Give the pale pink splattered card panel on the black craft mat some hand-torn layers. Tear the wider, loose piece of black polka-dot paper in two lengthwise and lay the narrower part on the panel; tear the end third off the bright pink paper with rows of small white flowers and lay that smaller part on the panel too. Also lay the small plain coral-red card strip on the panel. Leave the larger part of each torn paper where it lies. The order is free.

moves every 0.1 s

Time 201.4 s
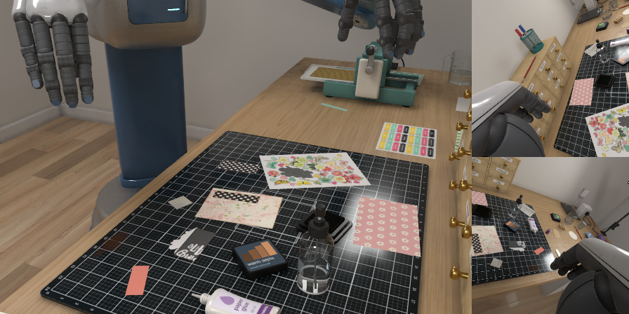C527 R429553440500600501537501407137t521485675i530648677m506649678r482650673l460647646e309514493 L567543482501600500462500592136t521516675i530351677m506351678r482350673l460353646e595539599

R500499501 L500499501
L499499501e501496499
Le504490502
R499498501
hold
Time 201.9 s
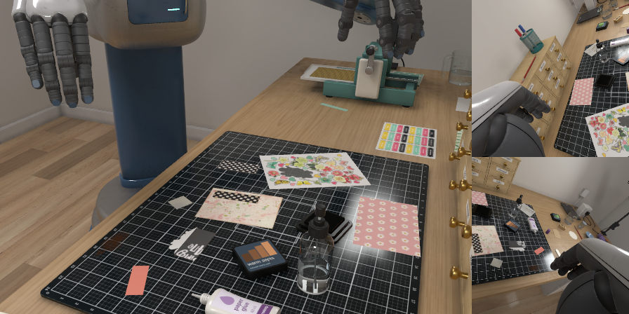C527 R428553440500600501537501407137t521485675i530648677m506649678r482650673l460647646e309514493 L567543482501600501462500592136t521516675i530351677m506351678r482350673l460353646e596536600

hold
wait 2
Ri498500500m500488500r500497501
Ri495500500m500457491r500465500l501486506
Ri493500499m501425462r501423476l505444506
Ri494500499m503431441r503418439l510413476
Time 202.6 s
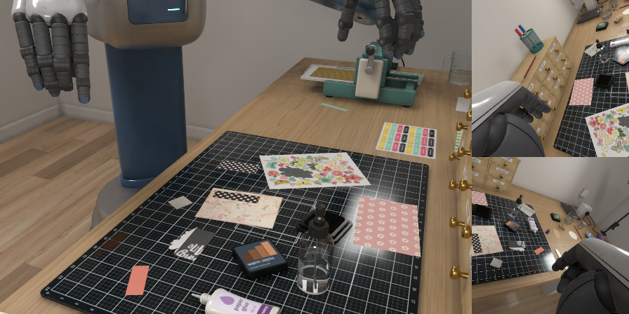C527 R428553440500600501537501407111t521485675i524648676m503585654r482588661l463608655e309514493 L567543482501600500462500592136t521516675i530351677m506351678r482350673l460353646e596537600

Rm506461441r503447429l508429440
Rm503488471r503484452l504466438
Rm500498487r501498482l501497463
Rm500499495l501500491
Rm500500495r500500497l501500497
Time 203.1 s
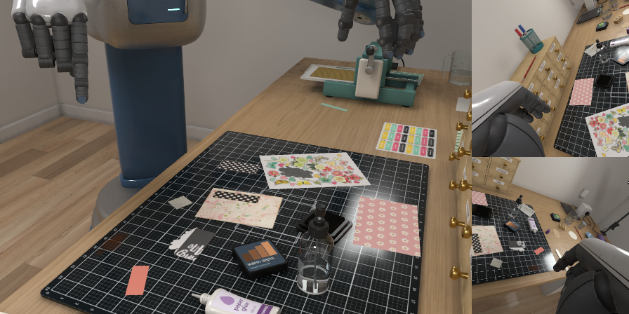C527 R428553440500600501537501407100t521484675i522648676m509562607r486556599l470554588e309514493 L567543482501600500462500592136t521516675i530351677m506351678r482350673l460353646e596537600

Rr500500497l501500498 Lt499512495i501495498m500488497r500508502l499507504
Rr500500497 Lt498521491r498512503l497510506
Rr500500497l500501498 Lt498520491i501495498m500488497r495513503l497510505
Rr500501498 Li501495498m500492498r495513502l497511505
Lm500494499r496513501l497511504
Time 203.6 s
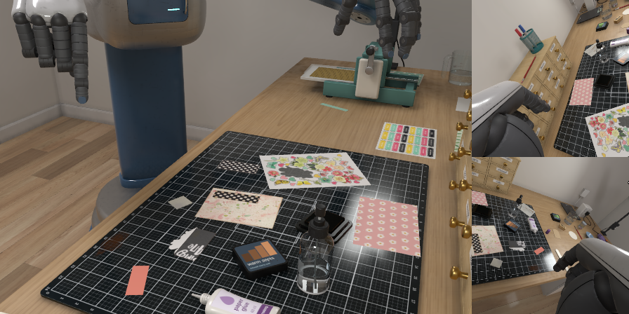C527 R428553440500600501537501407100t521484675i522648676m509562606r486557594l470555585e309514493 L567543482500600500462500592136t519537666i531349676m506335674r477367676l456367653e596537600

Li501495498m500495499r498512501l498511504
Li500495498m500496500r500512500l498511503
Li500495498m500496500r501512500l498511503
Li500495498m500496500r502512500l499511502
Li500495498m500496499r502512499l499511502
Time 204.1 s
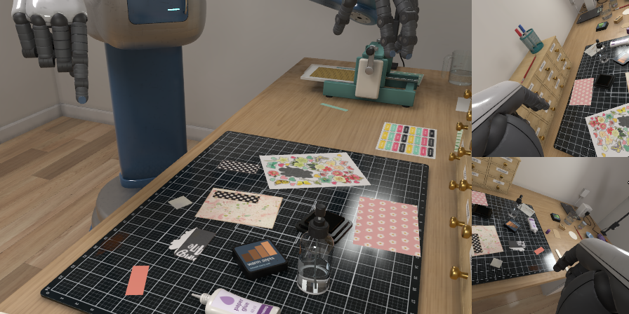C527 R428553440500600501537501407100t521484675i522648676m509562606r486557594l470555585e309514493 L567543482501600500462500592136t519538665i531343674m505328674r478387677l453386658e596537600

Li500495498r502512499l500511501
Li500495498r501512498l501511501
Li501495497r501512498l502510500
Li501495497r501511497l503510500
Li501492496r502511497l503510500
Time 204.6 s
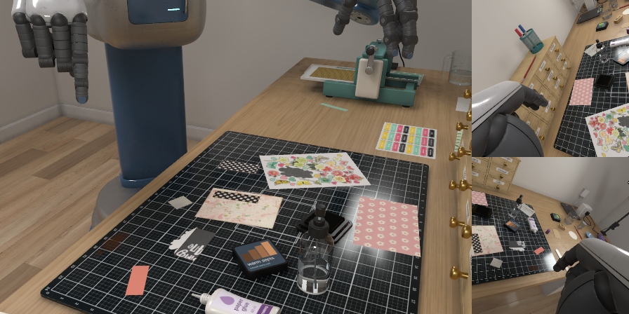C527 R428553440500600501537501407100t521484675i522648676m509562606r486557594l470555585e309514493 L567543482501600500462500592136t519538665i532336670m505326673r480406673l456402659e596537600

L499498502i500495498r502511497l504510499
Li500496498r502511496l504510499
Lr501511496l504509498
Lr501510495l504509498
Lr501510495l504509498
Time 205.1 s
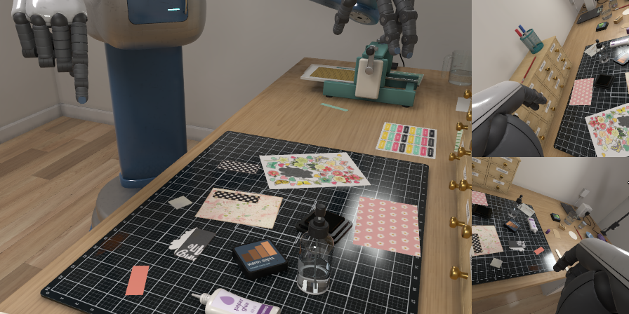C527 R428553440500600501537501407100t521484675i522648676m509562606r486557594l470555585e309514493 L567542482501600500462500592136t519538666i532330667m505326673r482424667l462418657e596537600

Lr502510495l504509497
R502500500t500502500i500491502 L500499500r502510494l503509497
R512502497498498499500t500505501i500488502 L500504494500503497500r501509494l503509497e499499496
R525505493497496497500t500508501i500486501 L501510486500506494500r501509494l503509496
R537508488496495496500t500509501i500489500 L502513480500508493500r501509494l504509496
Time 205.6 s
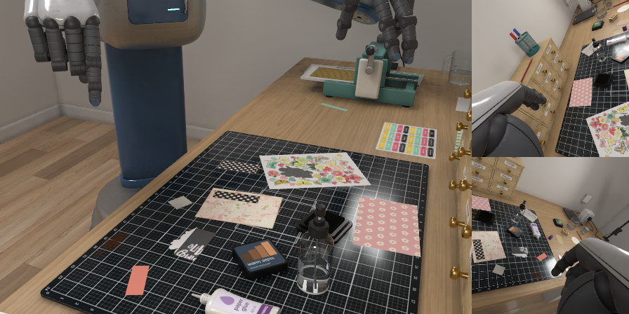C527 R436555437502600498541497409086t522491676i522634678m509562606r486557594l470555585e313515491 L567546478506600501467501595136t519538665i532330667m505326673r485439657l467433651e595536598

R544511485495494496500t500510500i500490500 L502514478500509493500r501509493l504508496
R548511485494494495500t500510500i500490500 L502516478500510492500r501508493l504508495
R548511485493493494500t500511500i500489500 L501516478500510491500r501508493l504508495
R548510485493493494500t500511500i500489500 L501516478499510491500r501508492l504508495
R548511485494494494500t500511500i500489500 L501516477499510491500r501507492l504507494
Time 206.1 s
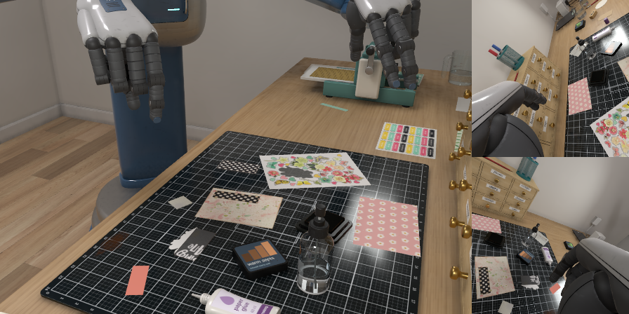C527 R462561427510599490551486415061t522508676i522617678m509562606r486557594l470555585e329522484 L569555465522598500486503599136t519538665i532330667m505326673r486452646l471446644e592538592

R548511485493494494500t500511500i500489500 L502517477499509491500r501507492l505507494
R548511485493493494500t500511500i500489500 L502517477499509491500r501507492l505507494
R547511485493493493500t500511500i500491500 L501516477499510491500r501506492l505506494
R547511484493494493500t500511500i500496500 L501516477499510491500r501506492l505504495
R547511484493494493500t500510500i500497500 L501516477499510491500r501506491l504502496
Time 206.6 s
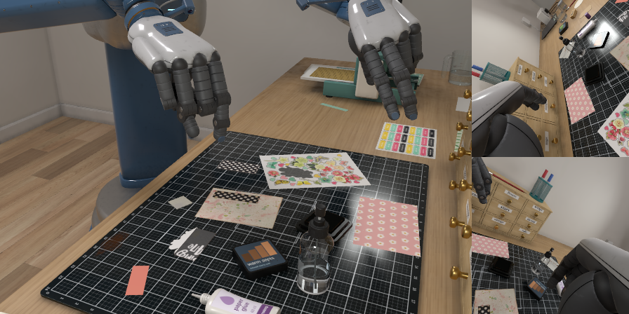C527 R489568418521596482559473424037t522525677i522604678m509562606r486557594l470555585e347529479 L572564452537593496505503600136t519538665i532330667m505326673r488462634l473456636e588540585

R548511484493493494500t500501500i500497500r500500499 L502517477500510491500r501505491l504502496
R547511484493493494500t501508499i501487498m500500497r500500496l500501497 L502516477499510491500r501505491l504501497
R547511484494494494500t500501500i499500500m499500500r500500499l501500500 L502517477499510491500r500504493l504501497e492502488
R548512486495496494500t500502500i499500500m500500501r500500501 L503519477499510491500r500502494l504500497
R549512487496497495500t499500500i499506501 L504521477499510492500r500501495l504500497
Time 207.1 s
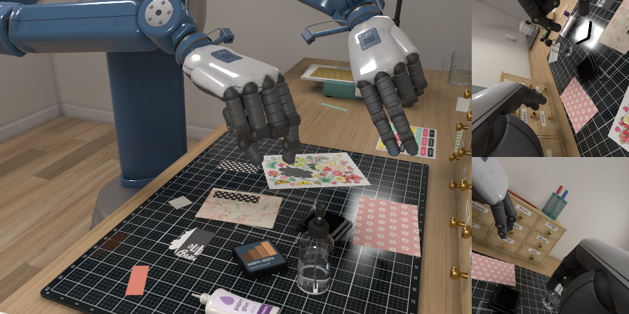C527 R515575408531592477565462434030t522530676i522600678m509562605r486557594l470555584e368534478 L574574438551586489523499597136t519538665i532330667m505326673r489467623l473460629e584540578

R549513487l500500501 L506525479499508494500r500501495l504499497
R549512488t500501500 L509527481499506496500r500501495l504500497
R549512489 L510528483499504497500r500500496l504500497
R548513489 L511526486499502498500r500500496l504500497
R546512489 L510523489r499500496l504500497
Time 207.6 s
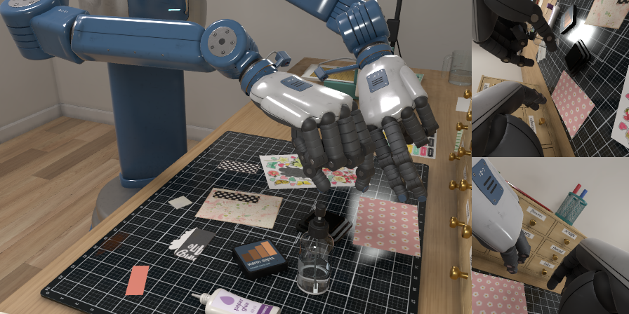C527 R542583401532592477565461435030t521531676i522601678m509562606r486557594l470555585e398534481 L580589428555582486531496595136t519538665i532330667m505326673r489467617l474461624e579544573

R541510490 L510521492r499500496l504500497
R531507493 L508516494r499500496l504500497
R521504496497501499500 L505512495r500499497l504500497
R509500498 L501505498r500499497l504499497
Lr500499497l504499497
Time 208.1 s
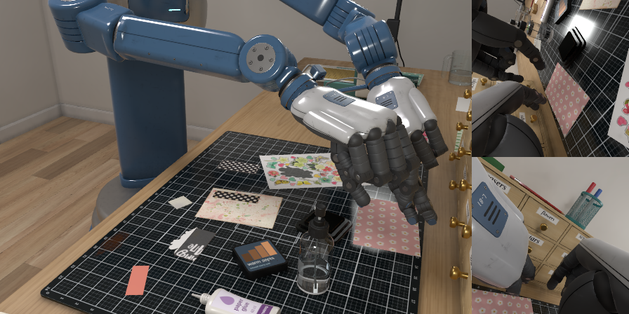C527 R555586397532591475565460435030t521531676i522602678m509562606r486557594l470555585e419532487 L583596425555582485531497595136t519538665i532330667m505326673r489466612l474461620e576547572

Lr499499497l504500497
Lr499499497l504500496
L500500501r499499497l504500496
R499499502 L501507501r499499497l504500496
L502514502r499499497l504500496
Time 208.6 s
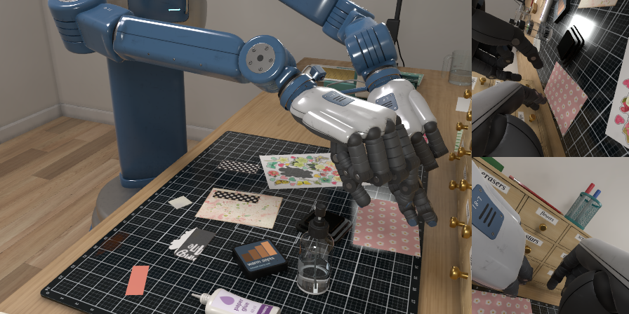C527 R555586397532591475564459435030t521531676i522602678m509562606r486557594l470555585e419532487 L584598425555582485531497595136t519538665i532330667m505326673r489464606l474462616e576548572

L501515501r499499497l504500496
L500510501r500498497l504500496e496502497
L499504501r500498497l504499496
L502502500500500499500r499498497l504499496
L510501496r499498497l504499496
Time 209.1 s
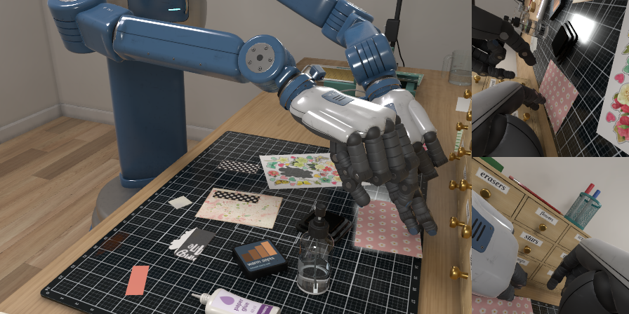C527 R555586397532591475564459435030t521531676i522602678m509562606r486557594l470555585e419532487 L585602425555582483531499595136t519538665i531329666m505326673r489462600l475462610e576549573

R499499501 L517501494r499498497l503500496
L515502495r499498497l503500496
L509503497r499498498l503499496
L504502498i502503502r499498498l503499496
L502501500m500500501r499498498l503499496
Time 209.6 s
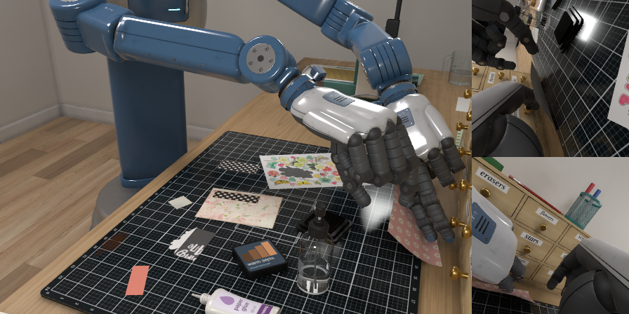C527 R555586397532591475564459435030t521531676i522602678m509562606r486557594l470555585e419532488 L591603422555582484531498595136t519538665i531329666m506326673r488459595l474461605e575548571

Li501502501m499500501r499498498l503499496
Lm498501502r499498498l503499496
Li501500500r499498498l503499496
R498499502 Li502498498m497503501r499498498l503499496
Lm497503500r499498498l503499496
L500500501i502498499m497501499r500498498l503499496
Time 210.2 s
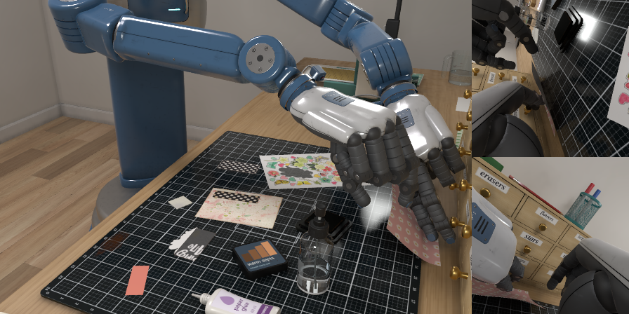C527 R555586397532591475564459435030t521531676i522602678m509562606r486557594l470555585e419532488 L591603422555582483532499595136t519538665i530331668m506326674r487455590l474460600e575548571

Li503497498m497501499r500498498
Li503497499r499498498l502499497
Li503499499m498501499r499498498l502499497
Li502500500m498501501r499498498l502499497
Li502502501m499502502r499497498l502499497
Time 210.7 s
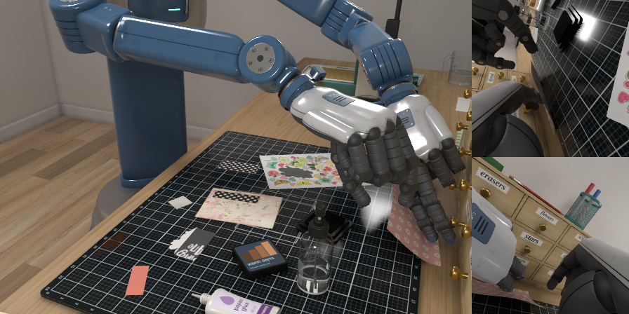C527 R555586397532591475564459435030t521531676i522602678m509562606r486557594l470555585e419532488 L591603422555582483532498595136t519538665i530328666m505325672r487452587l474459596e575548571

R500504501t500503500i500497500 Lm499504504l502499497
R504512500500499500500t500504500i500496500 Lr499497498l502498497
R505517500500498500500t500504500i500496500 Lm499505503l502498497
R503517500t500503500i500496500 Li502502501r500497498l502498497
R500514500t500503500i500496500e519500510 Lm498503500l501499497
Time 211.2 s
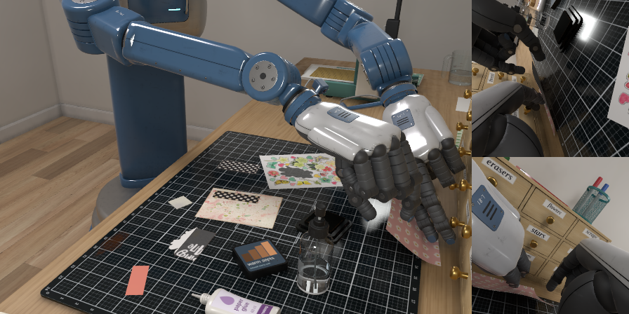C527 R558593396533591476566459437024t522535676i522598678m509562606r486557594l470555585e425534491 L591603422555582483532498595136t519538665i530330666m506327675r486448584l474457591e575548571

R499511500500500500500t499503500i499496500e519497510 Li502502502m498499498l501499497
R499504500t499503500i499496500e517497509 Li502503502m497496496l501499497
R499501502t500503500i500495500e515498508 Li502502501m497495496l501498497
R499499502t500503500i500495500e514499508 Li502501501m497496497l501498497
R499498502t500504500i500495500 Lm498499500l501498497
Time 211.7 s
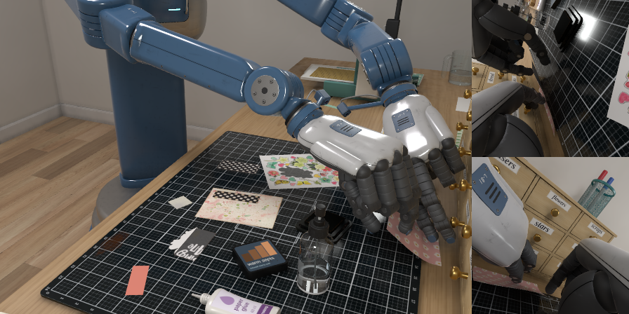C527 R559597395533591476566460437016t521539676i522591678m509562606r486557594l470555585e430531493 L591603422555582483531498595136t519538665i530329666m505323670r487446583l473455587e575548571

R499498502i500495500 Lm499503503l501498497
R498497501t500504500i501495500 Lm500504504
R499498502t500504500i501495500 Lm501505504l501498497
R499497503i501495500 Lm502507504
R499500505500499500500t500504500i500495500e515498510 Lm501509504l501498498
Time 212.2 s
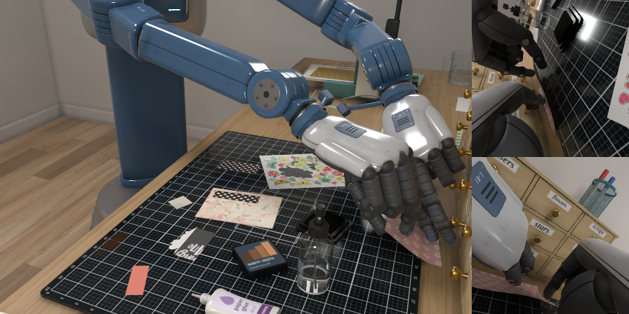C527 R560597394533591476566460437006t521545676i523583678m509562606r486557594l470555585e435531496 L591603422555582483531498595136t519538665i530330667m507325674r487446583l472452583e575548571

R498500504t500504500i500495500e517493510 Ll500498498
R497496503t500504500i500495500e514492508 Lm498503500l500498498
R495494502499501500500t500504500i501494500e507497505 Lm496497496l500498498
Rt500504500i501494500e503502503 Lm494496496l500498498
Rt500504500i501494499 Lm492493495l500498498
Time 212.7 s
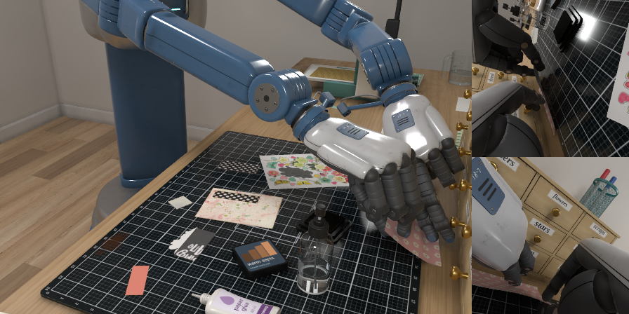C527 R561597393533591476566460437000t522551676i523576679m509562606r486557594l470555585e440528498 L591603422555582483531498595136t519538665i529329667m506328673r487446583l471450580e575548571

Rt500504500i501494498 Lm492491496l500498498
Rt500504500 Lm494496499l500498498
Rt499505500i500497499 Lm499503503l500498498
Rt500506500 Lm504504504
Rt500505499i500498500 Lm508505504
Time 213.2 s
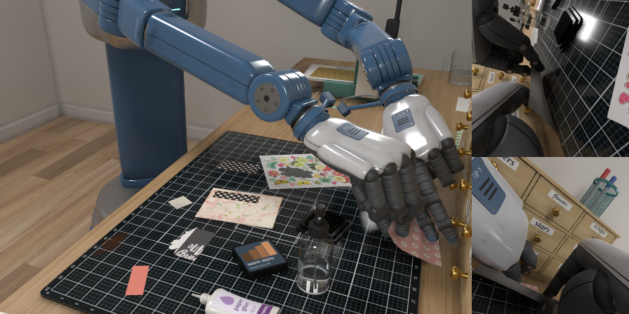C527 R561597393533591476566460437000t521554678i523574678m509562606r486557594l470555585e440528498 L591603422555582483531498595136t519538665i530330667m503321671r487446583l470447578e575548571

Rt501515495i502486495m500500497r500500497l500500497 Lm508508504
Rt503525490i505475490m500499495r500500496l501500496 Lm507511504
Rt503531488i505471487r500500496l501501496 L499500501m501506502
Rm500500495r500500496l501501496 Lm497499499
Rt503530488m500500495r500500496l501501496 Lm495495498
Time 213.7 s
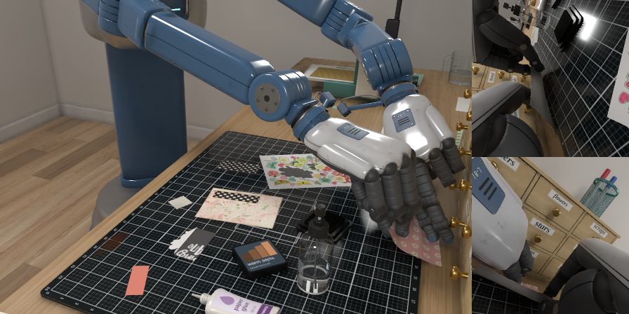C527 R561597393533591476566460437000t522555677i524573678m509561600r486557589l470556580e440528498 L591603422555582483531499595136t519538665i530329667m510330675r487446583l470446577e575548571

Rr500500496 Lm495494497
Ri504471487m500500496r500501496l500501497 Lm493494497
Rm500500496r500501496l500501497 Lm492494497
Rm500500496r499501496l500501497 L499496500m493497498
Rm500500496r499501496l500501497 L499488500m495502501
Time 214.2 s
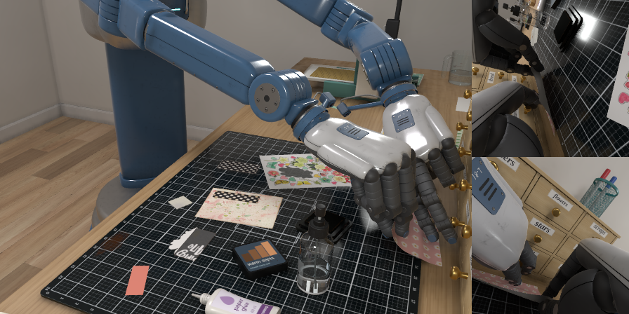C527 R561597393533591476566460437000t521555677i524573678m509562593r486558583l470558575e440528498 L591603422555582483531498595136t519538665i530329667m502320670r487446583l470446577e575548571

R495496505500501499500m500501497r499501497 L499482500m500509504
R494493506499502499500r500502498l500501498 L500483501i501500500m504512505
R491495508499502499500m500502498l500501499 L501487503m507512505
R488501510499502499500r500502499 L501489504m507512505
R487503510500503499500r499502499 L501490504m504512505
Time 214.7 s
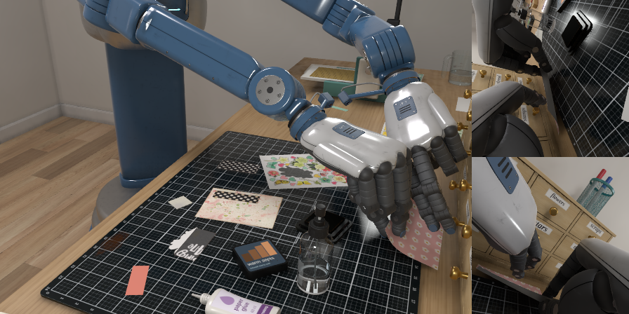C527 R559597393533591474564458436000t521555677i524573678m509564589r486560580l469559572e434524493 L591597422555582484532497595136t519538665i532332668m510321671r487446583l470446577e576545570

R488501510500503499500e489494492 L502491505m499512505
R489500510500503499500e491495493 L501491505500499501500m492512505
R487502509499503499500e487500493 L497489507501498505500m492512505
R486504510499504499500 L493487509503497508500m492511504
R487503508499504499500 L488487510504497511500m493504501
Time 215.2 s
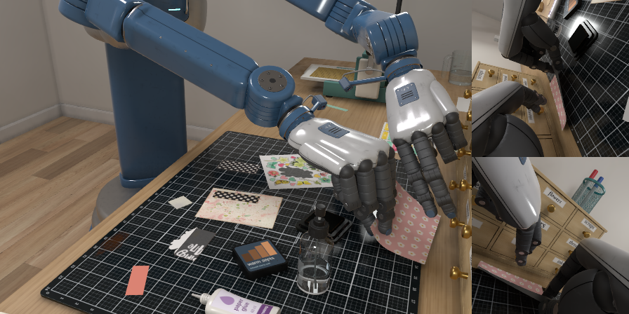C527 R555598396533589470559455432000t521555677i524573678m509564589r485561579l469560572e424521487 L590592425550586486531498595136t519538665i532332668m505335677r487446583l470446577e578544572

R492501506 L481489510504497514500m497495498
L477493511505497516500m502491497
R499498502500500500500 L476497512505497517500
R499499502 L476503511505498516500m503496498
L477514508504498512500m502498499
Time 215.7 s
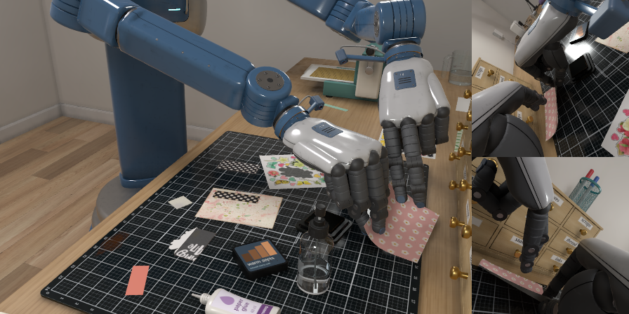C527 R553599397533589469557455432000t521555677i524573678m509564589r485561579l469560572e421522486 L577591431525597495527498596136t519538665i532332668m505327674r487446583l470446577e578544572

R498499501 L480522505503499508500
L486522503502499504500e492508495
L492516502
L496511501
L498511501
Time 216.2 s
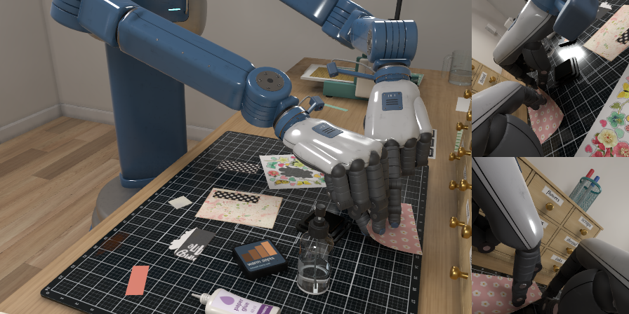C527 R553599397533589469557455432000t521555677i524573678m509564589r485561579l469560572e421522486 L571602432517598498526497597136t519538665i532332668m506326673r487446583l470446577e576548572

R497499502 L499510501
R497498501 L499510502m500501501
R498495499 L499509501
R498490498 Li501498499m501503502
R498487497 L499507501m501504503
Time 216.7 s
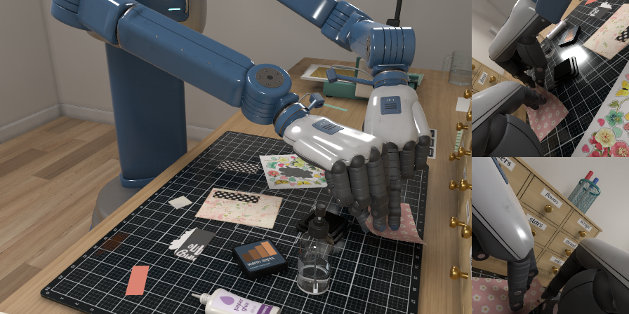C527 R553597397533589469557455432000t521555677i524573678m509564589r485561579l469560572e421521486 L570604432517598494526501597136t519538665i532330667m505324672r487446583l470446577e576550574

R499485496 Lt500499501m501506504
R502484497 Lt500498501i500501500m502508504
R504482497 Lm503510504
R504480496 Lt501499500
R503479497 L500507502i500500501m504510504
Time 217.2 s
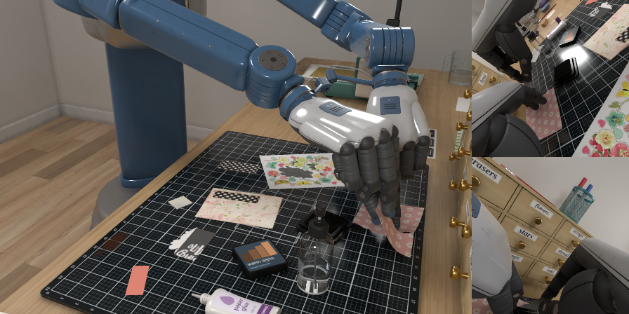C527 R555588394533589469557455431000t520555677i524572678m509564589r485561579l469560572e424515486 L570603432517598494526501597136t519537666i532331667m505325673r487446583l470446577e576550574

R502477498 Lt501499500i500502501
R499476498 Lt500502499m505509503
R497476497
R495477497
R493479497 Lt500500501i500501501m499502501
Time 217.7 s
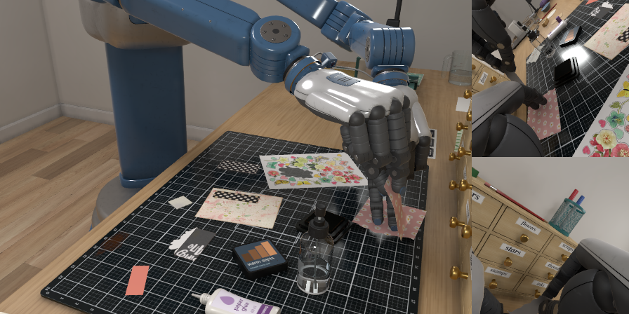C527 R556576392533589469557455432000t520555677i524572678m509564589r485561579l469560572e424507486 L570604432517598494525502597136t519539665i532333668m506325673r487446583l470446577e576550574

R493482498 Lt500498501m499503501
R495491501 Lt500498501i500500501m498504502
R497498502 Lt501500500i501499500m499507503
Lt500503499i502498499m500510505
Li502497498m501510504
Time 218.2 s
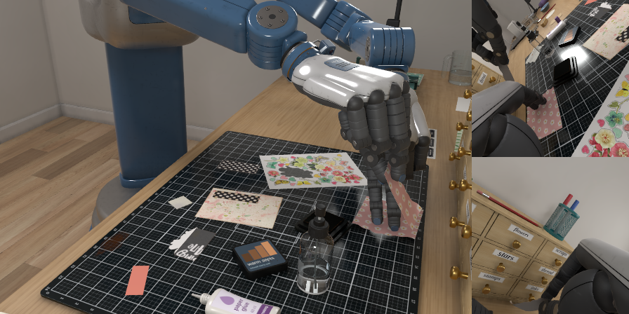C527 R554571391533589469557455432000t520555677i524572678m509564589r485561579l469560572e423504485 L570604432517598494526501597136t519538665i532331667m505324672r487446583l470446577e576550574

Lt500503498i502498499m502510504
Lt502504497i499501500m502503501
Lt503504498m503505502
Lm504506503
Lt501499501i500501501m505508504
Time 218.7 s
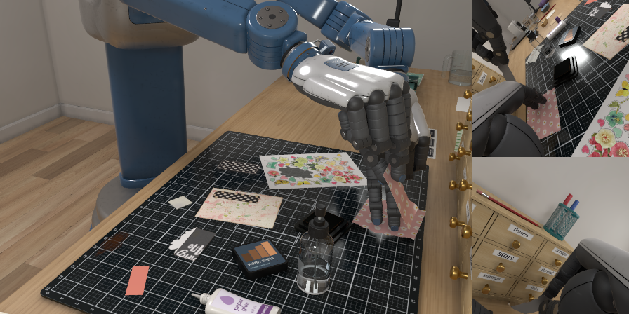C527 R555571391533589469557455432000t520555677i524573678m509564589r485561579l469560572e423504485 L570604432517598494526501597136t521540665i532330667m505324672r487446583l470446577e576551574

Lt501497502i500502501
Lt501495502i500500501
Lt501495503
Lt501496502m503509504
Lt500499501i500501501
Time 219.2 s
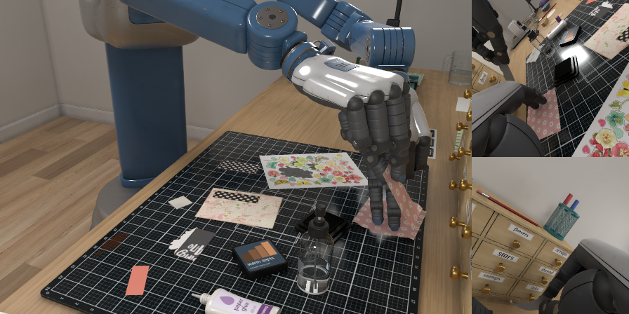C527 R554572391533589469557455432000t520555677i524573678m509564589r485561579l469560572e423504485 L570603432517598494525501597136t521537666i532331667m506324672r487446583l470446577e576550574

hold
hold
hold
hold
hold
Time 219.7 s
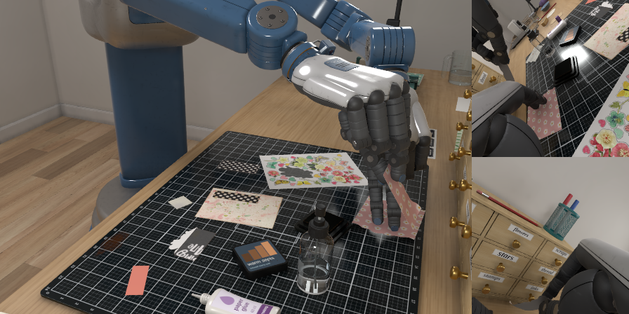C527 R554571391533589469557455432000t520555677i524573678m509564589r485561579l469560572e423504485 L570603432517598495525501597136t521536667i532331668m506324672r487446583l470446577e576550574

hold
hold
hold
hold
hold
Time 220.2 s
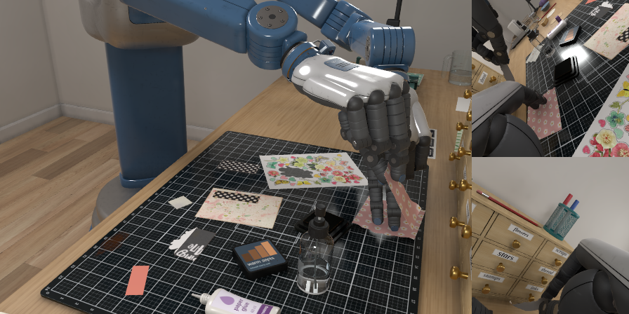C527 R554571391533589469557455432000t520555677i524573678m509564589r485561579l469560572e423504485 L570603432517598495525501597136t521536667i532331668m506324672r487446583l470446577e576550574

hold
hold
hold
hold
hold
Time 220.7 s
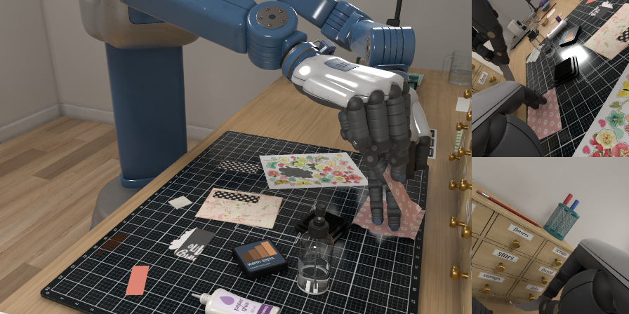C527 R554571391533589469557455432000t520555677i524573678m509564589r485561579l469560572e423504485 L570603432517598495525501597136t521536667i532331668m506324672r487446583l470446577e576550574

hold
hold
hold
hold
hold
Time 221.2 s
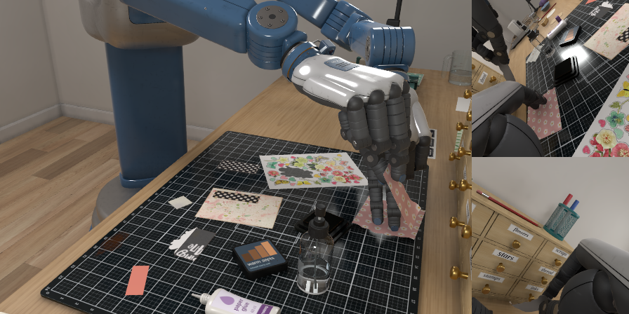C527 R554571391533589469557455432000t520555677i524573678m509564589r485561579l469560572e423504485 L570603432517598495525501597136t521536667i532331668m506324672r487446583l470446577e576550574

hold
hold
hold
hold
hold
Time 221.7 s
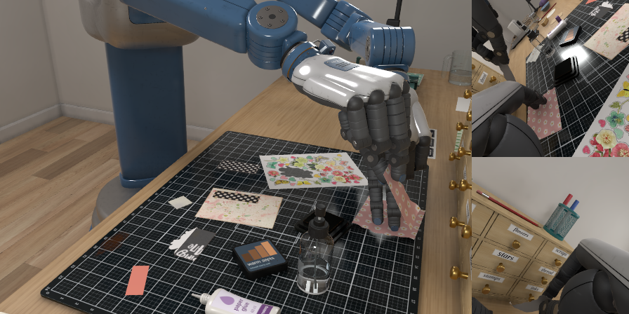C527 R554571391533589469557455432000t520555677i524573678m509564589r485561579l469560572e423504485 L570603432517598495525501597136t521536667i532331668m506324672r487446583l470446577e576550574

hold
hold
hold
hold
hold
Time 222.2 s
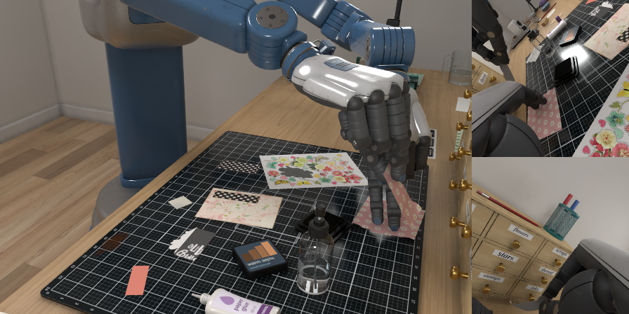C527 R554571391533589469557455432000t520555677i524573678m509564589r485561579l469560572e423504485 L570603432517598495525501597136t521536667i532331668m506324672r487446583l470446577e576550574

hold
hold
hold
hold
hold
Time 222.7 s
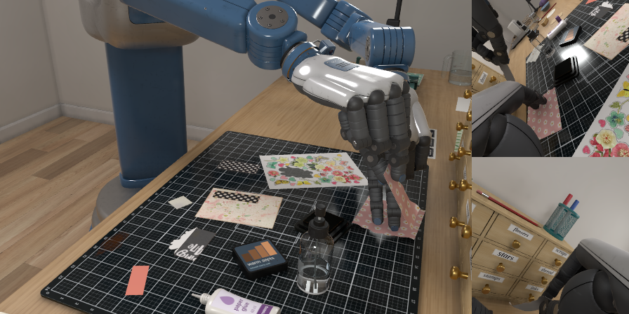C527 R554571391533589469557455432000t519555677i524573678m509564589r485561579l469560572e423504485 L570603432517598495525501597136t521536667i532331668m506324672r487446583l470446577e576550574

R496499502 L499505503
R488496504 L499497503
R478492506 L498487503
R469491510 L491475506t500503498i500499499m498501500
R463493514502499500500 L482467509502501500500m496496498
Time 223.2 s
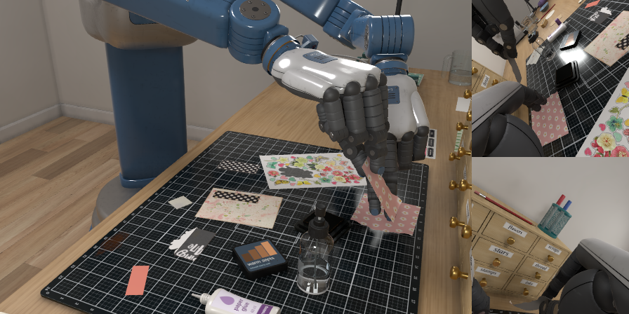C527 R545569393533589468557454432000t519555677i524573678m509564589r485561579l469560572e411501480 L568597433517598497526498597136t521538666i532332668m507329675r487446583l470446577e577548573

R461497517503498501500 L472470519501502500500t500501499m497495498
R460501518503498501500 L466478528501503500500
R461506519503497501500 L464488534502503501500i500501501e509502514
R461508519504497501500 L463494535502503502500e508504515
R462509520505497501500 L462497536502504502500i499500500e507505515
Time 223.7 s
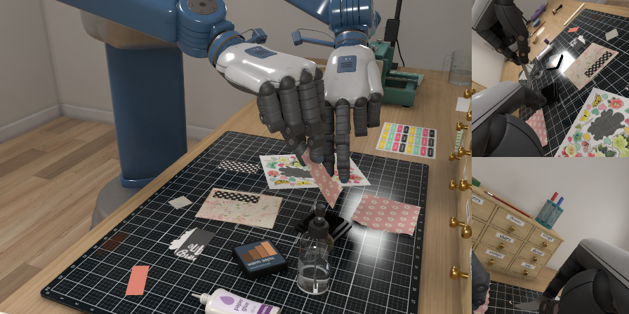C527 R525570403534590472559457432000t519555677i524573678m509564589r485561579l469560572e386498475 L550589449516599496530499595136t521538665i532331668m505326673r487446583l470446577e583548582

R462509520505497502500 L461496537502504502500
R461509519504497502500 L462496537502503502500i500498499
R462510519504497501500 L462496536502503502500i501496498
R465515517 L462498536503504502500
R470519514503498501500e478505501 L462497536502504502500i500499500
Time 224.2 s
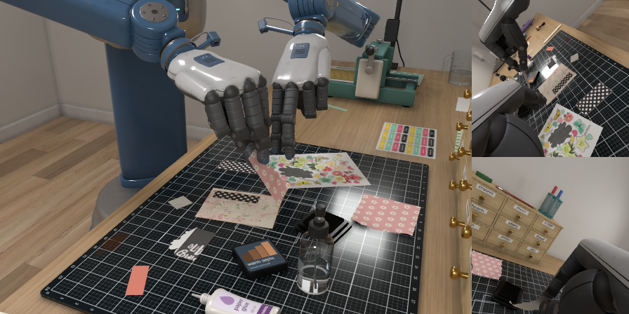C527 R506576412534591478562460432000t519555677i524573678m509564589r485561579l469560572e364499474 L530587468514599497536498593136t521538665i532330667m505326673r487446583l470446577e586551591

R477520510e486504501 L463497537502504503500
R483518507e490507501 L463497537502504503500
R486517506e495511500 L462501536502503502500
R488515505e495510500 L461507534502503501500
R488513503e495510501 L465515526e496506500
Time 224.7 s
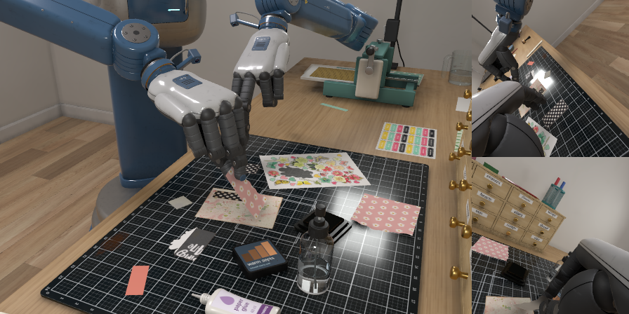C527 R497585415534592479563462432000t519555677i524573678m509564589r485561579l469560572e356504475 L510588487511599497542498591136t521538665i532330667m505326673r487446583l470446577e587555597

R488513504e494511501 L470522519502501501500e491515500
R488512504e493511501 L478521512e490517500
R487510504e494510501 L484516507
R492506503e496506501 L492507503
Re501502500 L497502502
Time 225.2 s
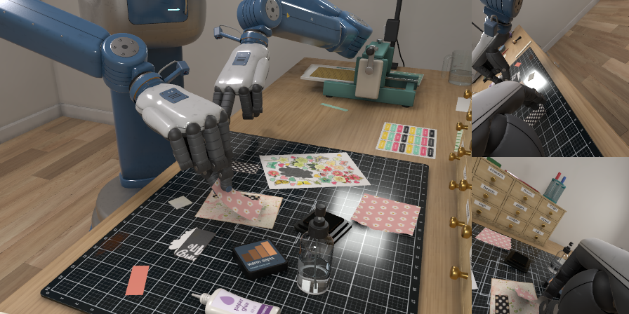C527 R492591417534592480563462432000t519555677i524573678m509564589r485561579l469560572e351508476 L501597491511599498542497591136t521538665i532330667m505326673r487446583l470446577e584561597

R500498501
hold
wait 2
R499498501
hold
R499498501
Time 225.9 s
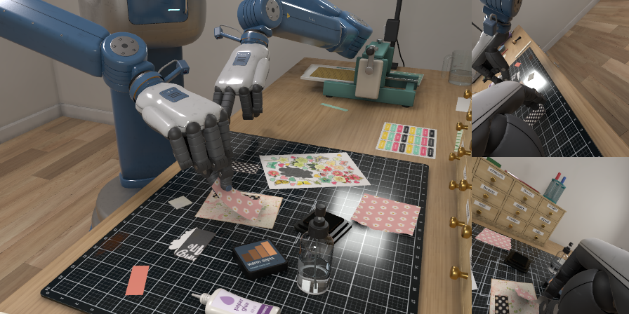C527 R492591417533592480563462432000t519555677i524573678m509564589r485561579l469560572e351508476 L501597491511599498542497591136t521538665i532330667m505326673r487446583l470446577e584561597

hold
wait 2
Rt504525490i504477490m500500501r500500501l501499501 L498502496
R499499502t503506496i500500498m500498507r500497504l501499502 L497505492
R497499502t501482500i497521500m500498512r500498508l501498506 L498508494
R493500503t500475500i495528500m500501511r500497512l501498507 L499509499
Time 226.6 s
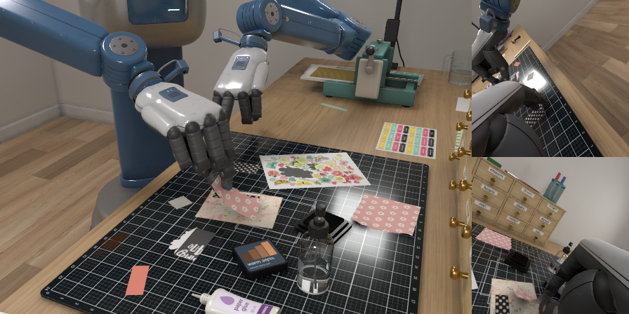C527 R492591417533592480563462432000t521554675i524577677m509562596r486558583l469558575e350508476 L501600489511599499542497591136t521538665i532330667m505326673r487446583l470446577e582562595

R489501504t501474501i497527500m500500509 L499510501
R487501505t500488500i499514500r500499506l500499502 L499509502
R484500505i499504500m499500502l500500502 L495504503
R482497506501500501500t500501500m499500501l500500502 L490502505m502501500
R485489507505499504500i500499500m500500501l500500502e495480500 L484501507m503502501
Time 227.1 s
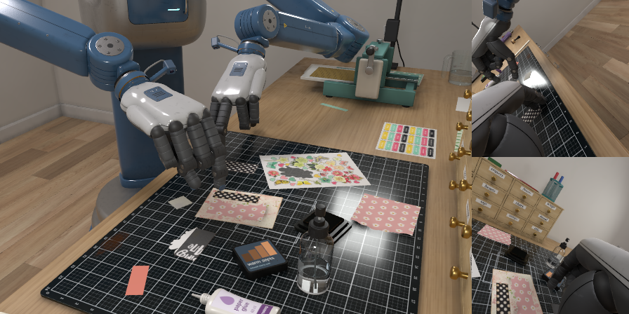C527 R484591419533592480563463432032t521530676i521603678m509562604r486557593l469557581e343508478 L499603489510599497542498591136t521538665i532330667m504324673r487446583l470446577e582564597

R489481508508498508500l500500502e505461499 L482500509m504504502e495503493
R495479513510497510500l501500502e518446498 L480500511m504505502e492505491
R500482518512497511500e529442498 L478501511m504506503
R504486521512497512500l501499501e534450499 L477501511m502506502
R508489524513497513500e532468499 L479501510m500505502
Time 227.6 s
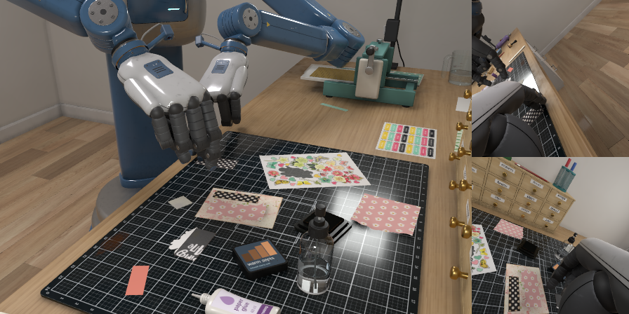C527 R481583427519598498570486430030t521531676i522602678m509562605r486557594l470556584e349485478 L488603494510599496542499591136t521538665i532330667m508327674r487446583l470446577e578568594

R511492527513497513500l500499501e533482498 L483502509m498503502
R512493529513496513500e536489497 L487503507m497501501
R513495530513496513500 L491504505502501500500m498499500
R513498531513497513500 L495505504m500498499
R513502532513497512500 L498505502m503497499
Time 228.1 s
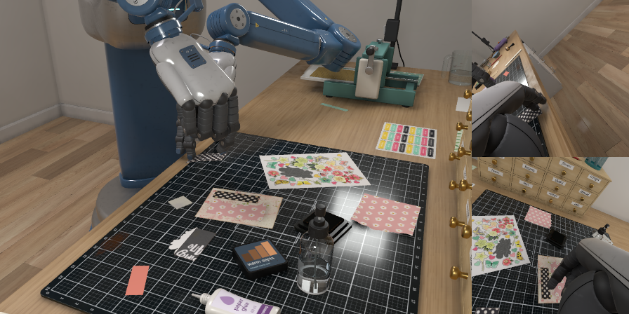C527 R486581444496597523574518435030t521531676i522602678m509562605r486557594l469555585e364478477 L482604496510599496542499591136t521538665i532330667m503326673r487446583l470446577e575570592

R511508533512496512500 L499503501m504498499
R509511530510497510500 Lm503500500
R506511523508498507500 Lm502502501
R503507515505499504500 Lm500503501
R501502507
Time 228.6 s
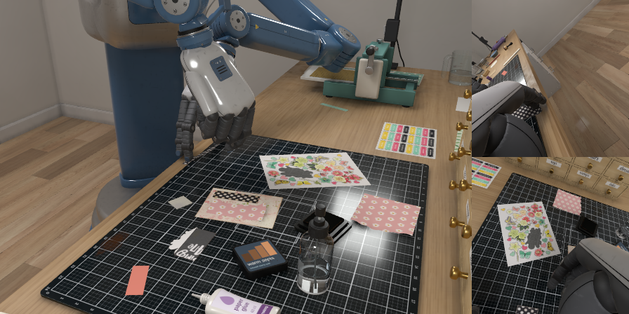C527 R490586458480590538572540443030t521531676i522602678m509562605r486557594l469555585e377482476 L482604497510599497542498591136t521538665i532330667m506324672r487446583l470446577e575570592

hold
hold
Lm500502501
Lm500503502
R498503501t500503500i500497500 Lm500505503
R494510502500502500500t500504500i500495500 Lm500506503
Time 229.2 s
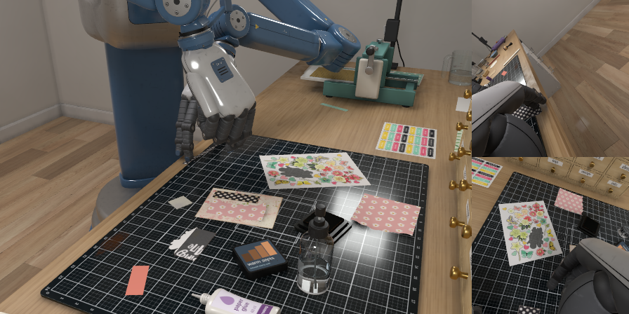C527 R489587458480590538572540443028t522532676i522601678m509562605r486557594l469555585e377482476 L482604497510599497542498591136t521538665i532330667m506325673r487446583l470446577e575570592

R492516503500504500500t500504500e500506499 Lm500508503
R493518503500504500500t500504500i500495500e502506499 Lm500508503
R496515502t500503500i500495500 Lm500508503
R497512503500501500500t500503500i500495500
R497508503t500504500i500495500 Lm500505502
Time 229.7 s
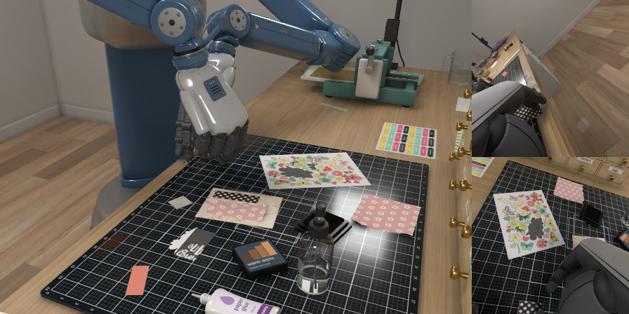C527 R487596460481590540569541440019t522537676i522594678m509562605r486557594l469555585e376485476 L482604496510599497543499591136t521538665i532330667m506328674r487446583l470446577e575570592

R497503503i500495500 Lm500503501
R497500502t500504500i500495500 Lm500501501
R498499502t499504500i500494500 Lm500500501
R498498502t499504500i500494500 Lm501499500
R497498503t499504500i500494500 Lm501498499
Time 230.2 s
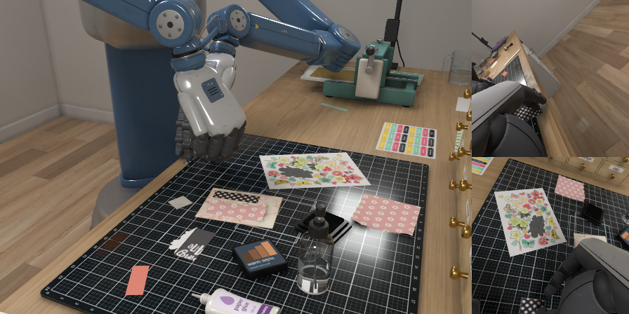C527 R486596460481590540569541440009t521544677i522585678m509562605r486557594l469555585e375485475 L482604497510599497542499591136t521538665i532330667m506326674r487446583l470446577e575570592

R497499503t500504500i500494500 Lm501498498
R497499503t500504500i501494500 Lm500498498
R497499503t500504500i501494500 Lm500499499
R497499503t500504500i501494500 Lm499501501
R498500502t500504500i501494500
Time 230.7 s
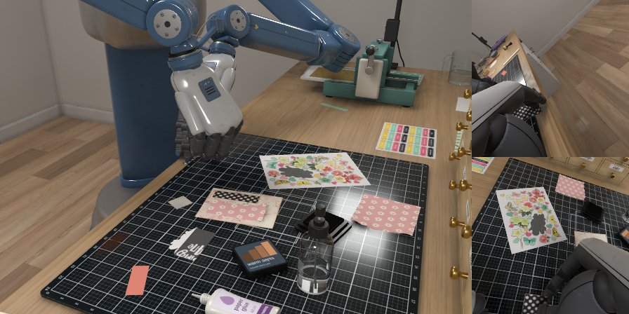C527 R484596462482590540569541440000t521550677i523577679m509562605r486557594l469555585e374484476 L482604497510599497542498591136t521538665i532330667m506324672r487446583l470446577e575570592

R499500501t500505500 Lm500503503
R499500501t500505500 Lm500505503
Rt500505500i500496499 Lm500506504
Rt500505500i500496499 Lm500507503
Rt500506500 Lm500508503
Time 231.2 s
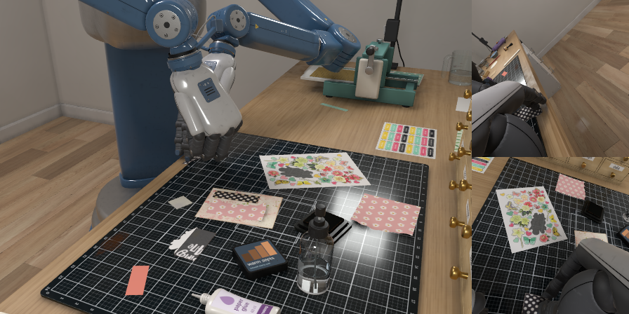C527 R484596462482590540569541440000t521554677i523574679m509562605r486557594l469555585e373485476 L482604496510599497543499590136t521538665i532330667m506326674r487446583l470446577e575570592

Rt500504499i500497499 Lm500506501
Rt501511496i502488496m500500498r500501499l501500499 Lm500503500
Rt502522492i504477491m500499495r500500496l501501496
Rt503531488i506470487 L500497501m500500499
Rm500500495r500500496l501501496 L499487501m500499499
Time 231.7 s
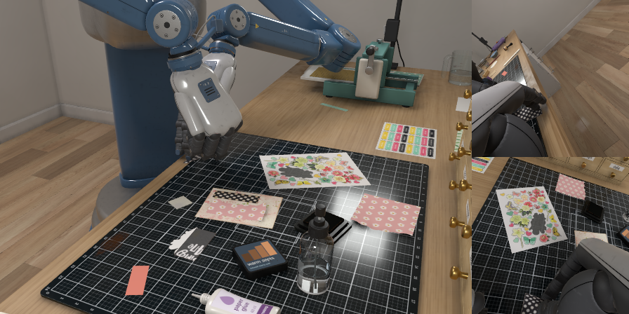C527 R484597462481590540569541440000t521553677i524570678m509561601r486557590l470556581e373485476 L482603497510599497542498591136t521538665i532330667m506328673r487446583l470446577e575570592

R504500499t503532488m500500495r500500496l501501496 L500480501
R514501496501501501500r500501496 L503478504m500498500
R526502492502501502500m500500496r500501496l500501497 L511481504500499498500
R536503489502502503500m500500496r500501496l500501497 L524484500499495495500
R536504488502502503500m500500496r500501496l500501497 L535490495498492492500
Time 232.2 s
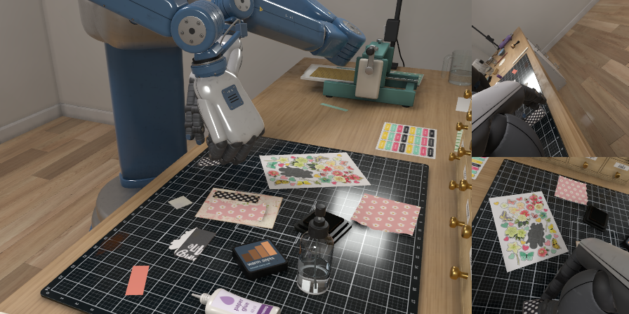C527 R497598457479588543566545440000t521554677i524571678m509562594r486558584l470558576e385489476 L490594497515599497538497593136t521538665i532330667m506326673r487446583l470446577e577565590

R530503491501502502500m500500496r500501496l500501497 L540497492497490490500
R518502494500501501500m500501497l500501497 L537504489497491490500
R507499498r499502498 L528513487497494493500
Rm500502498 L518518488498497496500
Rr499502499 L509517491
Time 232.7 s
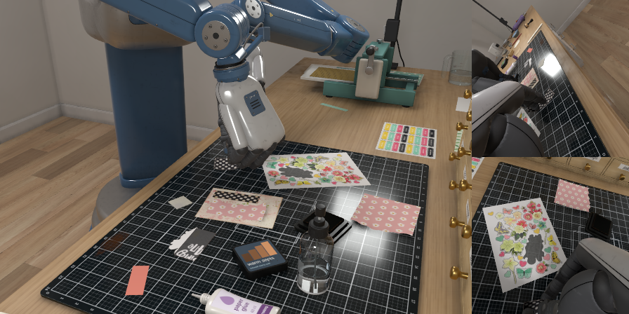C527 R503599455478587544565547440000t521554678i524570678m509563589r486560580l469559572e396493477 L506599490527596495526497596136t521538665i532330667m506326673r487446583l470446577e581563594

Rr500502499 L503514494
L500513496
L498511497e498502499
R499499501 L498510499
R499497502 L499510500m502498500
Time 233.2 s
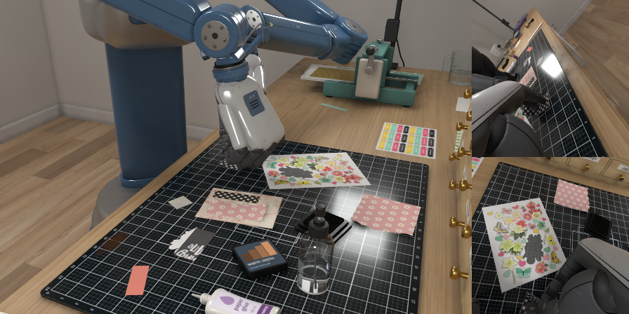C527 R503599455478587544565546440000t521554677i524571678m509564589r486561579l469559572e396493477 L506604489527596492527501596136t521538665i531330667m504327673r487446583l470446577e580565596

R499494500i505472487 L500509500m503497500
R498491498e503496501 Li501503502m505497500
R497487498e501494501 Li502505503m505499500
R495484499 Li504505503m504503501
R491483499 Li504506503m501505501
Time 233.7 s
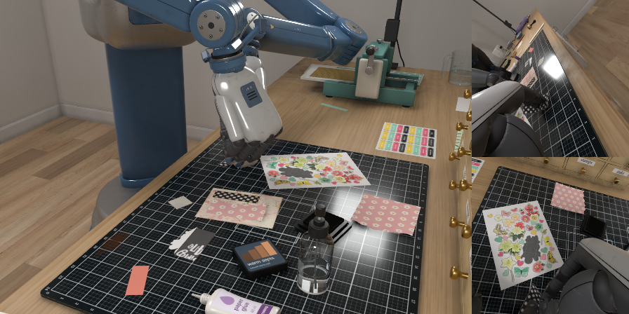C527 R502594454479587544565546440000t520556677i525572678m509564589r486561579l469559572e394490477 L506604488526596490526502596136t521538665i532329666m508322672r487446583l470446577e581566597

R490483499 Li505506504m498506502
R490482499 Li506505503m496508503
R491480500 Lm495511504
R492480500 Lm496512504
R493481500 Li505507504m498510504
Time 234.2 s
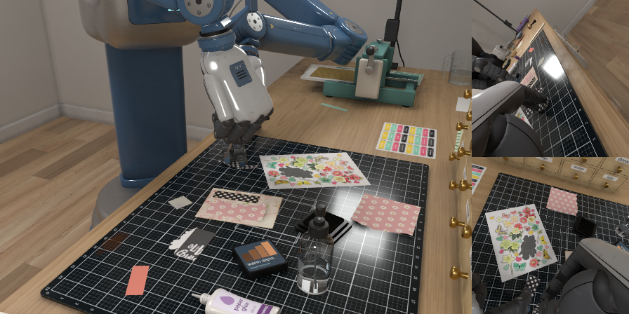C527 R497584453479587544565546439000t520556677i525572678m509564589r486561579l469559572e388484477 L506604488526596490526503596136t521538665i534329667m502328674r487446583l470446577e581566597

R495479501 Li503508504m502507503
R496482501 Li501508504m506504503
Li499506503m508501502
R499498500 Li497507503m508498500
Li495506503m508496498
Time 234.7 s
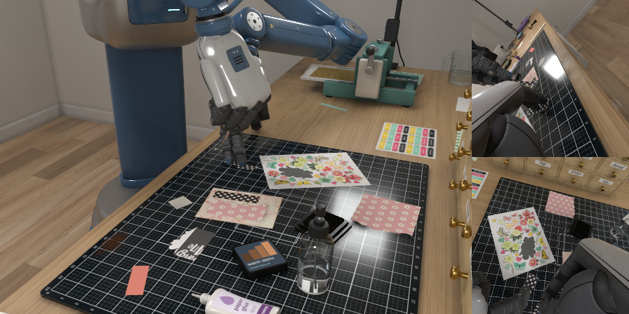C527 R496579454479587544565546440000t520556677i525572678m509564589r486561579l469559572e386481477 L506604488526596490526503597136t521538665i533332668m506326674r487446583l470446577e581566597

Li495504502m508496497
hold
Li499505502m502501499
R499499501 Li503504503m497505502
Li506505503m493508504
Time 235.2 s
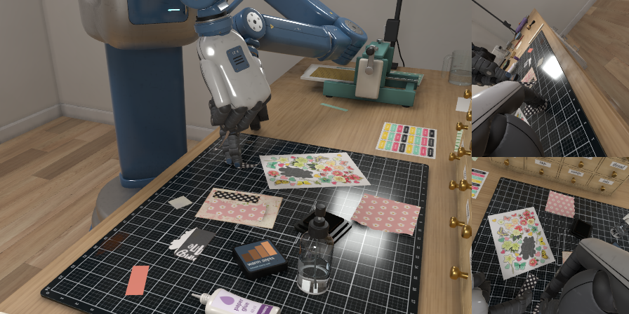C527 R496579454478587544565547440000t520556677i525572678m509564589r486561579l469559572e386481477 L506604488526596491527502596136t521538665i529331667m508323671r487446583l470446577e581566597

L500506501505499498500i507505503m492508504
Li507505503m493507504
R499499499 L500506502i507505503m496506503
R500500493500501501500 L498504502506498499500i507505503m501503502
R501501485500503501500i505470486 L495502502506496499500i507504502m507499500
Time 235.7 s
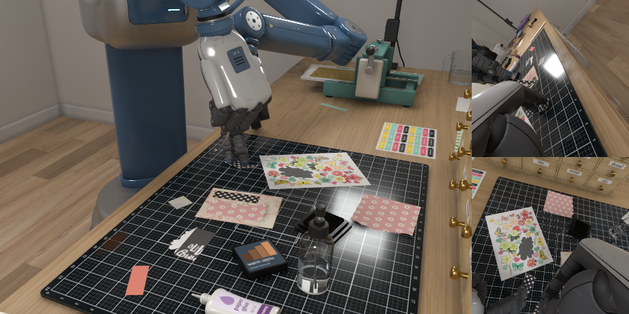C527 R496579452478587544564547439000t520556677i525572678m509564589r486561579l469559572e387482477 L506604488526596492524502597136t521538665i534332668m501330675r487446583l470446577e580566596

R502502479500504500500e513508500 L490502502505491499500i505503501m508496498
R502503475499504500500 L484502503505485499500i503501500m508493496
R503503471499504500500 L480502503505482498500i499500500m507493496
R503504469499504501500 L480501501504483498500i496504503m502496498
R504505468498505501500 L487494500504489498500i494504502m497502501
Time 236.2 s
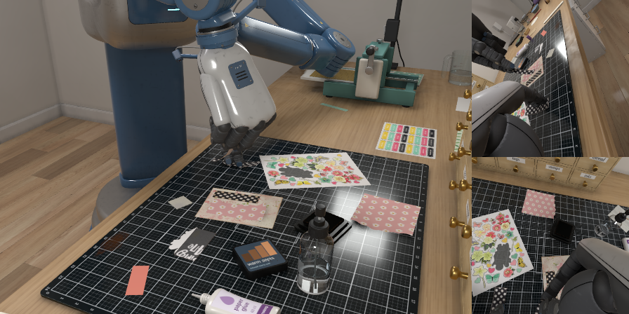C527 R498581436481587546558548434000t519556677i524573678m509564589r486561579l469559572e394487477 L498603489526596501496500600136t521538665i532331668m511321671r487446583l470446577e570572586

R505507469498505500500 L496484500i495504502m495504502
R505510475498504500500 L509476498i499498499
R504515483 L520472497501501500500i502495498
R504515489498501500500 L533476500501503501500i503495497e524480513
R503514493 L543482505501504502500i502497498e531480526
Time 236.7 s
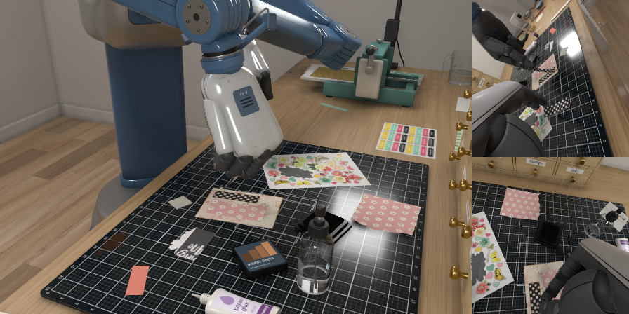C527 R501588424482587546554547431000t519556677i524573678m509564589r486561579l469559572e403495478 L509592488527596503498497600136t521538665i531333668m506325673r487446583l470446577e573566584

R503511496 L548486508500504503500e533482536
R503511498 L549488510500504503500i501499500e531483540
R503509499 L548489510500505503500e529482541
R503508500 L545490509500504502500e525482538
R502505500 L529493506500502501500
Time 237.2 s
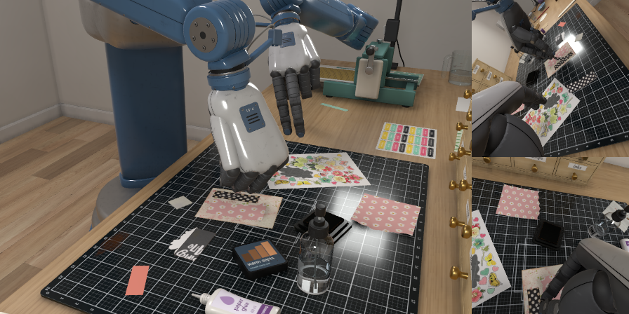C527 R503594423482587545554547430000t519556677i524573678m509564589r486561579l469559572e408500479 L534586493522597502506497600136t521538665i532331668m506325673r487446583l470446577e589556605

R500501501 L510496503
L499500501500500500500
hold
R498498501 L499499500
hold
hold
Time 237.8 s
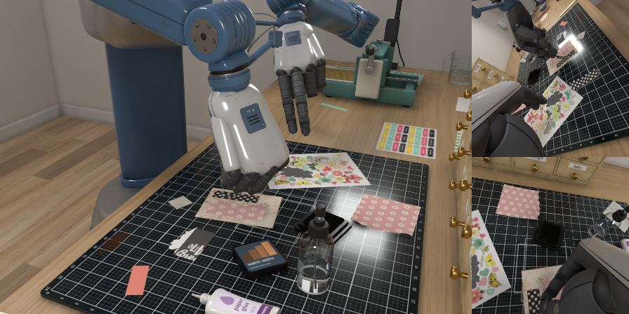C527 R503594423482588545554547430000t519556677i524573678m509564589r486561579l469559572e408500479 L535586493522598502506497600136t521538665i532331668m506325673r487446583l470446577e591555607

hold
L498499500
R499499501
R499499501
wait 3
R499500501t505526490i505474489m500500501r499500500l500500501 L519495504500502501500
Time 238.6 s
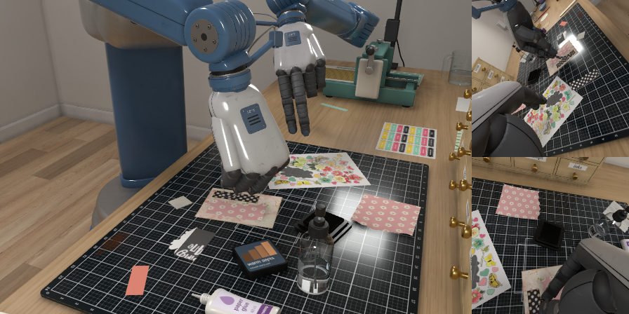C527 R503594423483588545554547430000t519556677i524573678m509564589r486561579l469559572e408500479 L535586493522598502506497600136t521538665i532331668m506325673r487446583l470446577e591555607

Rt503506496i501495497m500499506r499500504l501499502 L539491508500504502500
R502500501t502481500i498520502m500499508r500496507l501499506 L546489510499504503500
R505499500t502471500i498533501m500498512r500497508l501497507 L540490509499504503500
R507498498t502468501i498531501m500499506r500499505 L531492506500503502500
R509496497t500484500i499518499m500500503r500500503l500499502 L521495504
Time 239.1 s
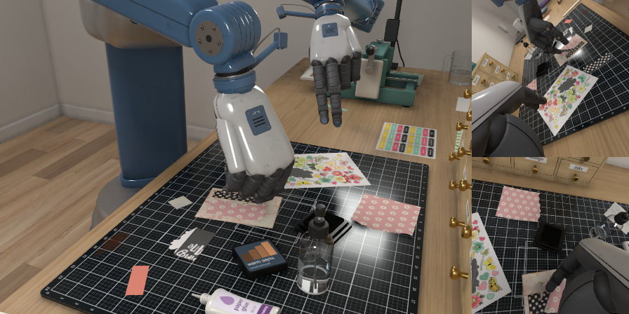C527 R506595422483588545554547430030t521530677i522601679m509562601r485558588l469556579e412502481 L555582497518598500514498599136t521538665i532331668m506325673r487446583l470446577e598546623

R512492498m500500503r500500503l500500502 L509497502
R512487497499501500500t500501500i500502499m500500505r500500503l501500502 L502498501500500500500
R505476491497505500500r500500503l501500502
R495468484495510501500r500500503l501500502
R484471477493514501500l500500502
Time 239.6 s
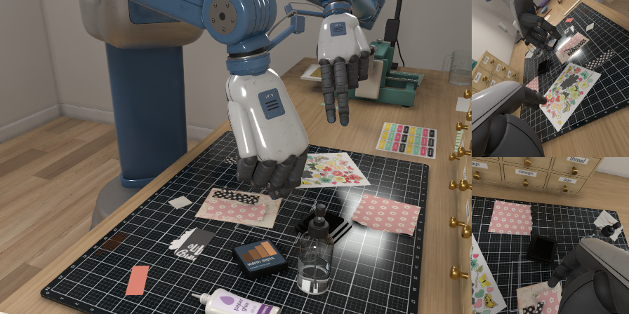C527 R510586417485589543548545425038t522525677i522607678m509562605r486558592l470556582e417499483 L558582497517599500514497599136t521538665i532331668m506325673r487446583l470446577e599545625

R478480476492516501500r500499502
R472491475492516501500l501499502e484486496
R470498476492516501500
R468503476492516501500e483498495
R469503476491516501500e484504494
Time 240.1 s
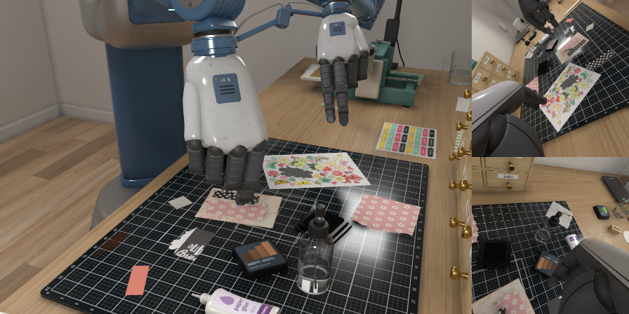C527 R497582403495594533522533408038t521526677i522607678m509562605r486557594l470555585e405489480 L558582497517598500514497599136t521538665i532331668m506325673r487446583l470446577e599545625

R468504476491516501500e485508494
R469504477492516501500e489508496
R469505477492516501500 L499499501
R469504476492516501500
R469505476492516502500
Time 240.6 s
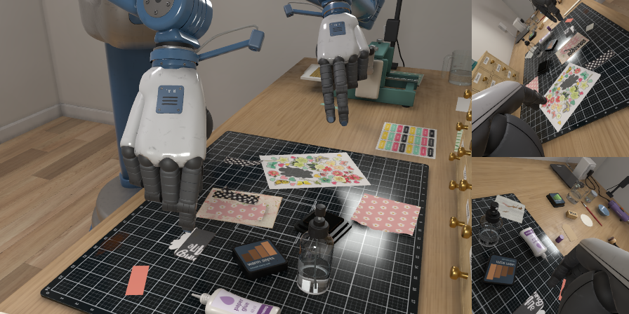C527 R480585389502598519492519402038t521526677i522607678m509562606r486557594l470555585e396489477 L558582497517598500514497599136t521538665i532331668m506325673r487446583l470446577e599545625

R469506476492516502500
R473512478492514502500
R477518480494511501500e506528498
R486521487496506501500
R492520493
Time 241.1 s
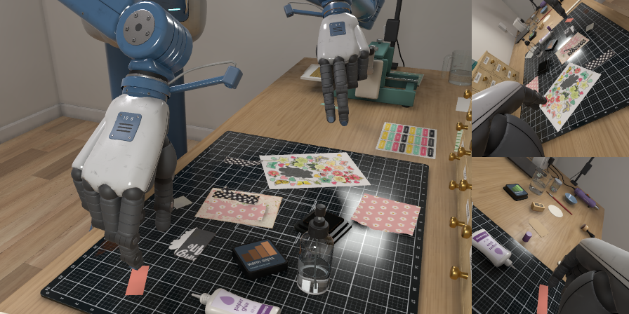C527 R468593377503600507469508405038t521526677i522607678m509562606r486557594l470555585e395496476 L558582497517598500514497599136t521538665i532331668m506325673r487446583l470446577e599545625

R499510498499500500500
R499502501
hold
hold
R498506502
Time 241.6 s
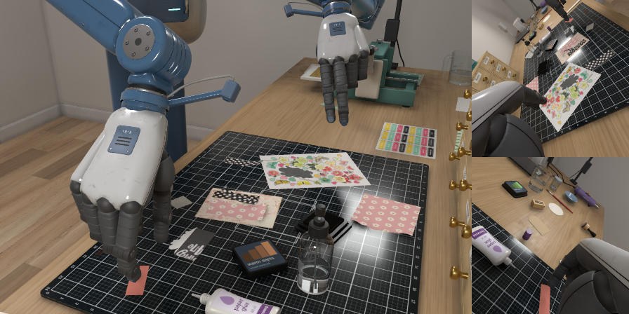C527 R467596376502600506469507405038t521526677i522607678m509562606r486557594l470555585e396498476 L558582497517598500514497599136t521538665i532331668m506325673r487446583l470446577e599545625

R498512502
R498514502
R498509500
R497504497
R495502493e509518502 Le499502497
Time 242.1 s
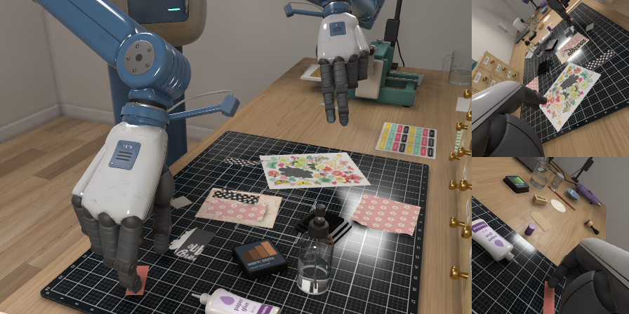C527 R467601375502600506469507405037t521526677i522605678m509562606r486557594l470555585e397501477 L558582497517598500514497599136t521538665i532331668m506325673r487446583l470446577e599545625

R493502489i500502501e509523502 Le499503497
R491502486i500503501e511522503
R491502484i499504501e517520505
R491502484i499507501e521520506
R491502485i499507501e523523506
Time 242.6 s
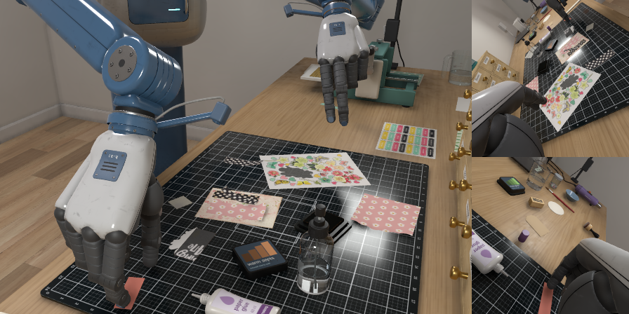C527 R464601368502600507469507405036t521526677i522603678m509562606r486557594l470555585e401508477 L558582497517598500514497599136t521538665i532331668m506325673r487446583l470446577e599545625

R491502485i499508501
R492503489i499508501
R493504494i499508500
R494505497
R497502500i500499500
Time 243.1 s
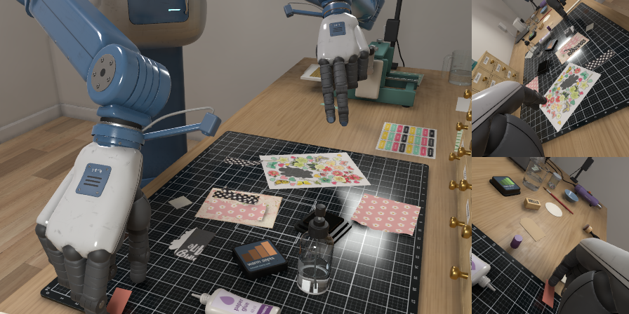C527 R461602361502600507469507405040t521526677i521611678m509562606r486557594l470555585e408515480 L558582497517598500514497599136t521538665i532331668m506325673r487446583l470446577e599545625

Ri500499500
R497501504i501499500
Ri501498500
hold
R498501504t499503500
R497501502500500498500t500506500i500495500
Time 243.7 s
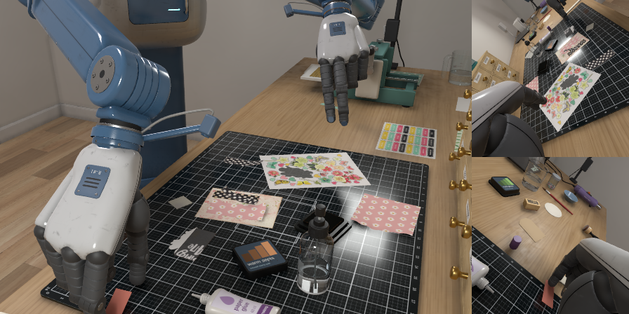C527 R461602360502600506469506405039t522525677i521609678m509562606r486557594l470555585e409515480 L558582497517598500514497599136t521538665i532331668m506325673r487446583l470446577e599545625

R496500500499500496500i500495500
R495501500499500495500t500506500i500495500
R495501500499500496500t500506500i500494500
R496501500499500497500i500495500
R496501500499500497500t500506500i500494500
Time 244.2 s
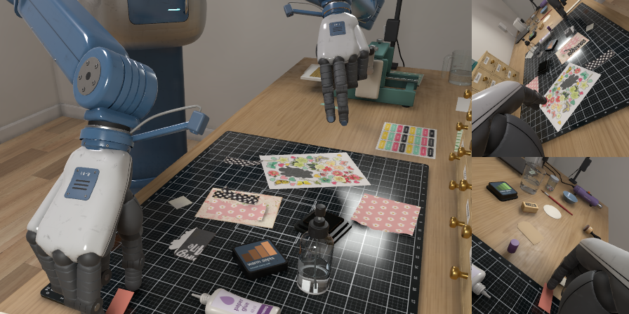C527 R460602359508600504469507405030t521531677i521601678m509562605r486557594l470555585e403514478 L558582497517598500514497599136t521538665i532331668m506325673r487446583l470446577e599545625

R496501500499501496500t500507500i500494500
R495501499499501496500i500494500
R495502499499500497500t501508499i500494500
R496502499498500497500t501508499i500494500
R496502499498500497500i500494500
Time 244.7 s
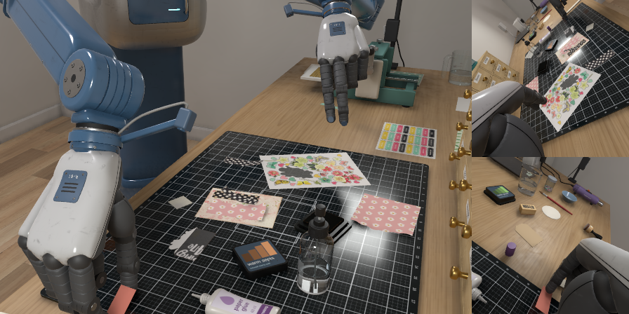C527 R459602358514599503469508405021t521535677i522593678m509562605r486557594l470555585e399513477 L558582497517598500514497599136t521538665i532331668m506325673r487446583l470446577e599545625

R496502499498500497500t500507499i500494499
R496502499498500497500t500507500i500494500
R496502498498500497500i500494500
R496501498498500497500t500508499
R496500498t500510499i501494500
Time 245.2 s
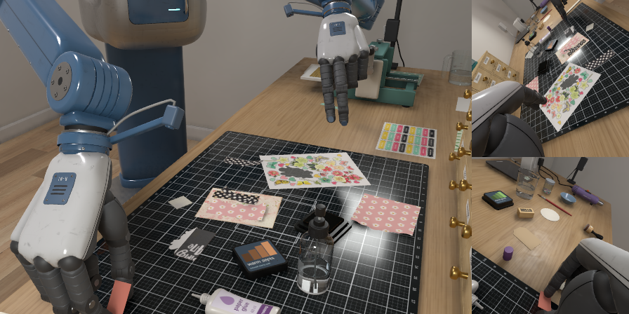C527 R459602356520598501469508405012t521539678i522584678m509562606r486557594l470555585e394513476 L558582497517598500514497599136t521538665i532331668m506325673r487446583l470446577e599545625

R496498498i501494500
R497496499t500507500i501494500
R498495499t500506500i501494500
R498493499t500506500i501494500
R498493500t500506499i501494499
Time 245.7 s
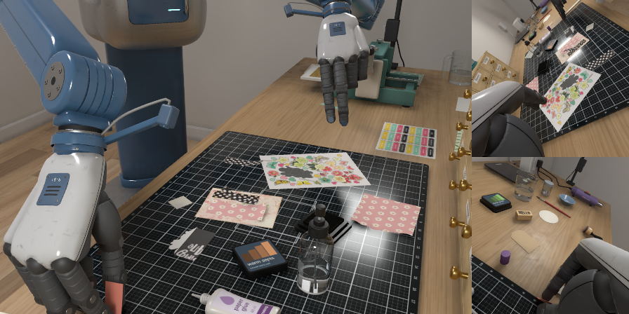C527 R458601354520598501469507405000t522551677i524576679m509562606r486557594l470555585e395513476 L558582497517598500514497599136t521538665i532331668m506325673r487446583l470446577e599545625

R498493500t500506500i501494499
R498494501t499506500
R498495502t500506500
R498496503t500505498
R498496503t501509497i501491497m500500498r500500498l500501498
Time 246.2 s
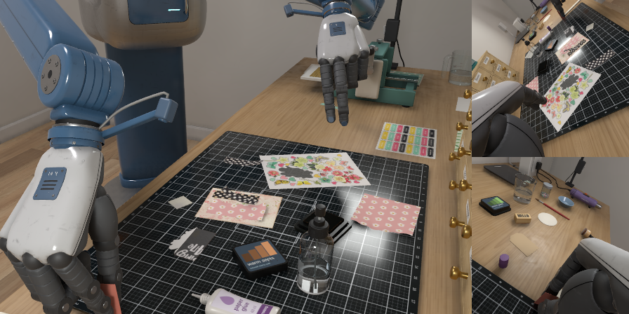C527 R458599353520598500469507405000t521554678i524574679m509562606r486557594l470555585e395512476 L558582497517598500514497599136t521538665i532331668m506325673r487446583l470446577e599545625

R498492503t501513496i501487496m500499495r500500496l501500496
R498487503t501515495i502487495r500500496l501501496
R499479504m500500495r500500496l501501496
R499476505m500500495r500500496l501501496
R500482504r500500496
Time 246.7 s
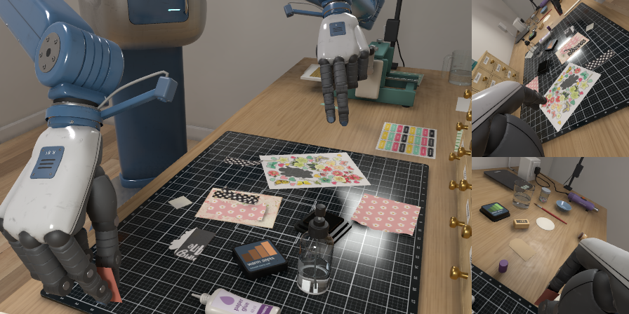C527 R458591354520598500469506405000t521554677i524574678m509562598r486557588l470557579e391506475 L558582497517598500514497599136t521538665i532331668m506325673r487446583l470446577e599545625

R499493504m500500496r500501496l500501497
Rm500500496r500501496l500501497
Rm500500496r500501496l500501497
Rm500500496r500501496l500501497
Rm500501497l500501497
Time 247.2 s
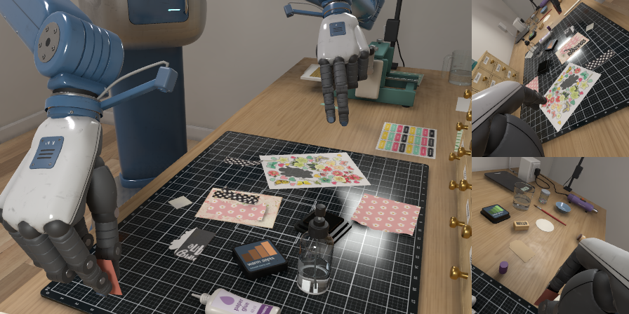C527 R458590355520598500469507405000t521554677i524574678m509561592r486558582l470558574e391505475 L558582497517598500514497599136t521538665i532331668m506325673r487446583l470446577e599545625

Rr499502498
R498498502m500502498r499502498l500501499
hold
Rr500502499
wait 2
R508497513498501500500
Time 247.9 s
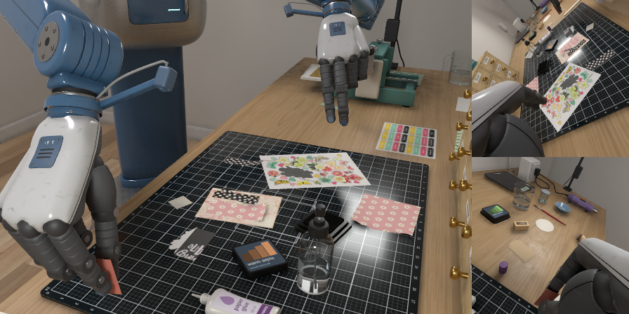C527 R458590355520598500469507405000t521554677i524574678m509564589r486561580l469560572e391505475 L558582497517598500514497599136t521538665i532331668m506325673r487446583l470446577e599545625

R519496525496501501500
R529495536495501502500
R535495542494501503500
R537495544494501503500
R537495544494501503500
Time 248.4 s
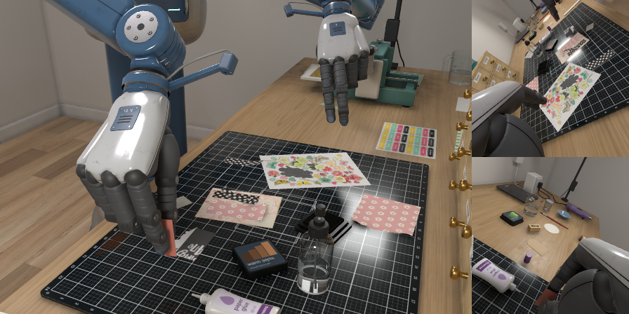C527 R475587374516598488466494406000t521554677i524574678m509564589r486561580l469560572e388494475 L558582497517598500514497599136t521538665i532331668m506325673r487446583l470446577e599545625

R537496543494501503500
R538496543495501503500
R538496544495501503500e526506505
R538496544494502503500e523519504
R537497543494502503500e529517506
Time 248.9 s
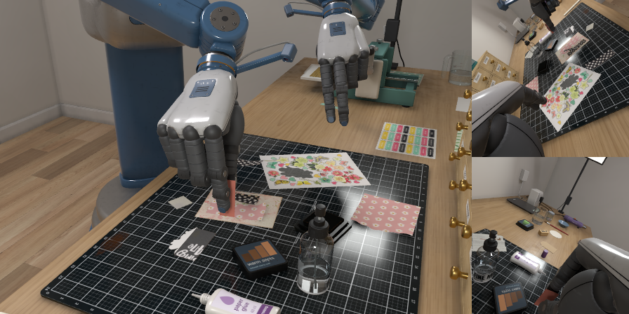C527 R496585396511596476464481409000t521554677i524573678m509564589r486561580l469560572e399492477 L558582497517598500514497599136t521538665i532331668m506325673r487446583l470446577e599545625

R537498542494501503500e536510509
R535507541495501503500
R530517537495501502500
R518526525
R507527512
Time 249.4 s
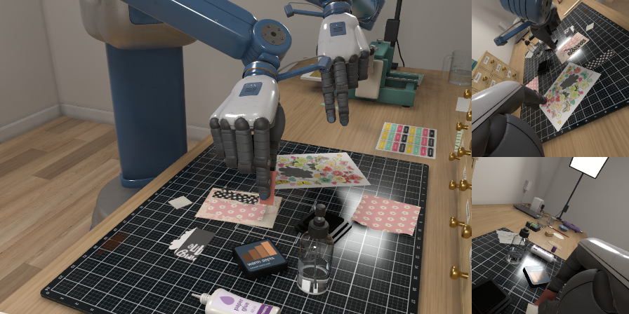C527 R511593412507594467464472411000t521554677i524573678m509564589r486561580l469560572e415497482 L558582497517598500514497599136t521538665i532331668m506325673r487446583l470446577e599545625

R500522505
R500513503
R500506503500500500500
hold
hold
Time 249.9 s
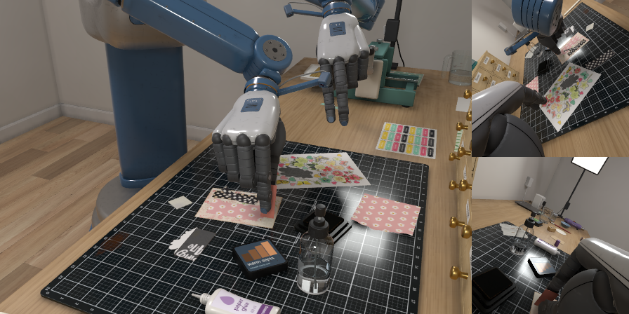C527 R511599414507594468464472411000t521554677i524573678m509564589r486561580l469560572e417502483 L558582497517598500514497599136t521538665i532331668m506325673r487446583l470446577e599545625

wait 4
R498499499
hold
hold
hold
R499498501t501513496
Rt501505498i500496499m500499504r500499502l501499502
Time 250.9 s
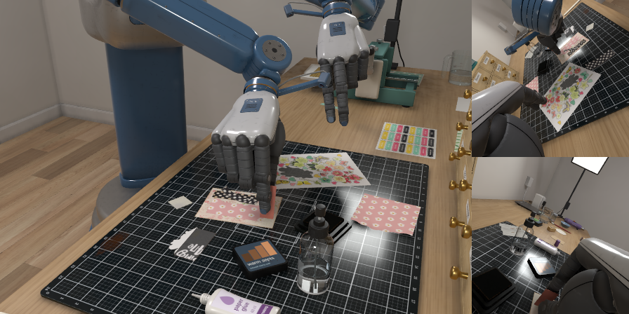C527 R511599413507594468464472411000t521554677i524573678m509564589r486561580l469560572e417502483 L558582497517598500514497599136t521538665i532331668m506325673r487446583l470446577e599545625

Rt500489500i498515501m500499508r500497509l501498505
Rt501478500i498525501m500496512r500498507l502496509
Rt500476500i498528500m500498509r500498510l501497509
Rt500486500i499518499m500500504r500499507
Ri499507499m500500503r500498504
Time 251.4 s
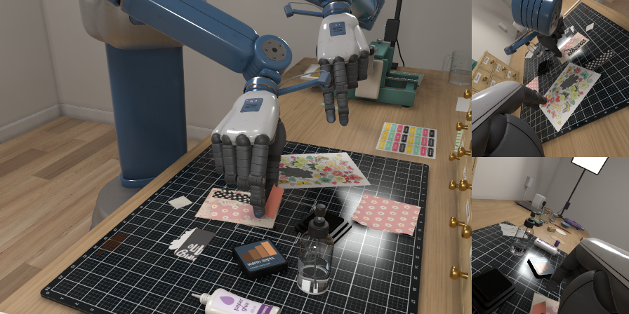C527 R511599413507594468464472411028t521531677i522600679m509561602r486557592l470555583e417502483 L558582497517598500514497599136t521538665i532331668m506325673r487446583l470446577e599545625

Rm499500503r500500502l500500502
Rm499500503
Rm500501502
hold
R499497502m500501501
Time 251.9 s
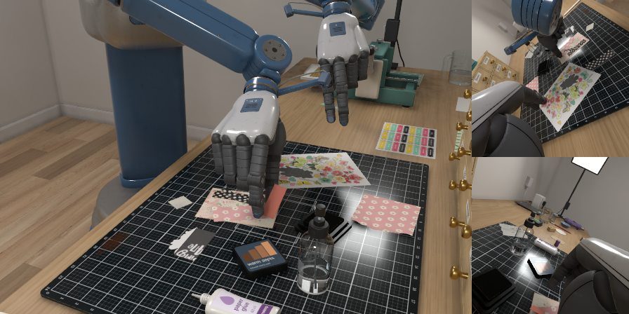C527 R511599413507594468464472411030t521531677i521603678m509561605r486557594l470555585e417502483 L558582497517598500514497599136t521538665i532331668m506325673r487446583l470446577e599545625

R500495504
R500492507
R501492511
R502492514
R503491516
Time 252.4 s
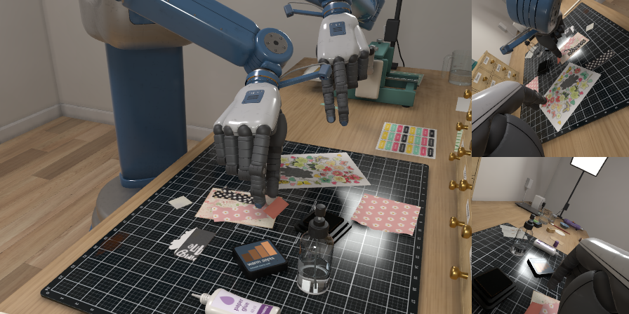C527 R512596417507594468464472411030t521531677i521603678m509561605r486557594l470555585e417499483 L558582497517598500514497599136t521538665i532331668m506325673r487446583l470446577e599545625

R504489518
R503485518
R497475516501499500500
R489465510502498501500
R481461499504493503500
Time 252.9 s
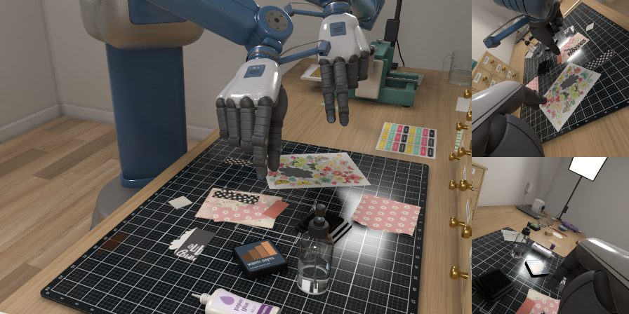C527 R512585426507594468465472410030t521531677i521603678m509561605r486557594l470555585e414491482 L558582497517599500514497599136t521538665i532331668m506325673r487446583l470446577e599545624

R476463489507487505500
R475468483508484506500
R476473481508483505500
R476476481508483505500
R477476481508484505500
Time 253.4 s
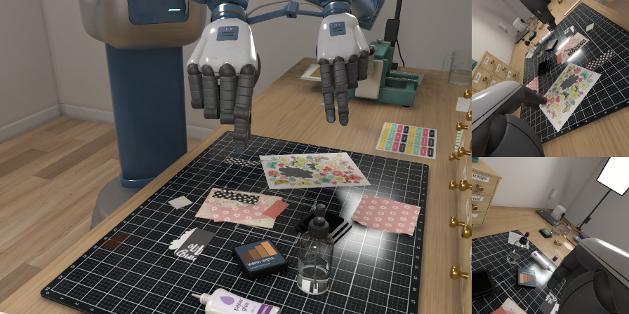C527 R500569418504598482494483402030t521531677i521603678m509561605r486557594l470555585e392478479 L558582497517599500514497599136t521538665i532331668m506325673r487446583l470446577e599545625

R479478483507486504500
R483481486506488503500
R489489493503493502500
hold
hold
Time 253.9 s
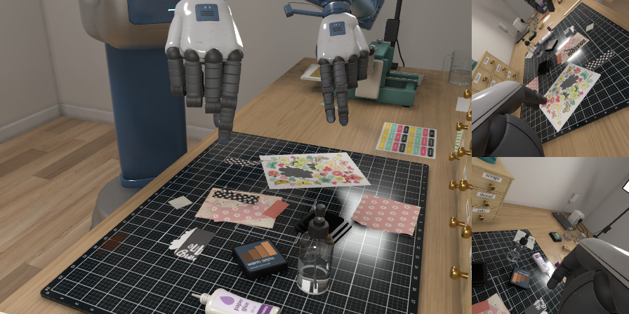C527 R493562413501600491512491401030t521531677i521603678m509561605r486557594l470555585e382474478 L558582497517598500514497599136t521538665i532331668m506325673r487446583l470446577e599545625

hold
hold
R498498500
R502504501501503500500t500505500i500496500
R510515504501509499500t500508500i500492500
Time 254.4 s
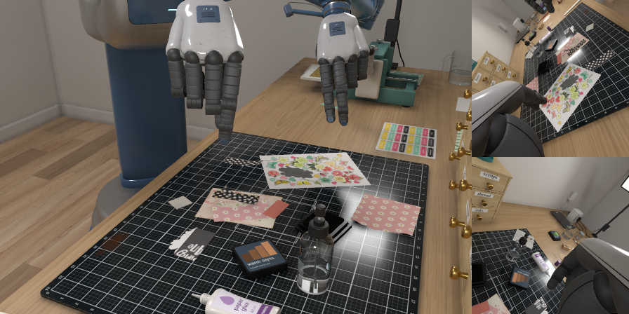C527 R494564413501600492508492401027t521533677i521601678m509561605r486557594l470555585e383475478 L558582497517598500514497599136t521538665i532331668m506325673r487446583l470446577e599545625

R517525506501515499500t500511500i500489500
R521530507501517500500t500511500i500488500
R521529507501517500500t500511500i501488500
R520529507501517500500t500504500i501494500
R520529507501517500500t500504500i501495500
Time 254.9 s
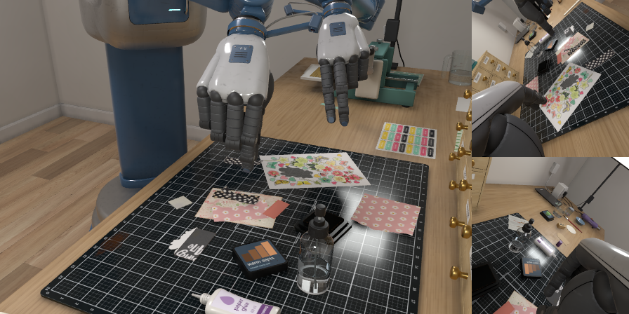C527 R505580416500600495477495403006t521547677i523586679m509562605r486557594l470555585e404486480 L558582497517598500514497599136t521538665i532331668m506325673r487446583l470446577e599545625

R520529507501517500500t500504499i500495499m500500499r500500499l500500499
R520529507501517500500t500502500i500498500m500501500r500499500l501500500
R519527506501517500500
R516523506501514500500m500500501e541538519 Le499501498
R512517504500510500500e531536517
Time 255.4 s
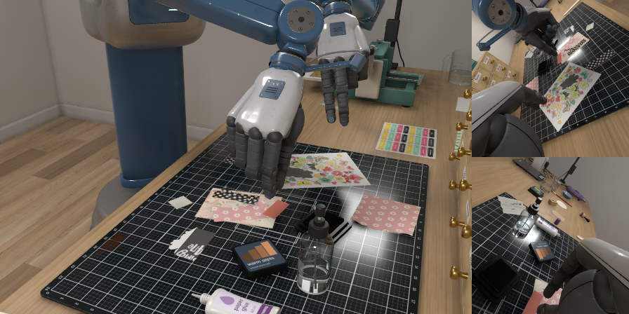C527 R516595419499600499450498414003t521549677i523583679m509562606r486557594l470555585e427502488 L558582497517598500514497599136t521538665i532331668m506325673r487446583l470446577e599545625

R506511503499507500500r500501500e521529513
R501504502 Le500500498
hold
hold
hold
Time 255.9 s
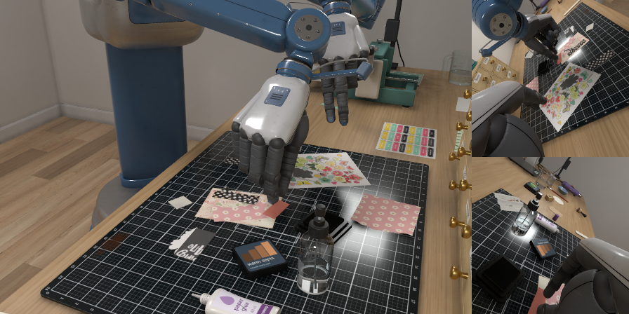C527 R517597420499600498446498416003t521549677i523583679m509562606r486557594l470555585e432508490 L558582497517598500514497599136t521538665i532331668m506325673r487446583l470446577e599545625

hold
hold
R500499500
hold
hold
R498498501
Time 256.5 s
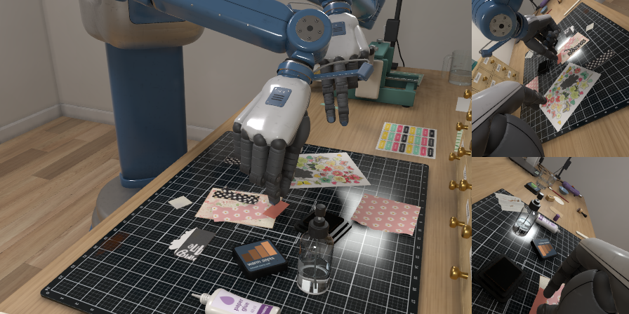C527 R517597420499600498446498416003t521549677i523583679m509562606r486557594l470555585e432508490 L558582497517598500514497599136t521538665i532331668m506325673r487446583l470446577e599545625

hold
R498499501
R497505501501500499500e501513502
R496511500502500499500e500523502
R497513500e502523504
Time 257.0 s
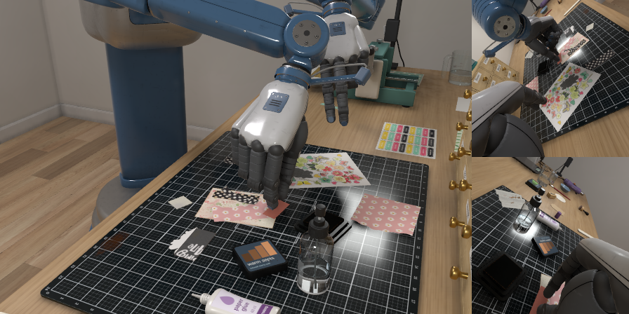C527 R517600419499600500446500416003t521549677i523583679m509562606r486557594l470555585e431512490 L558582497517598500514497599136t521538665i532331668m506325673r487446583l470446577e599545625

R498509501e503516505
R498503502500498499500e500510501
R497502502500495499500e494508498
R496502502500490500500
R495502503500487500500t500501499
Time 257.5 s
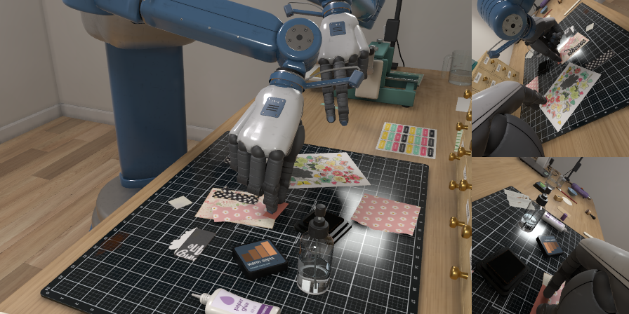C527 R516601420500600499455499411003t523549677i523583679m509562606r486557594l470555585e426515488 L558582497517598500514497599136t521538665i532331668m506325673r487446583l470446577e599545625

R494502503500485500500i499501499
R493502503501485500500t498500499
R493501502501486499500
R494501501501489499500
R496500501500493500500t499503499i500497499m500500498r500500498l500500499
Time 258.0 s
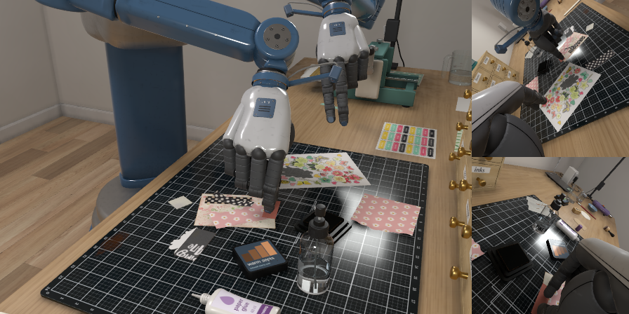C527 R514602420500600500477500403002t522550676i522583677m509562606r486557594l470555585e415512482 L558582497517598500514497599136t521538665i532331668m506325673r487446583l470446577e599545625

R498499502500497500500t500508498i501493498m500499495r500500496l500500496
R499493502t501511497i502489497r500500496l501500496
R498485501i501492498m500500495r500500496l501501496
R498476501t500504499i500497499m500500495r500500496l501501496
R498470500t499492503i498508503m500500503r499500503l500500503
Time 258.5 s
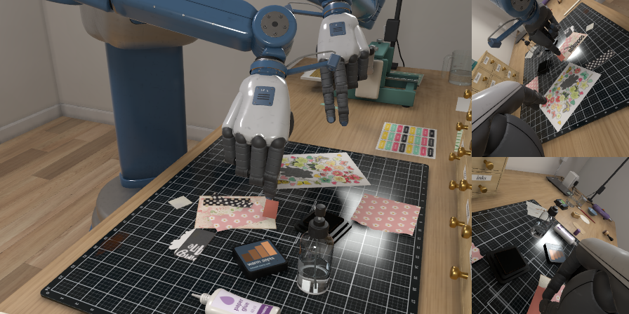C527 R514595420500600499479499402000t522557674i524575676m509562599r486557588l471556579e412509481 L558582497517598500514497599136t521538665i532331668m506325673r487446583l470446577e599545625

R494463499500499500500m500499505r499500503l500499505
R489459497499497500500i499507502
R482459494499496500500m500501503r500500503l500500502
R477461493499495501500
R476464493499495501500
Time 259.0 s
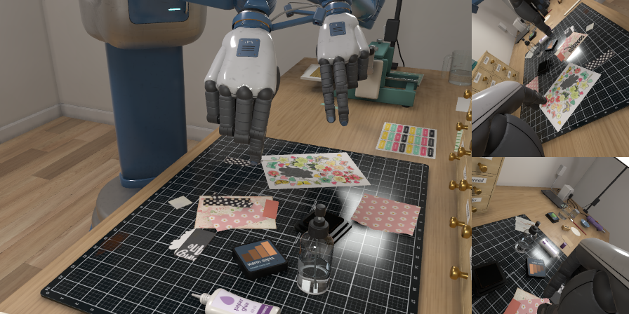C527 R506574418500600497485497401002t521550677i523583678m509562605r486557594l470555584e402497478 L558582497517599500514497599136t521538665i532331668m506325673r487446583l470446577e599545625

R478468493498495500500e476489495
R482474494499496500500
R487482496500497500500
R493490498
hold
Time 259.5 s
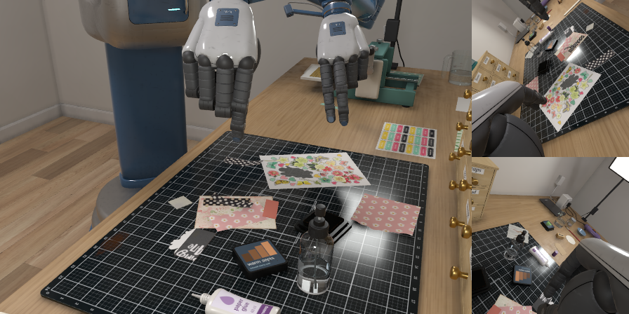C527 R499564415500600495491495401002t521550677i523583678m509562605r486557594l470555584e391491476 L558582497517598500514497599136t521538665i532331668m506325673r487446583l470446577e599545625

hold
R498499501
hold
R501502501500500501500 L490498498
R505509502500501502500 L475499493500498500500
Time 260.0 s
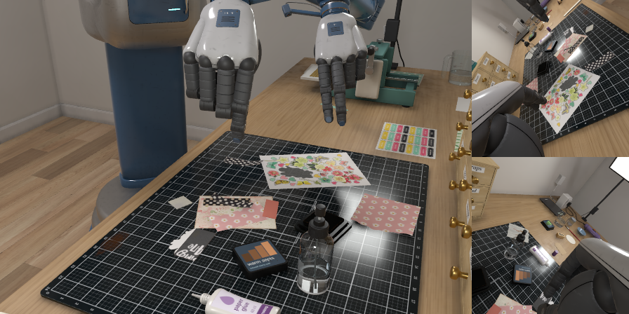C527 R500565415499600495491495401002t521550677i523583678m509562605r486557594l470555584e392491476 L555582496517599500514497599136t521538665i532331668m506325673r487446583l470446577e599545624

R509514503501502504500 L461500487500496499500
R510516503501502504500 L452500483501496499500
R511517504501502504500 L448499482501496499500
R512520504501502505500 L446500483500495499500
R513521505502502505500 L447499483500495499500
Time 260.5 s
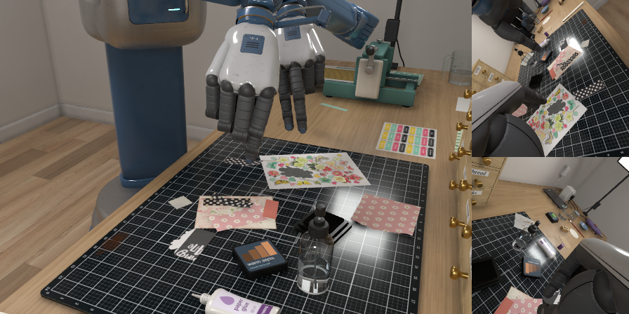C527 R506576417490600499487498401002t521550677i523583678m509562605r486557594l470555584e405496479 L529582487518598503504497600136t521538665i532331668m506325673r487446583l470446577e589555601

R513521505501502505500 L447500483500496499500
R513522505501502505500 L447500482500496499500e468509450
R513523505501502504500 L447500482501496499500
R511521504501502504500 L448500480501496499500
R508521503500501503500 L450502477500496499500
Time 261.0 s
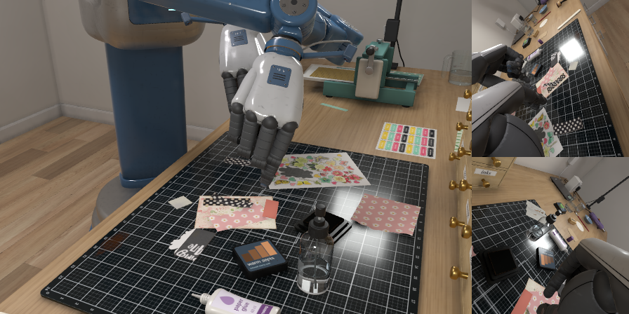C527 R513588419481598504483500401002t521550677i523583678m509562605r486557594l470555584e422504485 L501583477519598506496495600136t521538665i532331668m506325673r487446583l470446577e571560575

R505519502500501502500 L457505470500495499500
R502519502 L466509460500495499500
R502514502e509518506 L475512456499496499500
R500507501499500500500e507516504 L486509469
L495503488498499500500
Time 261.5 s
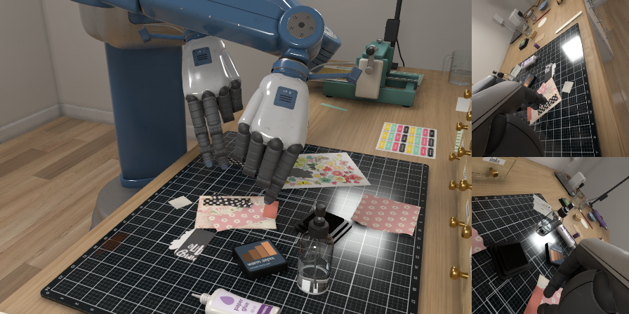C527 R514597419480598504483500402002t521550677i523583678m509562605r486557594l470555584e427511488 L487588459520598509488494599136t521538666i532331668m506325673r487446583l470446577e552561557

hold
L501498502
hold
hold
L500499500
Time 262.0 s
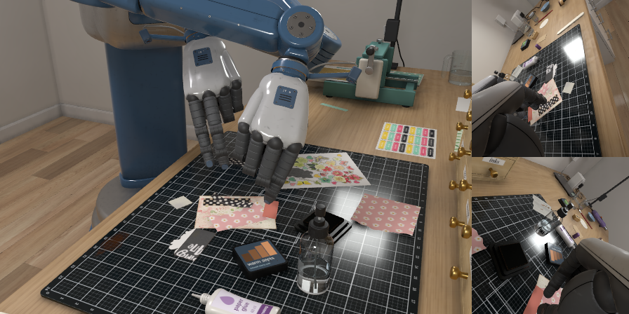C527 R514596419480598503483500402002t521550677i523583678m509562605r486557594l470555584e427511487 L488588459520598507488495599136t521538666i532331668m506325673r487446583l470446577e552561557

hold
hold
L500498501
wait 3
Le505492498
Le512481496
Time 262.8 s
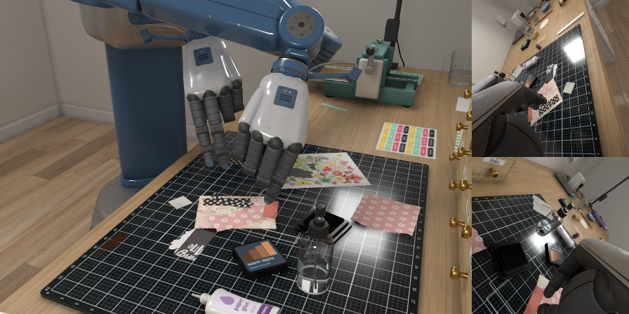C527 R514596419480598503483500401002t521550677i523583678m509562605r486557594l470555584e427511487 L488588459520598507488495599136t521538666i532331668m506325673r487446583l470446577e553560557

Le515474495
L499499501e514472495
Le513472495
Le512472495
Le511471495
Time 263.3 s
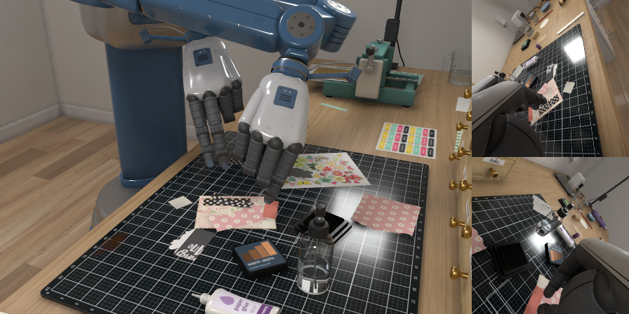C527 R514596419480598503483500401002t521550677i523583678m509562605r486557594l470555584e427511487 L488588459520598507488496599136t521538666i532331668m506325673r487446583l470446577e560545554

L499498501e509471495
L499499501501500501500e508471495
Le507469495
Le505470495
L498498501e503472495
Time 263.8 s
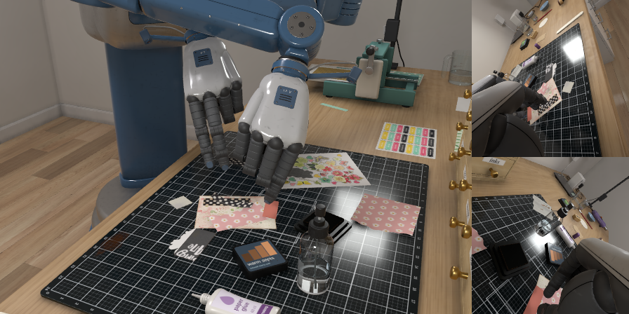C527 R514596419480598503483500401002t521550677i523583678m509562605r486557594l470555584e427511487 L488588459520598507488495599136t521538666i532331668m506325673r487446583l470446577e564528551

R499499501 Le502471495
Le501470495
L499498501e500468495
Le498470495
L499498501e498470496
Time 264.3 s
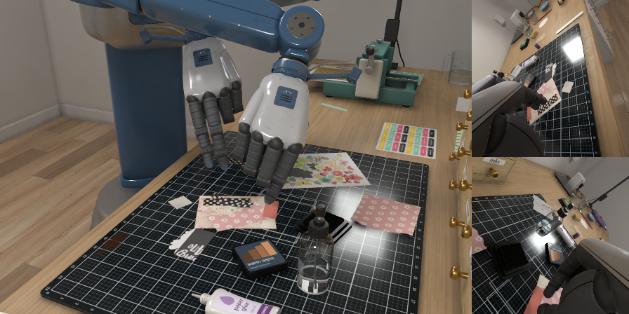C527 R514596419480598504483500401002t521550677i523583678m509562605r486557594l470555584e427511488 L488588459520598507488495599136t521538666i532331668m506325673r487446583l470446577e565510549

Le496470495
L499499501e495470496
Le492469495
L499500502e492471496
L499498501e489470495
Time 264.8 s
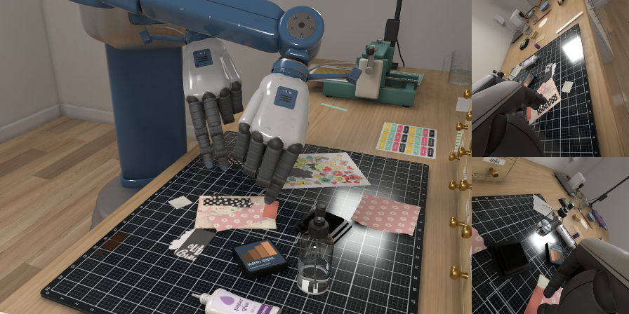C527 R514596419480598503483500401002t521550677i523583678m509562605r486557594l470555584e427511487 L488588459520598507488495599136t521538666i532331668m506325673r487446583l470446577e562493547

Le488472495
Le486472495
R499500501 L498502499500504502500e492482498
R499502501 L495506497500510504500
R499504501e506513503 L495509495499513505500
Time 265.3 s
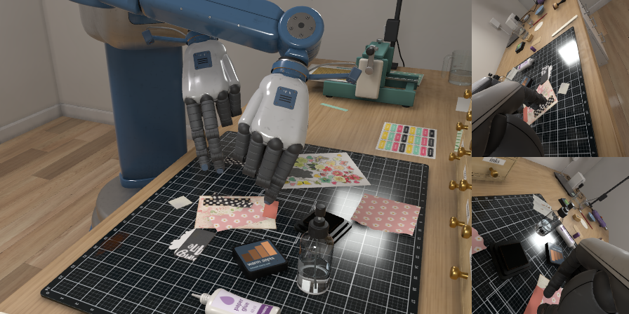C527 R514597419480598503483500401002t521550677i523583678m509562605r486557594l470555584e427512488 L487589458518598506495495600136t521538666i532331668m506325673r487446583l470446577e558481546

R500505501e505516504 L495511493499514506500
R499505501e506516504 L495514493499513505500
R499503500e504513505 L497517492499510504500
R498504501e505513504 L498517493499506503500
R498505501e507513504 L499514495
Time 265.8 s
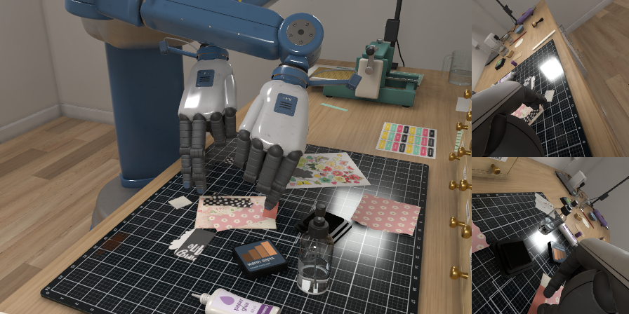C527 R514600419480598504483500402002t521550677i523583678m509562605r486557594l470555584e427517488 L485598453512599503516495599136t521538666i532331668m506325673r487446583l470446577e562488547

R499505501e506513505 L500511497
R499504501e507509505 L499511499e501520500
R499503501500499500500 L499509501e503521500
R499502501 L500508502m500502501e499513498
R497502501500497500500 Lm500504503
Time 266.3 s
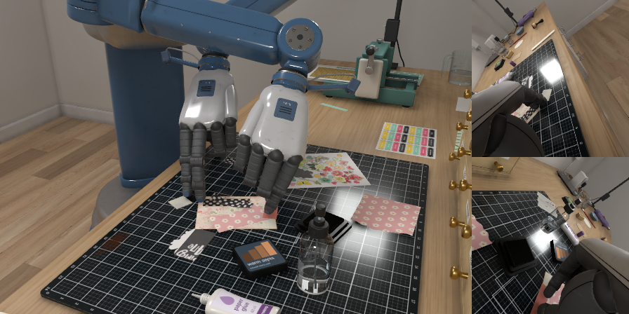C527 R514601419479598503484500401002t521550677i522584678m509562605r486557594l470555584e427520489 L485602452511599500516499599136t521538666i532331668m506324672r487446583l470446577e563494547

R496502501500495500500 Lm500506504
R494502500500493500500
R493502500500492500500t500498500 Lm500506503
R493502501500492500500
R493502502500493500500t499498500
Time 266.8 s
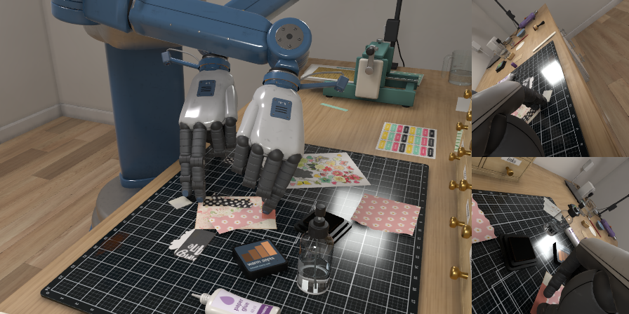C527 R513601419479598500496500400002t522550676i523583678m509562605r486557594l470555584e420519485 L485602452510599498516500599136t521538666i532331668m505326674r487446583l470446577e564495548

R494502502501495500500 Lm501505501
R496501501501497500500
R498496500t499498500 Lm502504500
R498488501t499498500 Lm502503501
R498486501t499500500 Lm502503502
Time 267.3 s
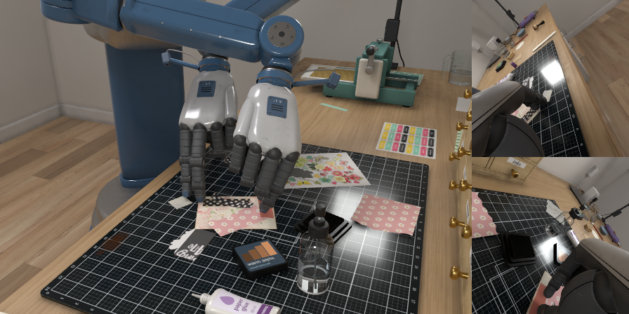C527 R511600420479598500501500400004t521548676i523583678m509562605r486557594l470555584e416518483 L485602452511599498516500599136t521538666i532331668m506326672r487446583l470446577e564495548

R499491501t500501500 Lm502504504
R499497500 Lm501504504
hold
Lm500504503
R492497495 Lm500504502
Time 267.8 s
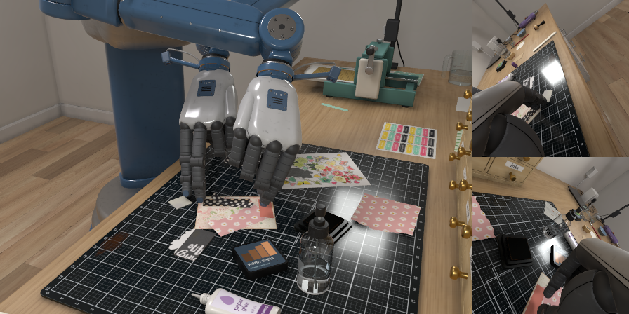C527 R511598420479598500501500400003t521549676i523583678m509562605r486557594l470555584e416517483 L485602452511599498516500599136t521538666i532331668m506326674r487446583l470446577e564495548

R482494487500502499500 Lm500504501
R471496477500504498500 Lm500501499
R465501472500505497500 Lm499499498
R471506478500504497500 L500505502m500500499
R486510491
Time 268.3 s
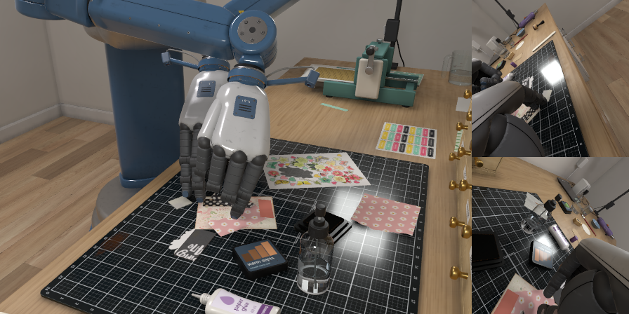C527 R498598409483598501495500400003t521549676i523583678m509562605r486557594l470555584e405516479 L485602452511599498516500599136t521538666i532331668m505325672r487446583l470446577e564495548

R498511500 Lm501502502
R501509502 Lm502503503
R500505501 Lm502504504
R498502501500502500500
R496502502500506500500 Lm502505504
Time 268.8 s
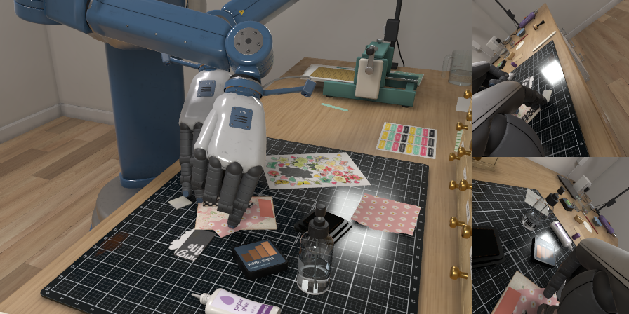C527 R498601409483599501494500400002t521549676i523583678m509562605r486557594l470555584e405518480 L485602452511599498516500599136t521538666i532331668m506325674r487446583l470446577e564495548

R493502504500510500500 Lm502506503
R492502506500514501500 Lm502506502
R491502507500516501500i499501501 Lm501504500
R492502508501516501500 Lm501502499
R492502508501515501500t500499501
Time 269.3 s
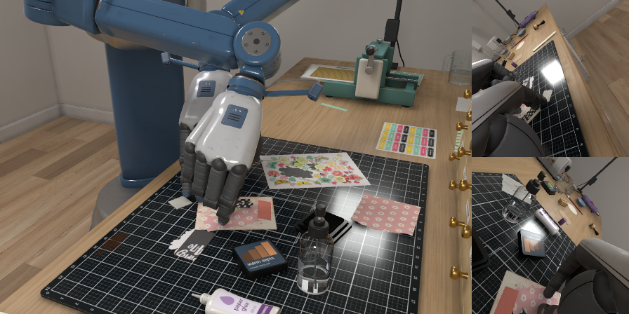C527 R494601411484599505469500405002t521550676i522583678m509562605r486557594l470555584e410519481 L485602452511599498516500599136t521538666i532331668m506325672r487446583l470446577e564495548

R494502506501511501500i499502500 Lm501503501
R497502504501506501500 Lm500504503
R498496502 Lm500505504
R498486502i500501500
R498483501 Lm500505504
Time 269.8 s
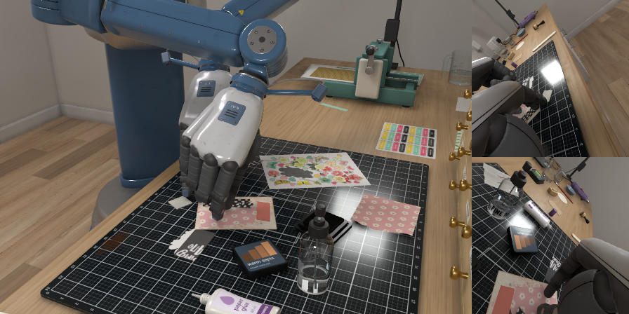C527 R493599413484598507459500409003t521549677i522584678m509562606r486557594l470555584e411518481 L485602452511599498516500599136t521538666i532331668m505325673r487446583l470446577e564495548

R499490501i500499500
Lm501505503
Lm502506502
Lm502503500
Lm502501499
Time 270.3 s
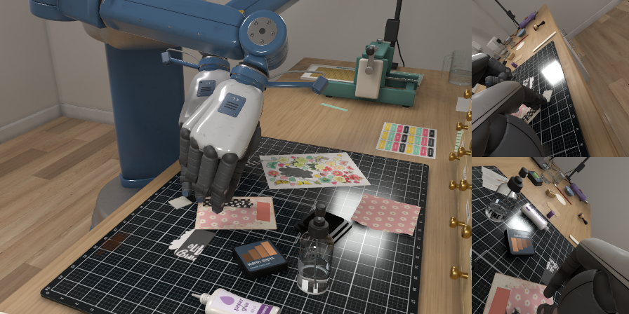C527 R493597413484598507459500409003t521549677i522584678m509562606r486557594l470555584e411517481 L485602452511599498516500599136t521538666i532331668m506326674r487446583l470446577e564495548

R499496500i500501500 L500503503m502501499
R498488497t500496500i500504500 L500493502
R496478493t500493500i499508500e501497501 L500481502m501504501
R493470490499499499500t500490500i499510500e496491498 L501468506m499502501
R490466489499496498500t500489500i499511500e488486495 L505461512m498500501
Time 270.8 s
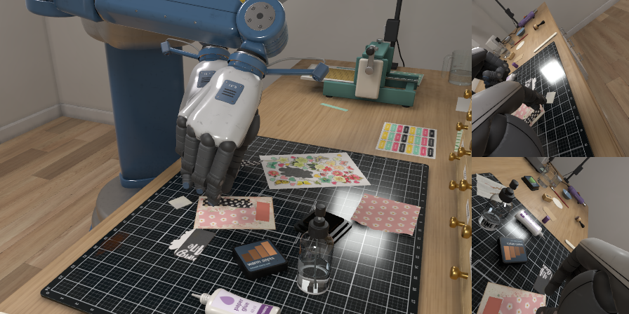C527 R491589409484599507460500408013t521542677i522590678m509562606r486557594l470555584e409513480 L486595453511599501516497599136t521538666i532331668m507328673r487446583l470446577e564490549

R488465487499493497500t500489500i499512500 L512460520m499498500
R487466487498491495500t500489500i500512500 L519463526
R487471487498489494500t500490500i500510500 L526470531e525481530
R486473488498488494500 L529475533e527483534
R487476489498487494500 L530477534e526485536
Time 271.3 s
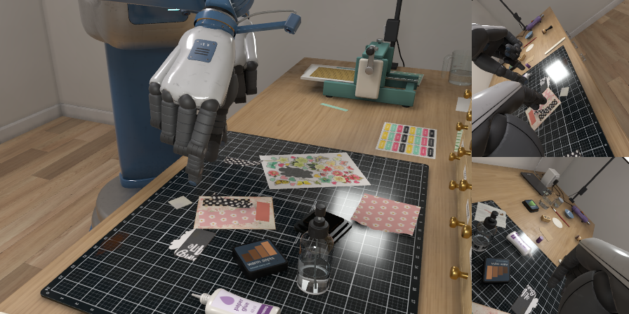C527 R485573402491600501477499403037t521527677i522607678m509562606r486557594l470555584e392505476 L496577467511599501516498599136t521538666i532331668m506326673r487446583l470446577e577478564

R487477490498488494500 L528479532
R488481491498489495500 L522483526
R490484492498491495500 L516488519
R495491496 L508494510
hold
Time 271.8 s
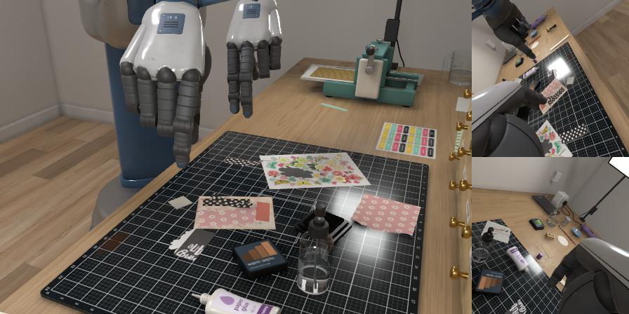C527 R481564397499600497494497400038t521526677i521607678m509562606r486557594l470555584e377502474 L507569478510599501516497599136t521538666i532331668m506326673r487446583l470446577e587474579

R500500501
R499500501500500500500
hold
hold
L499499502
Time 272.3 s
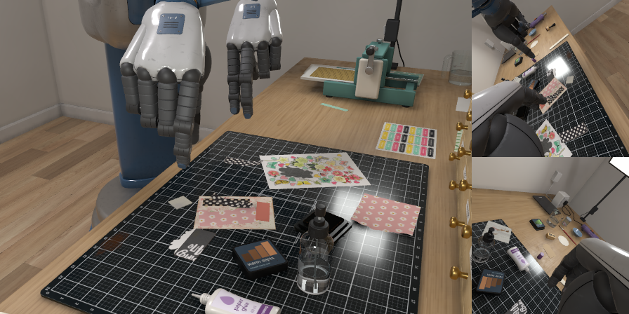C527 R481564397500600497495497400038t521526677i521607678m509562606r486557594l470555584e377502474 L507569478511599502516496599136t521538666i532331668m506326673r487446583l470446577e586474578

R499499502
hold
hold
hold
hold
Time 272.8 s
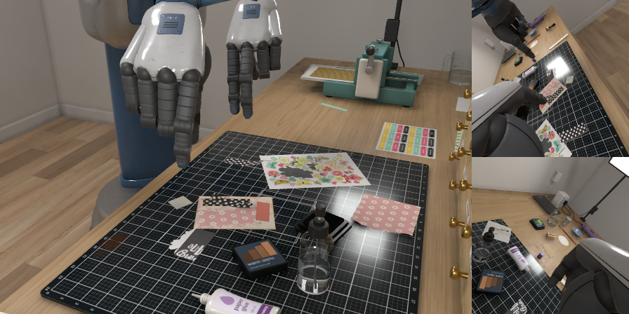C527 R481564397500600497495497400038t521526677i521607678m509562606r486557594l470555584e377502474 L507569478511599502516496599136t521538666i532331668m506326673r487446583l470446577e586474578

hold
hold
hold
hold
hold
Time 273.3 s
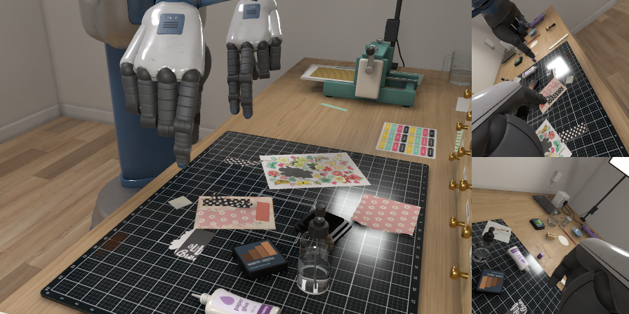C527 R481564397500600497495497400038t521526677i521607678m509562606r486557594l470555584e377502474 L507569478511599502516496599136t521538666i532331668m506326673r487446583l470446577e586474578

done
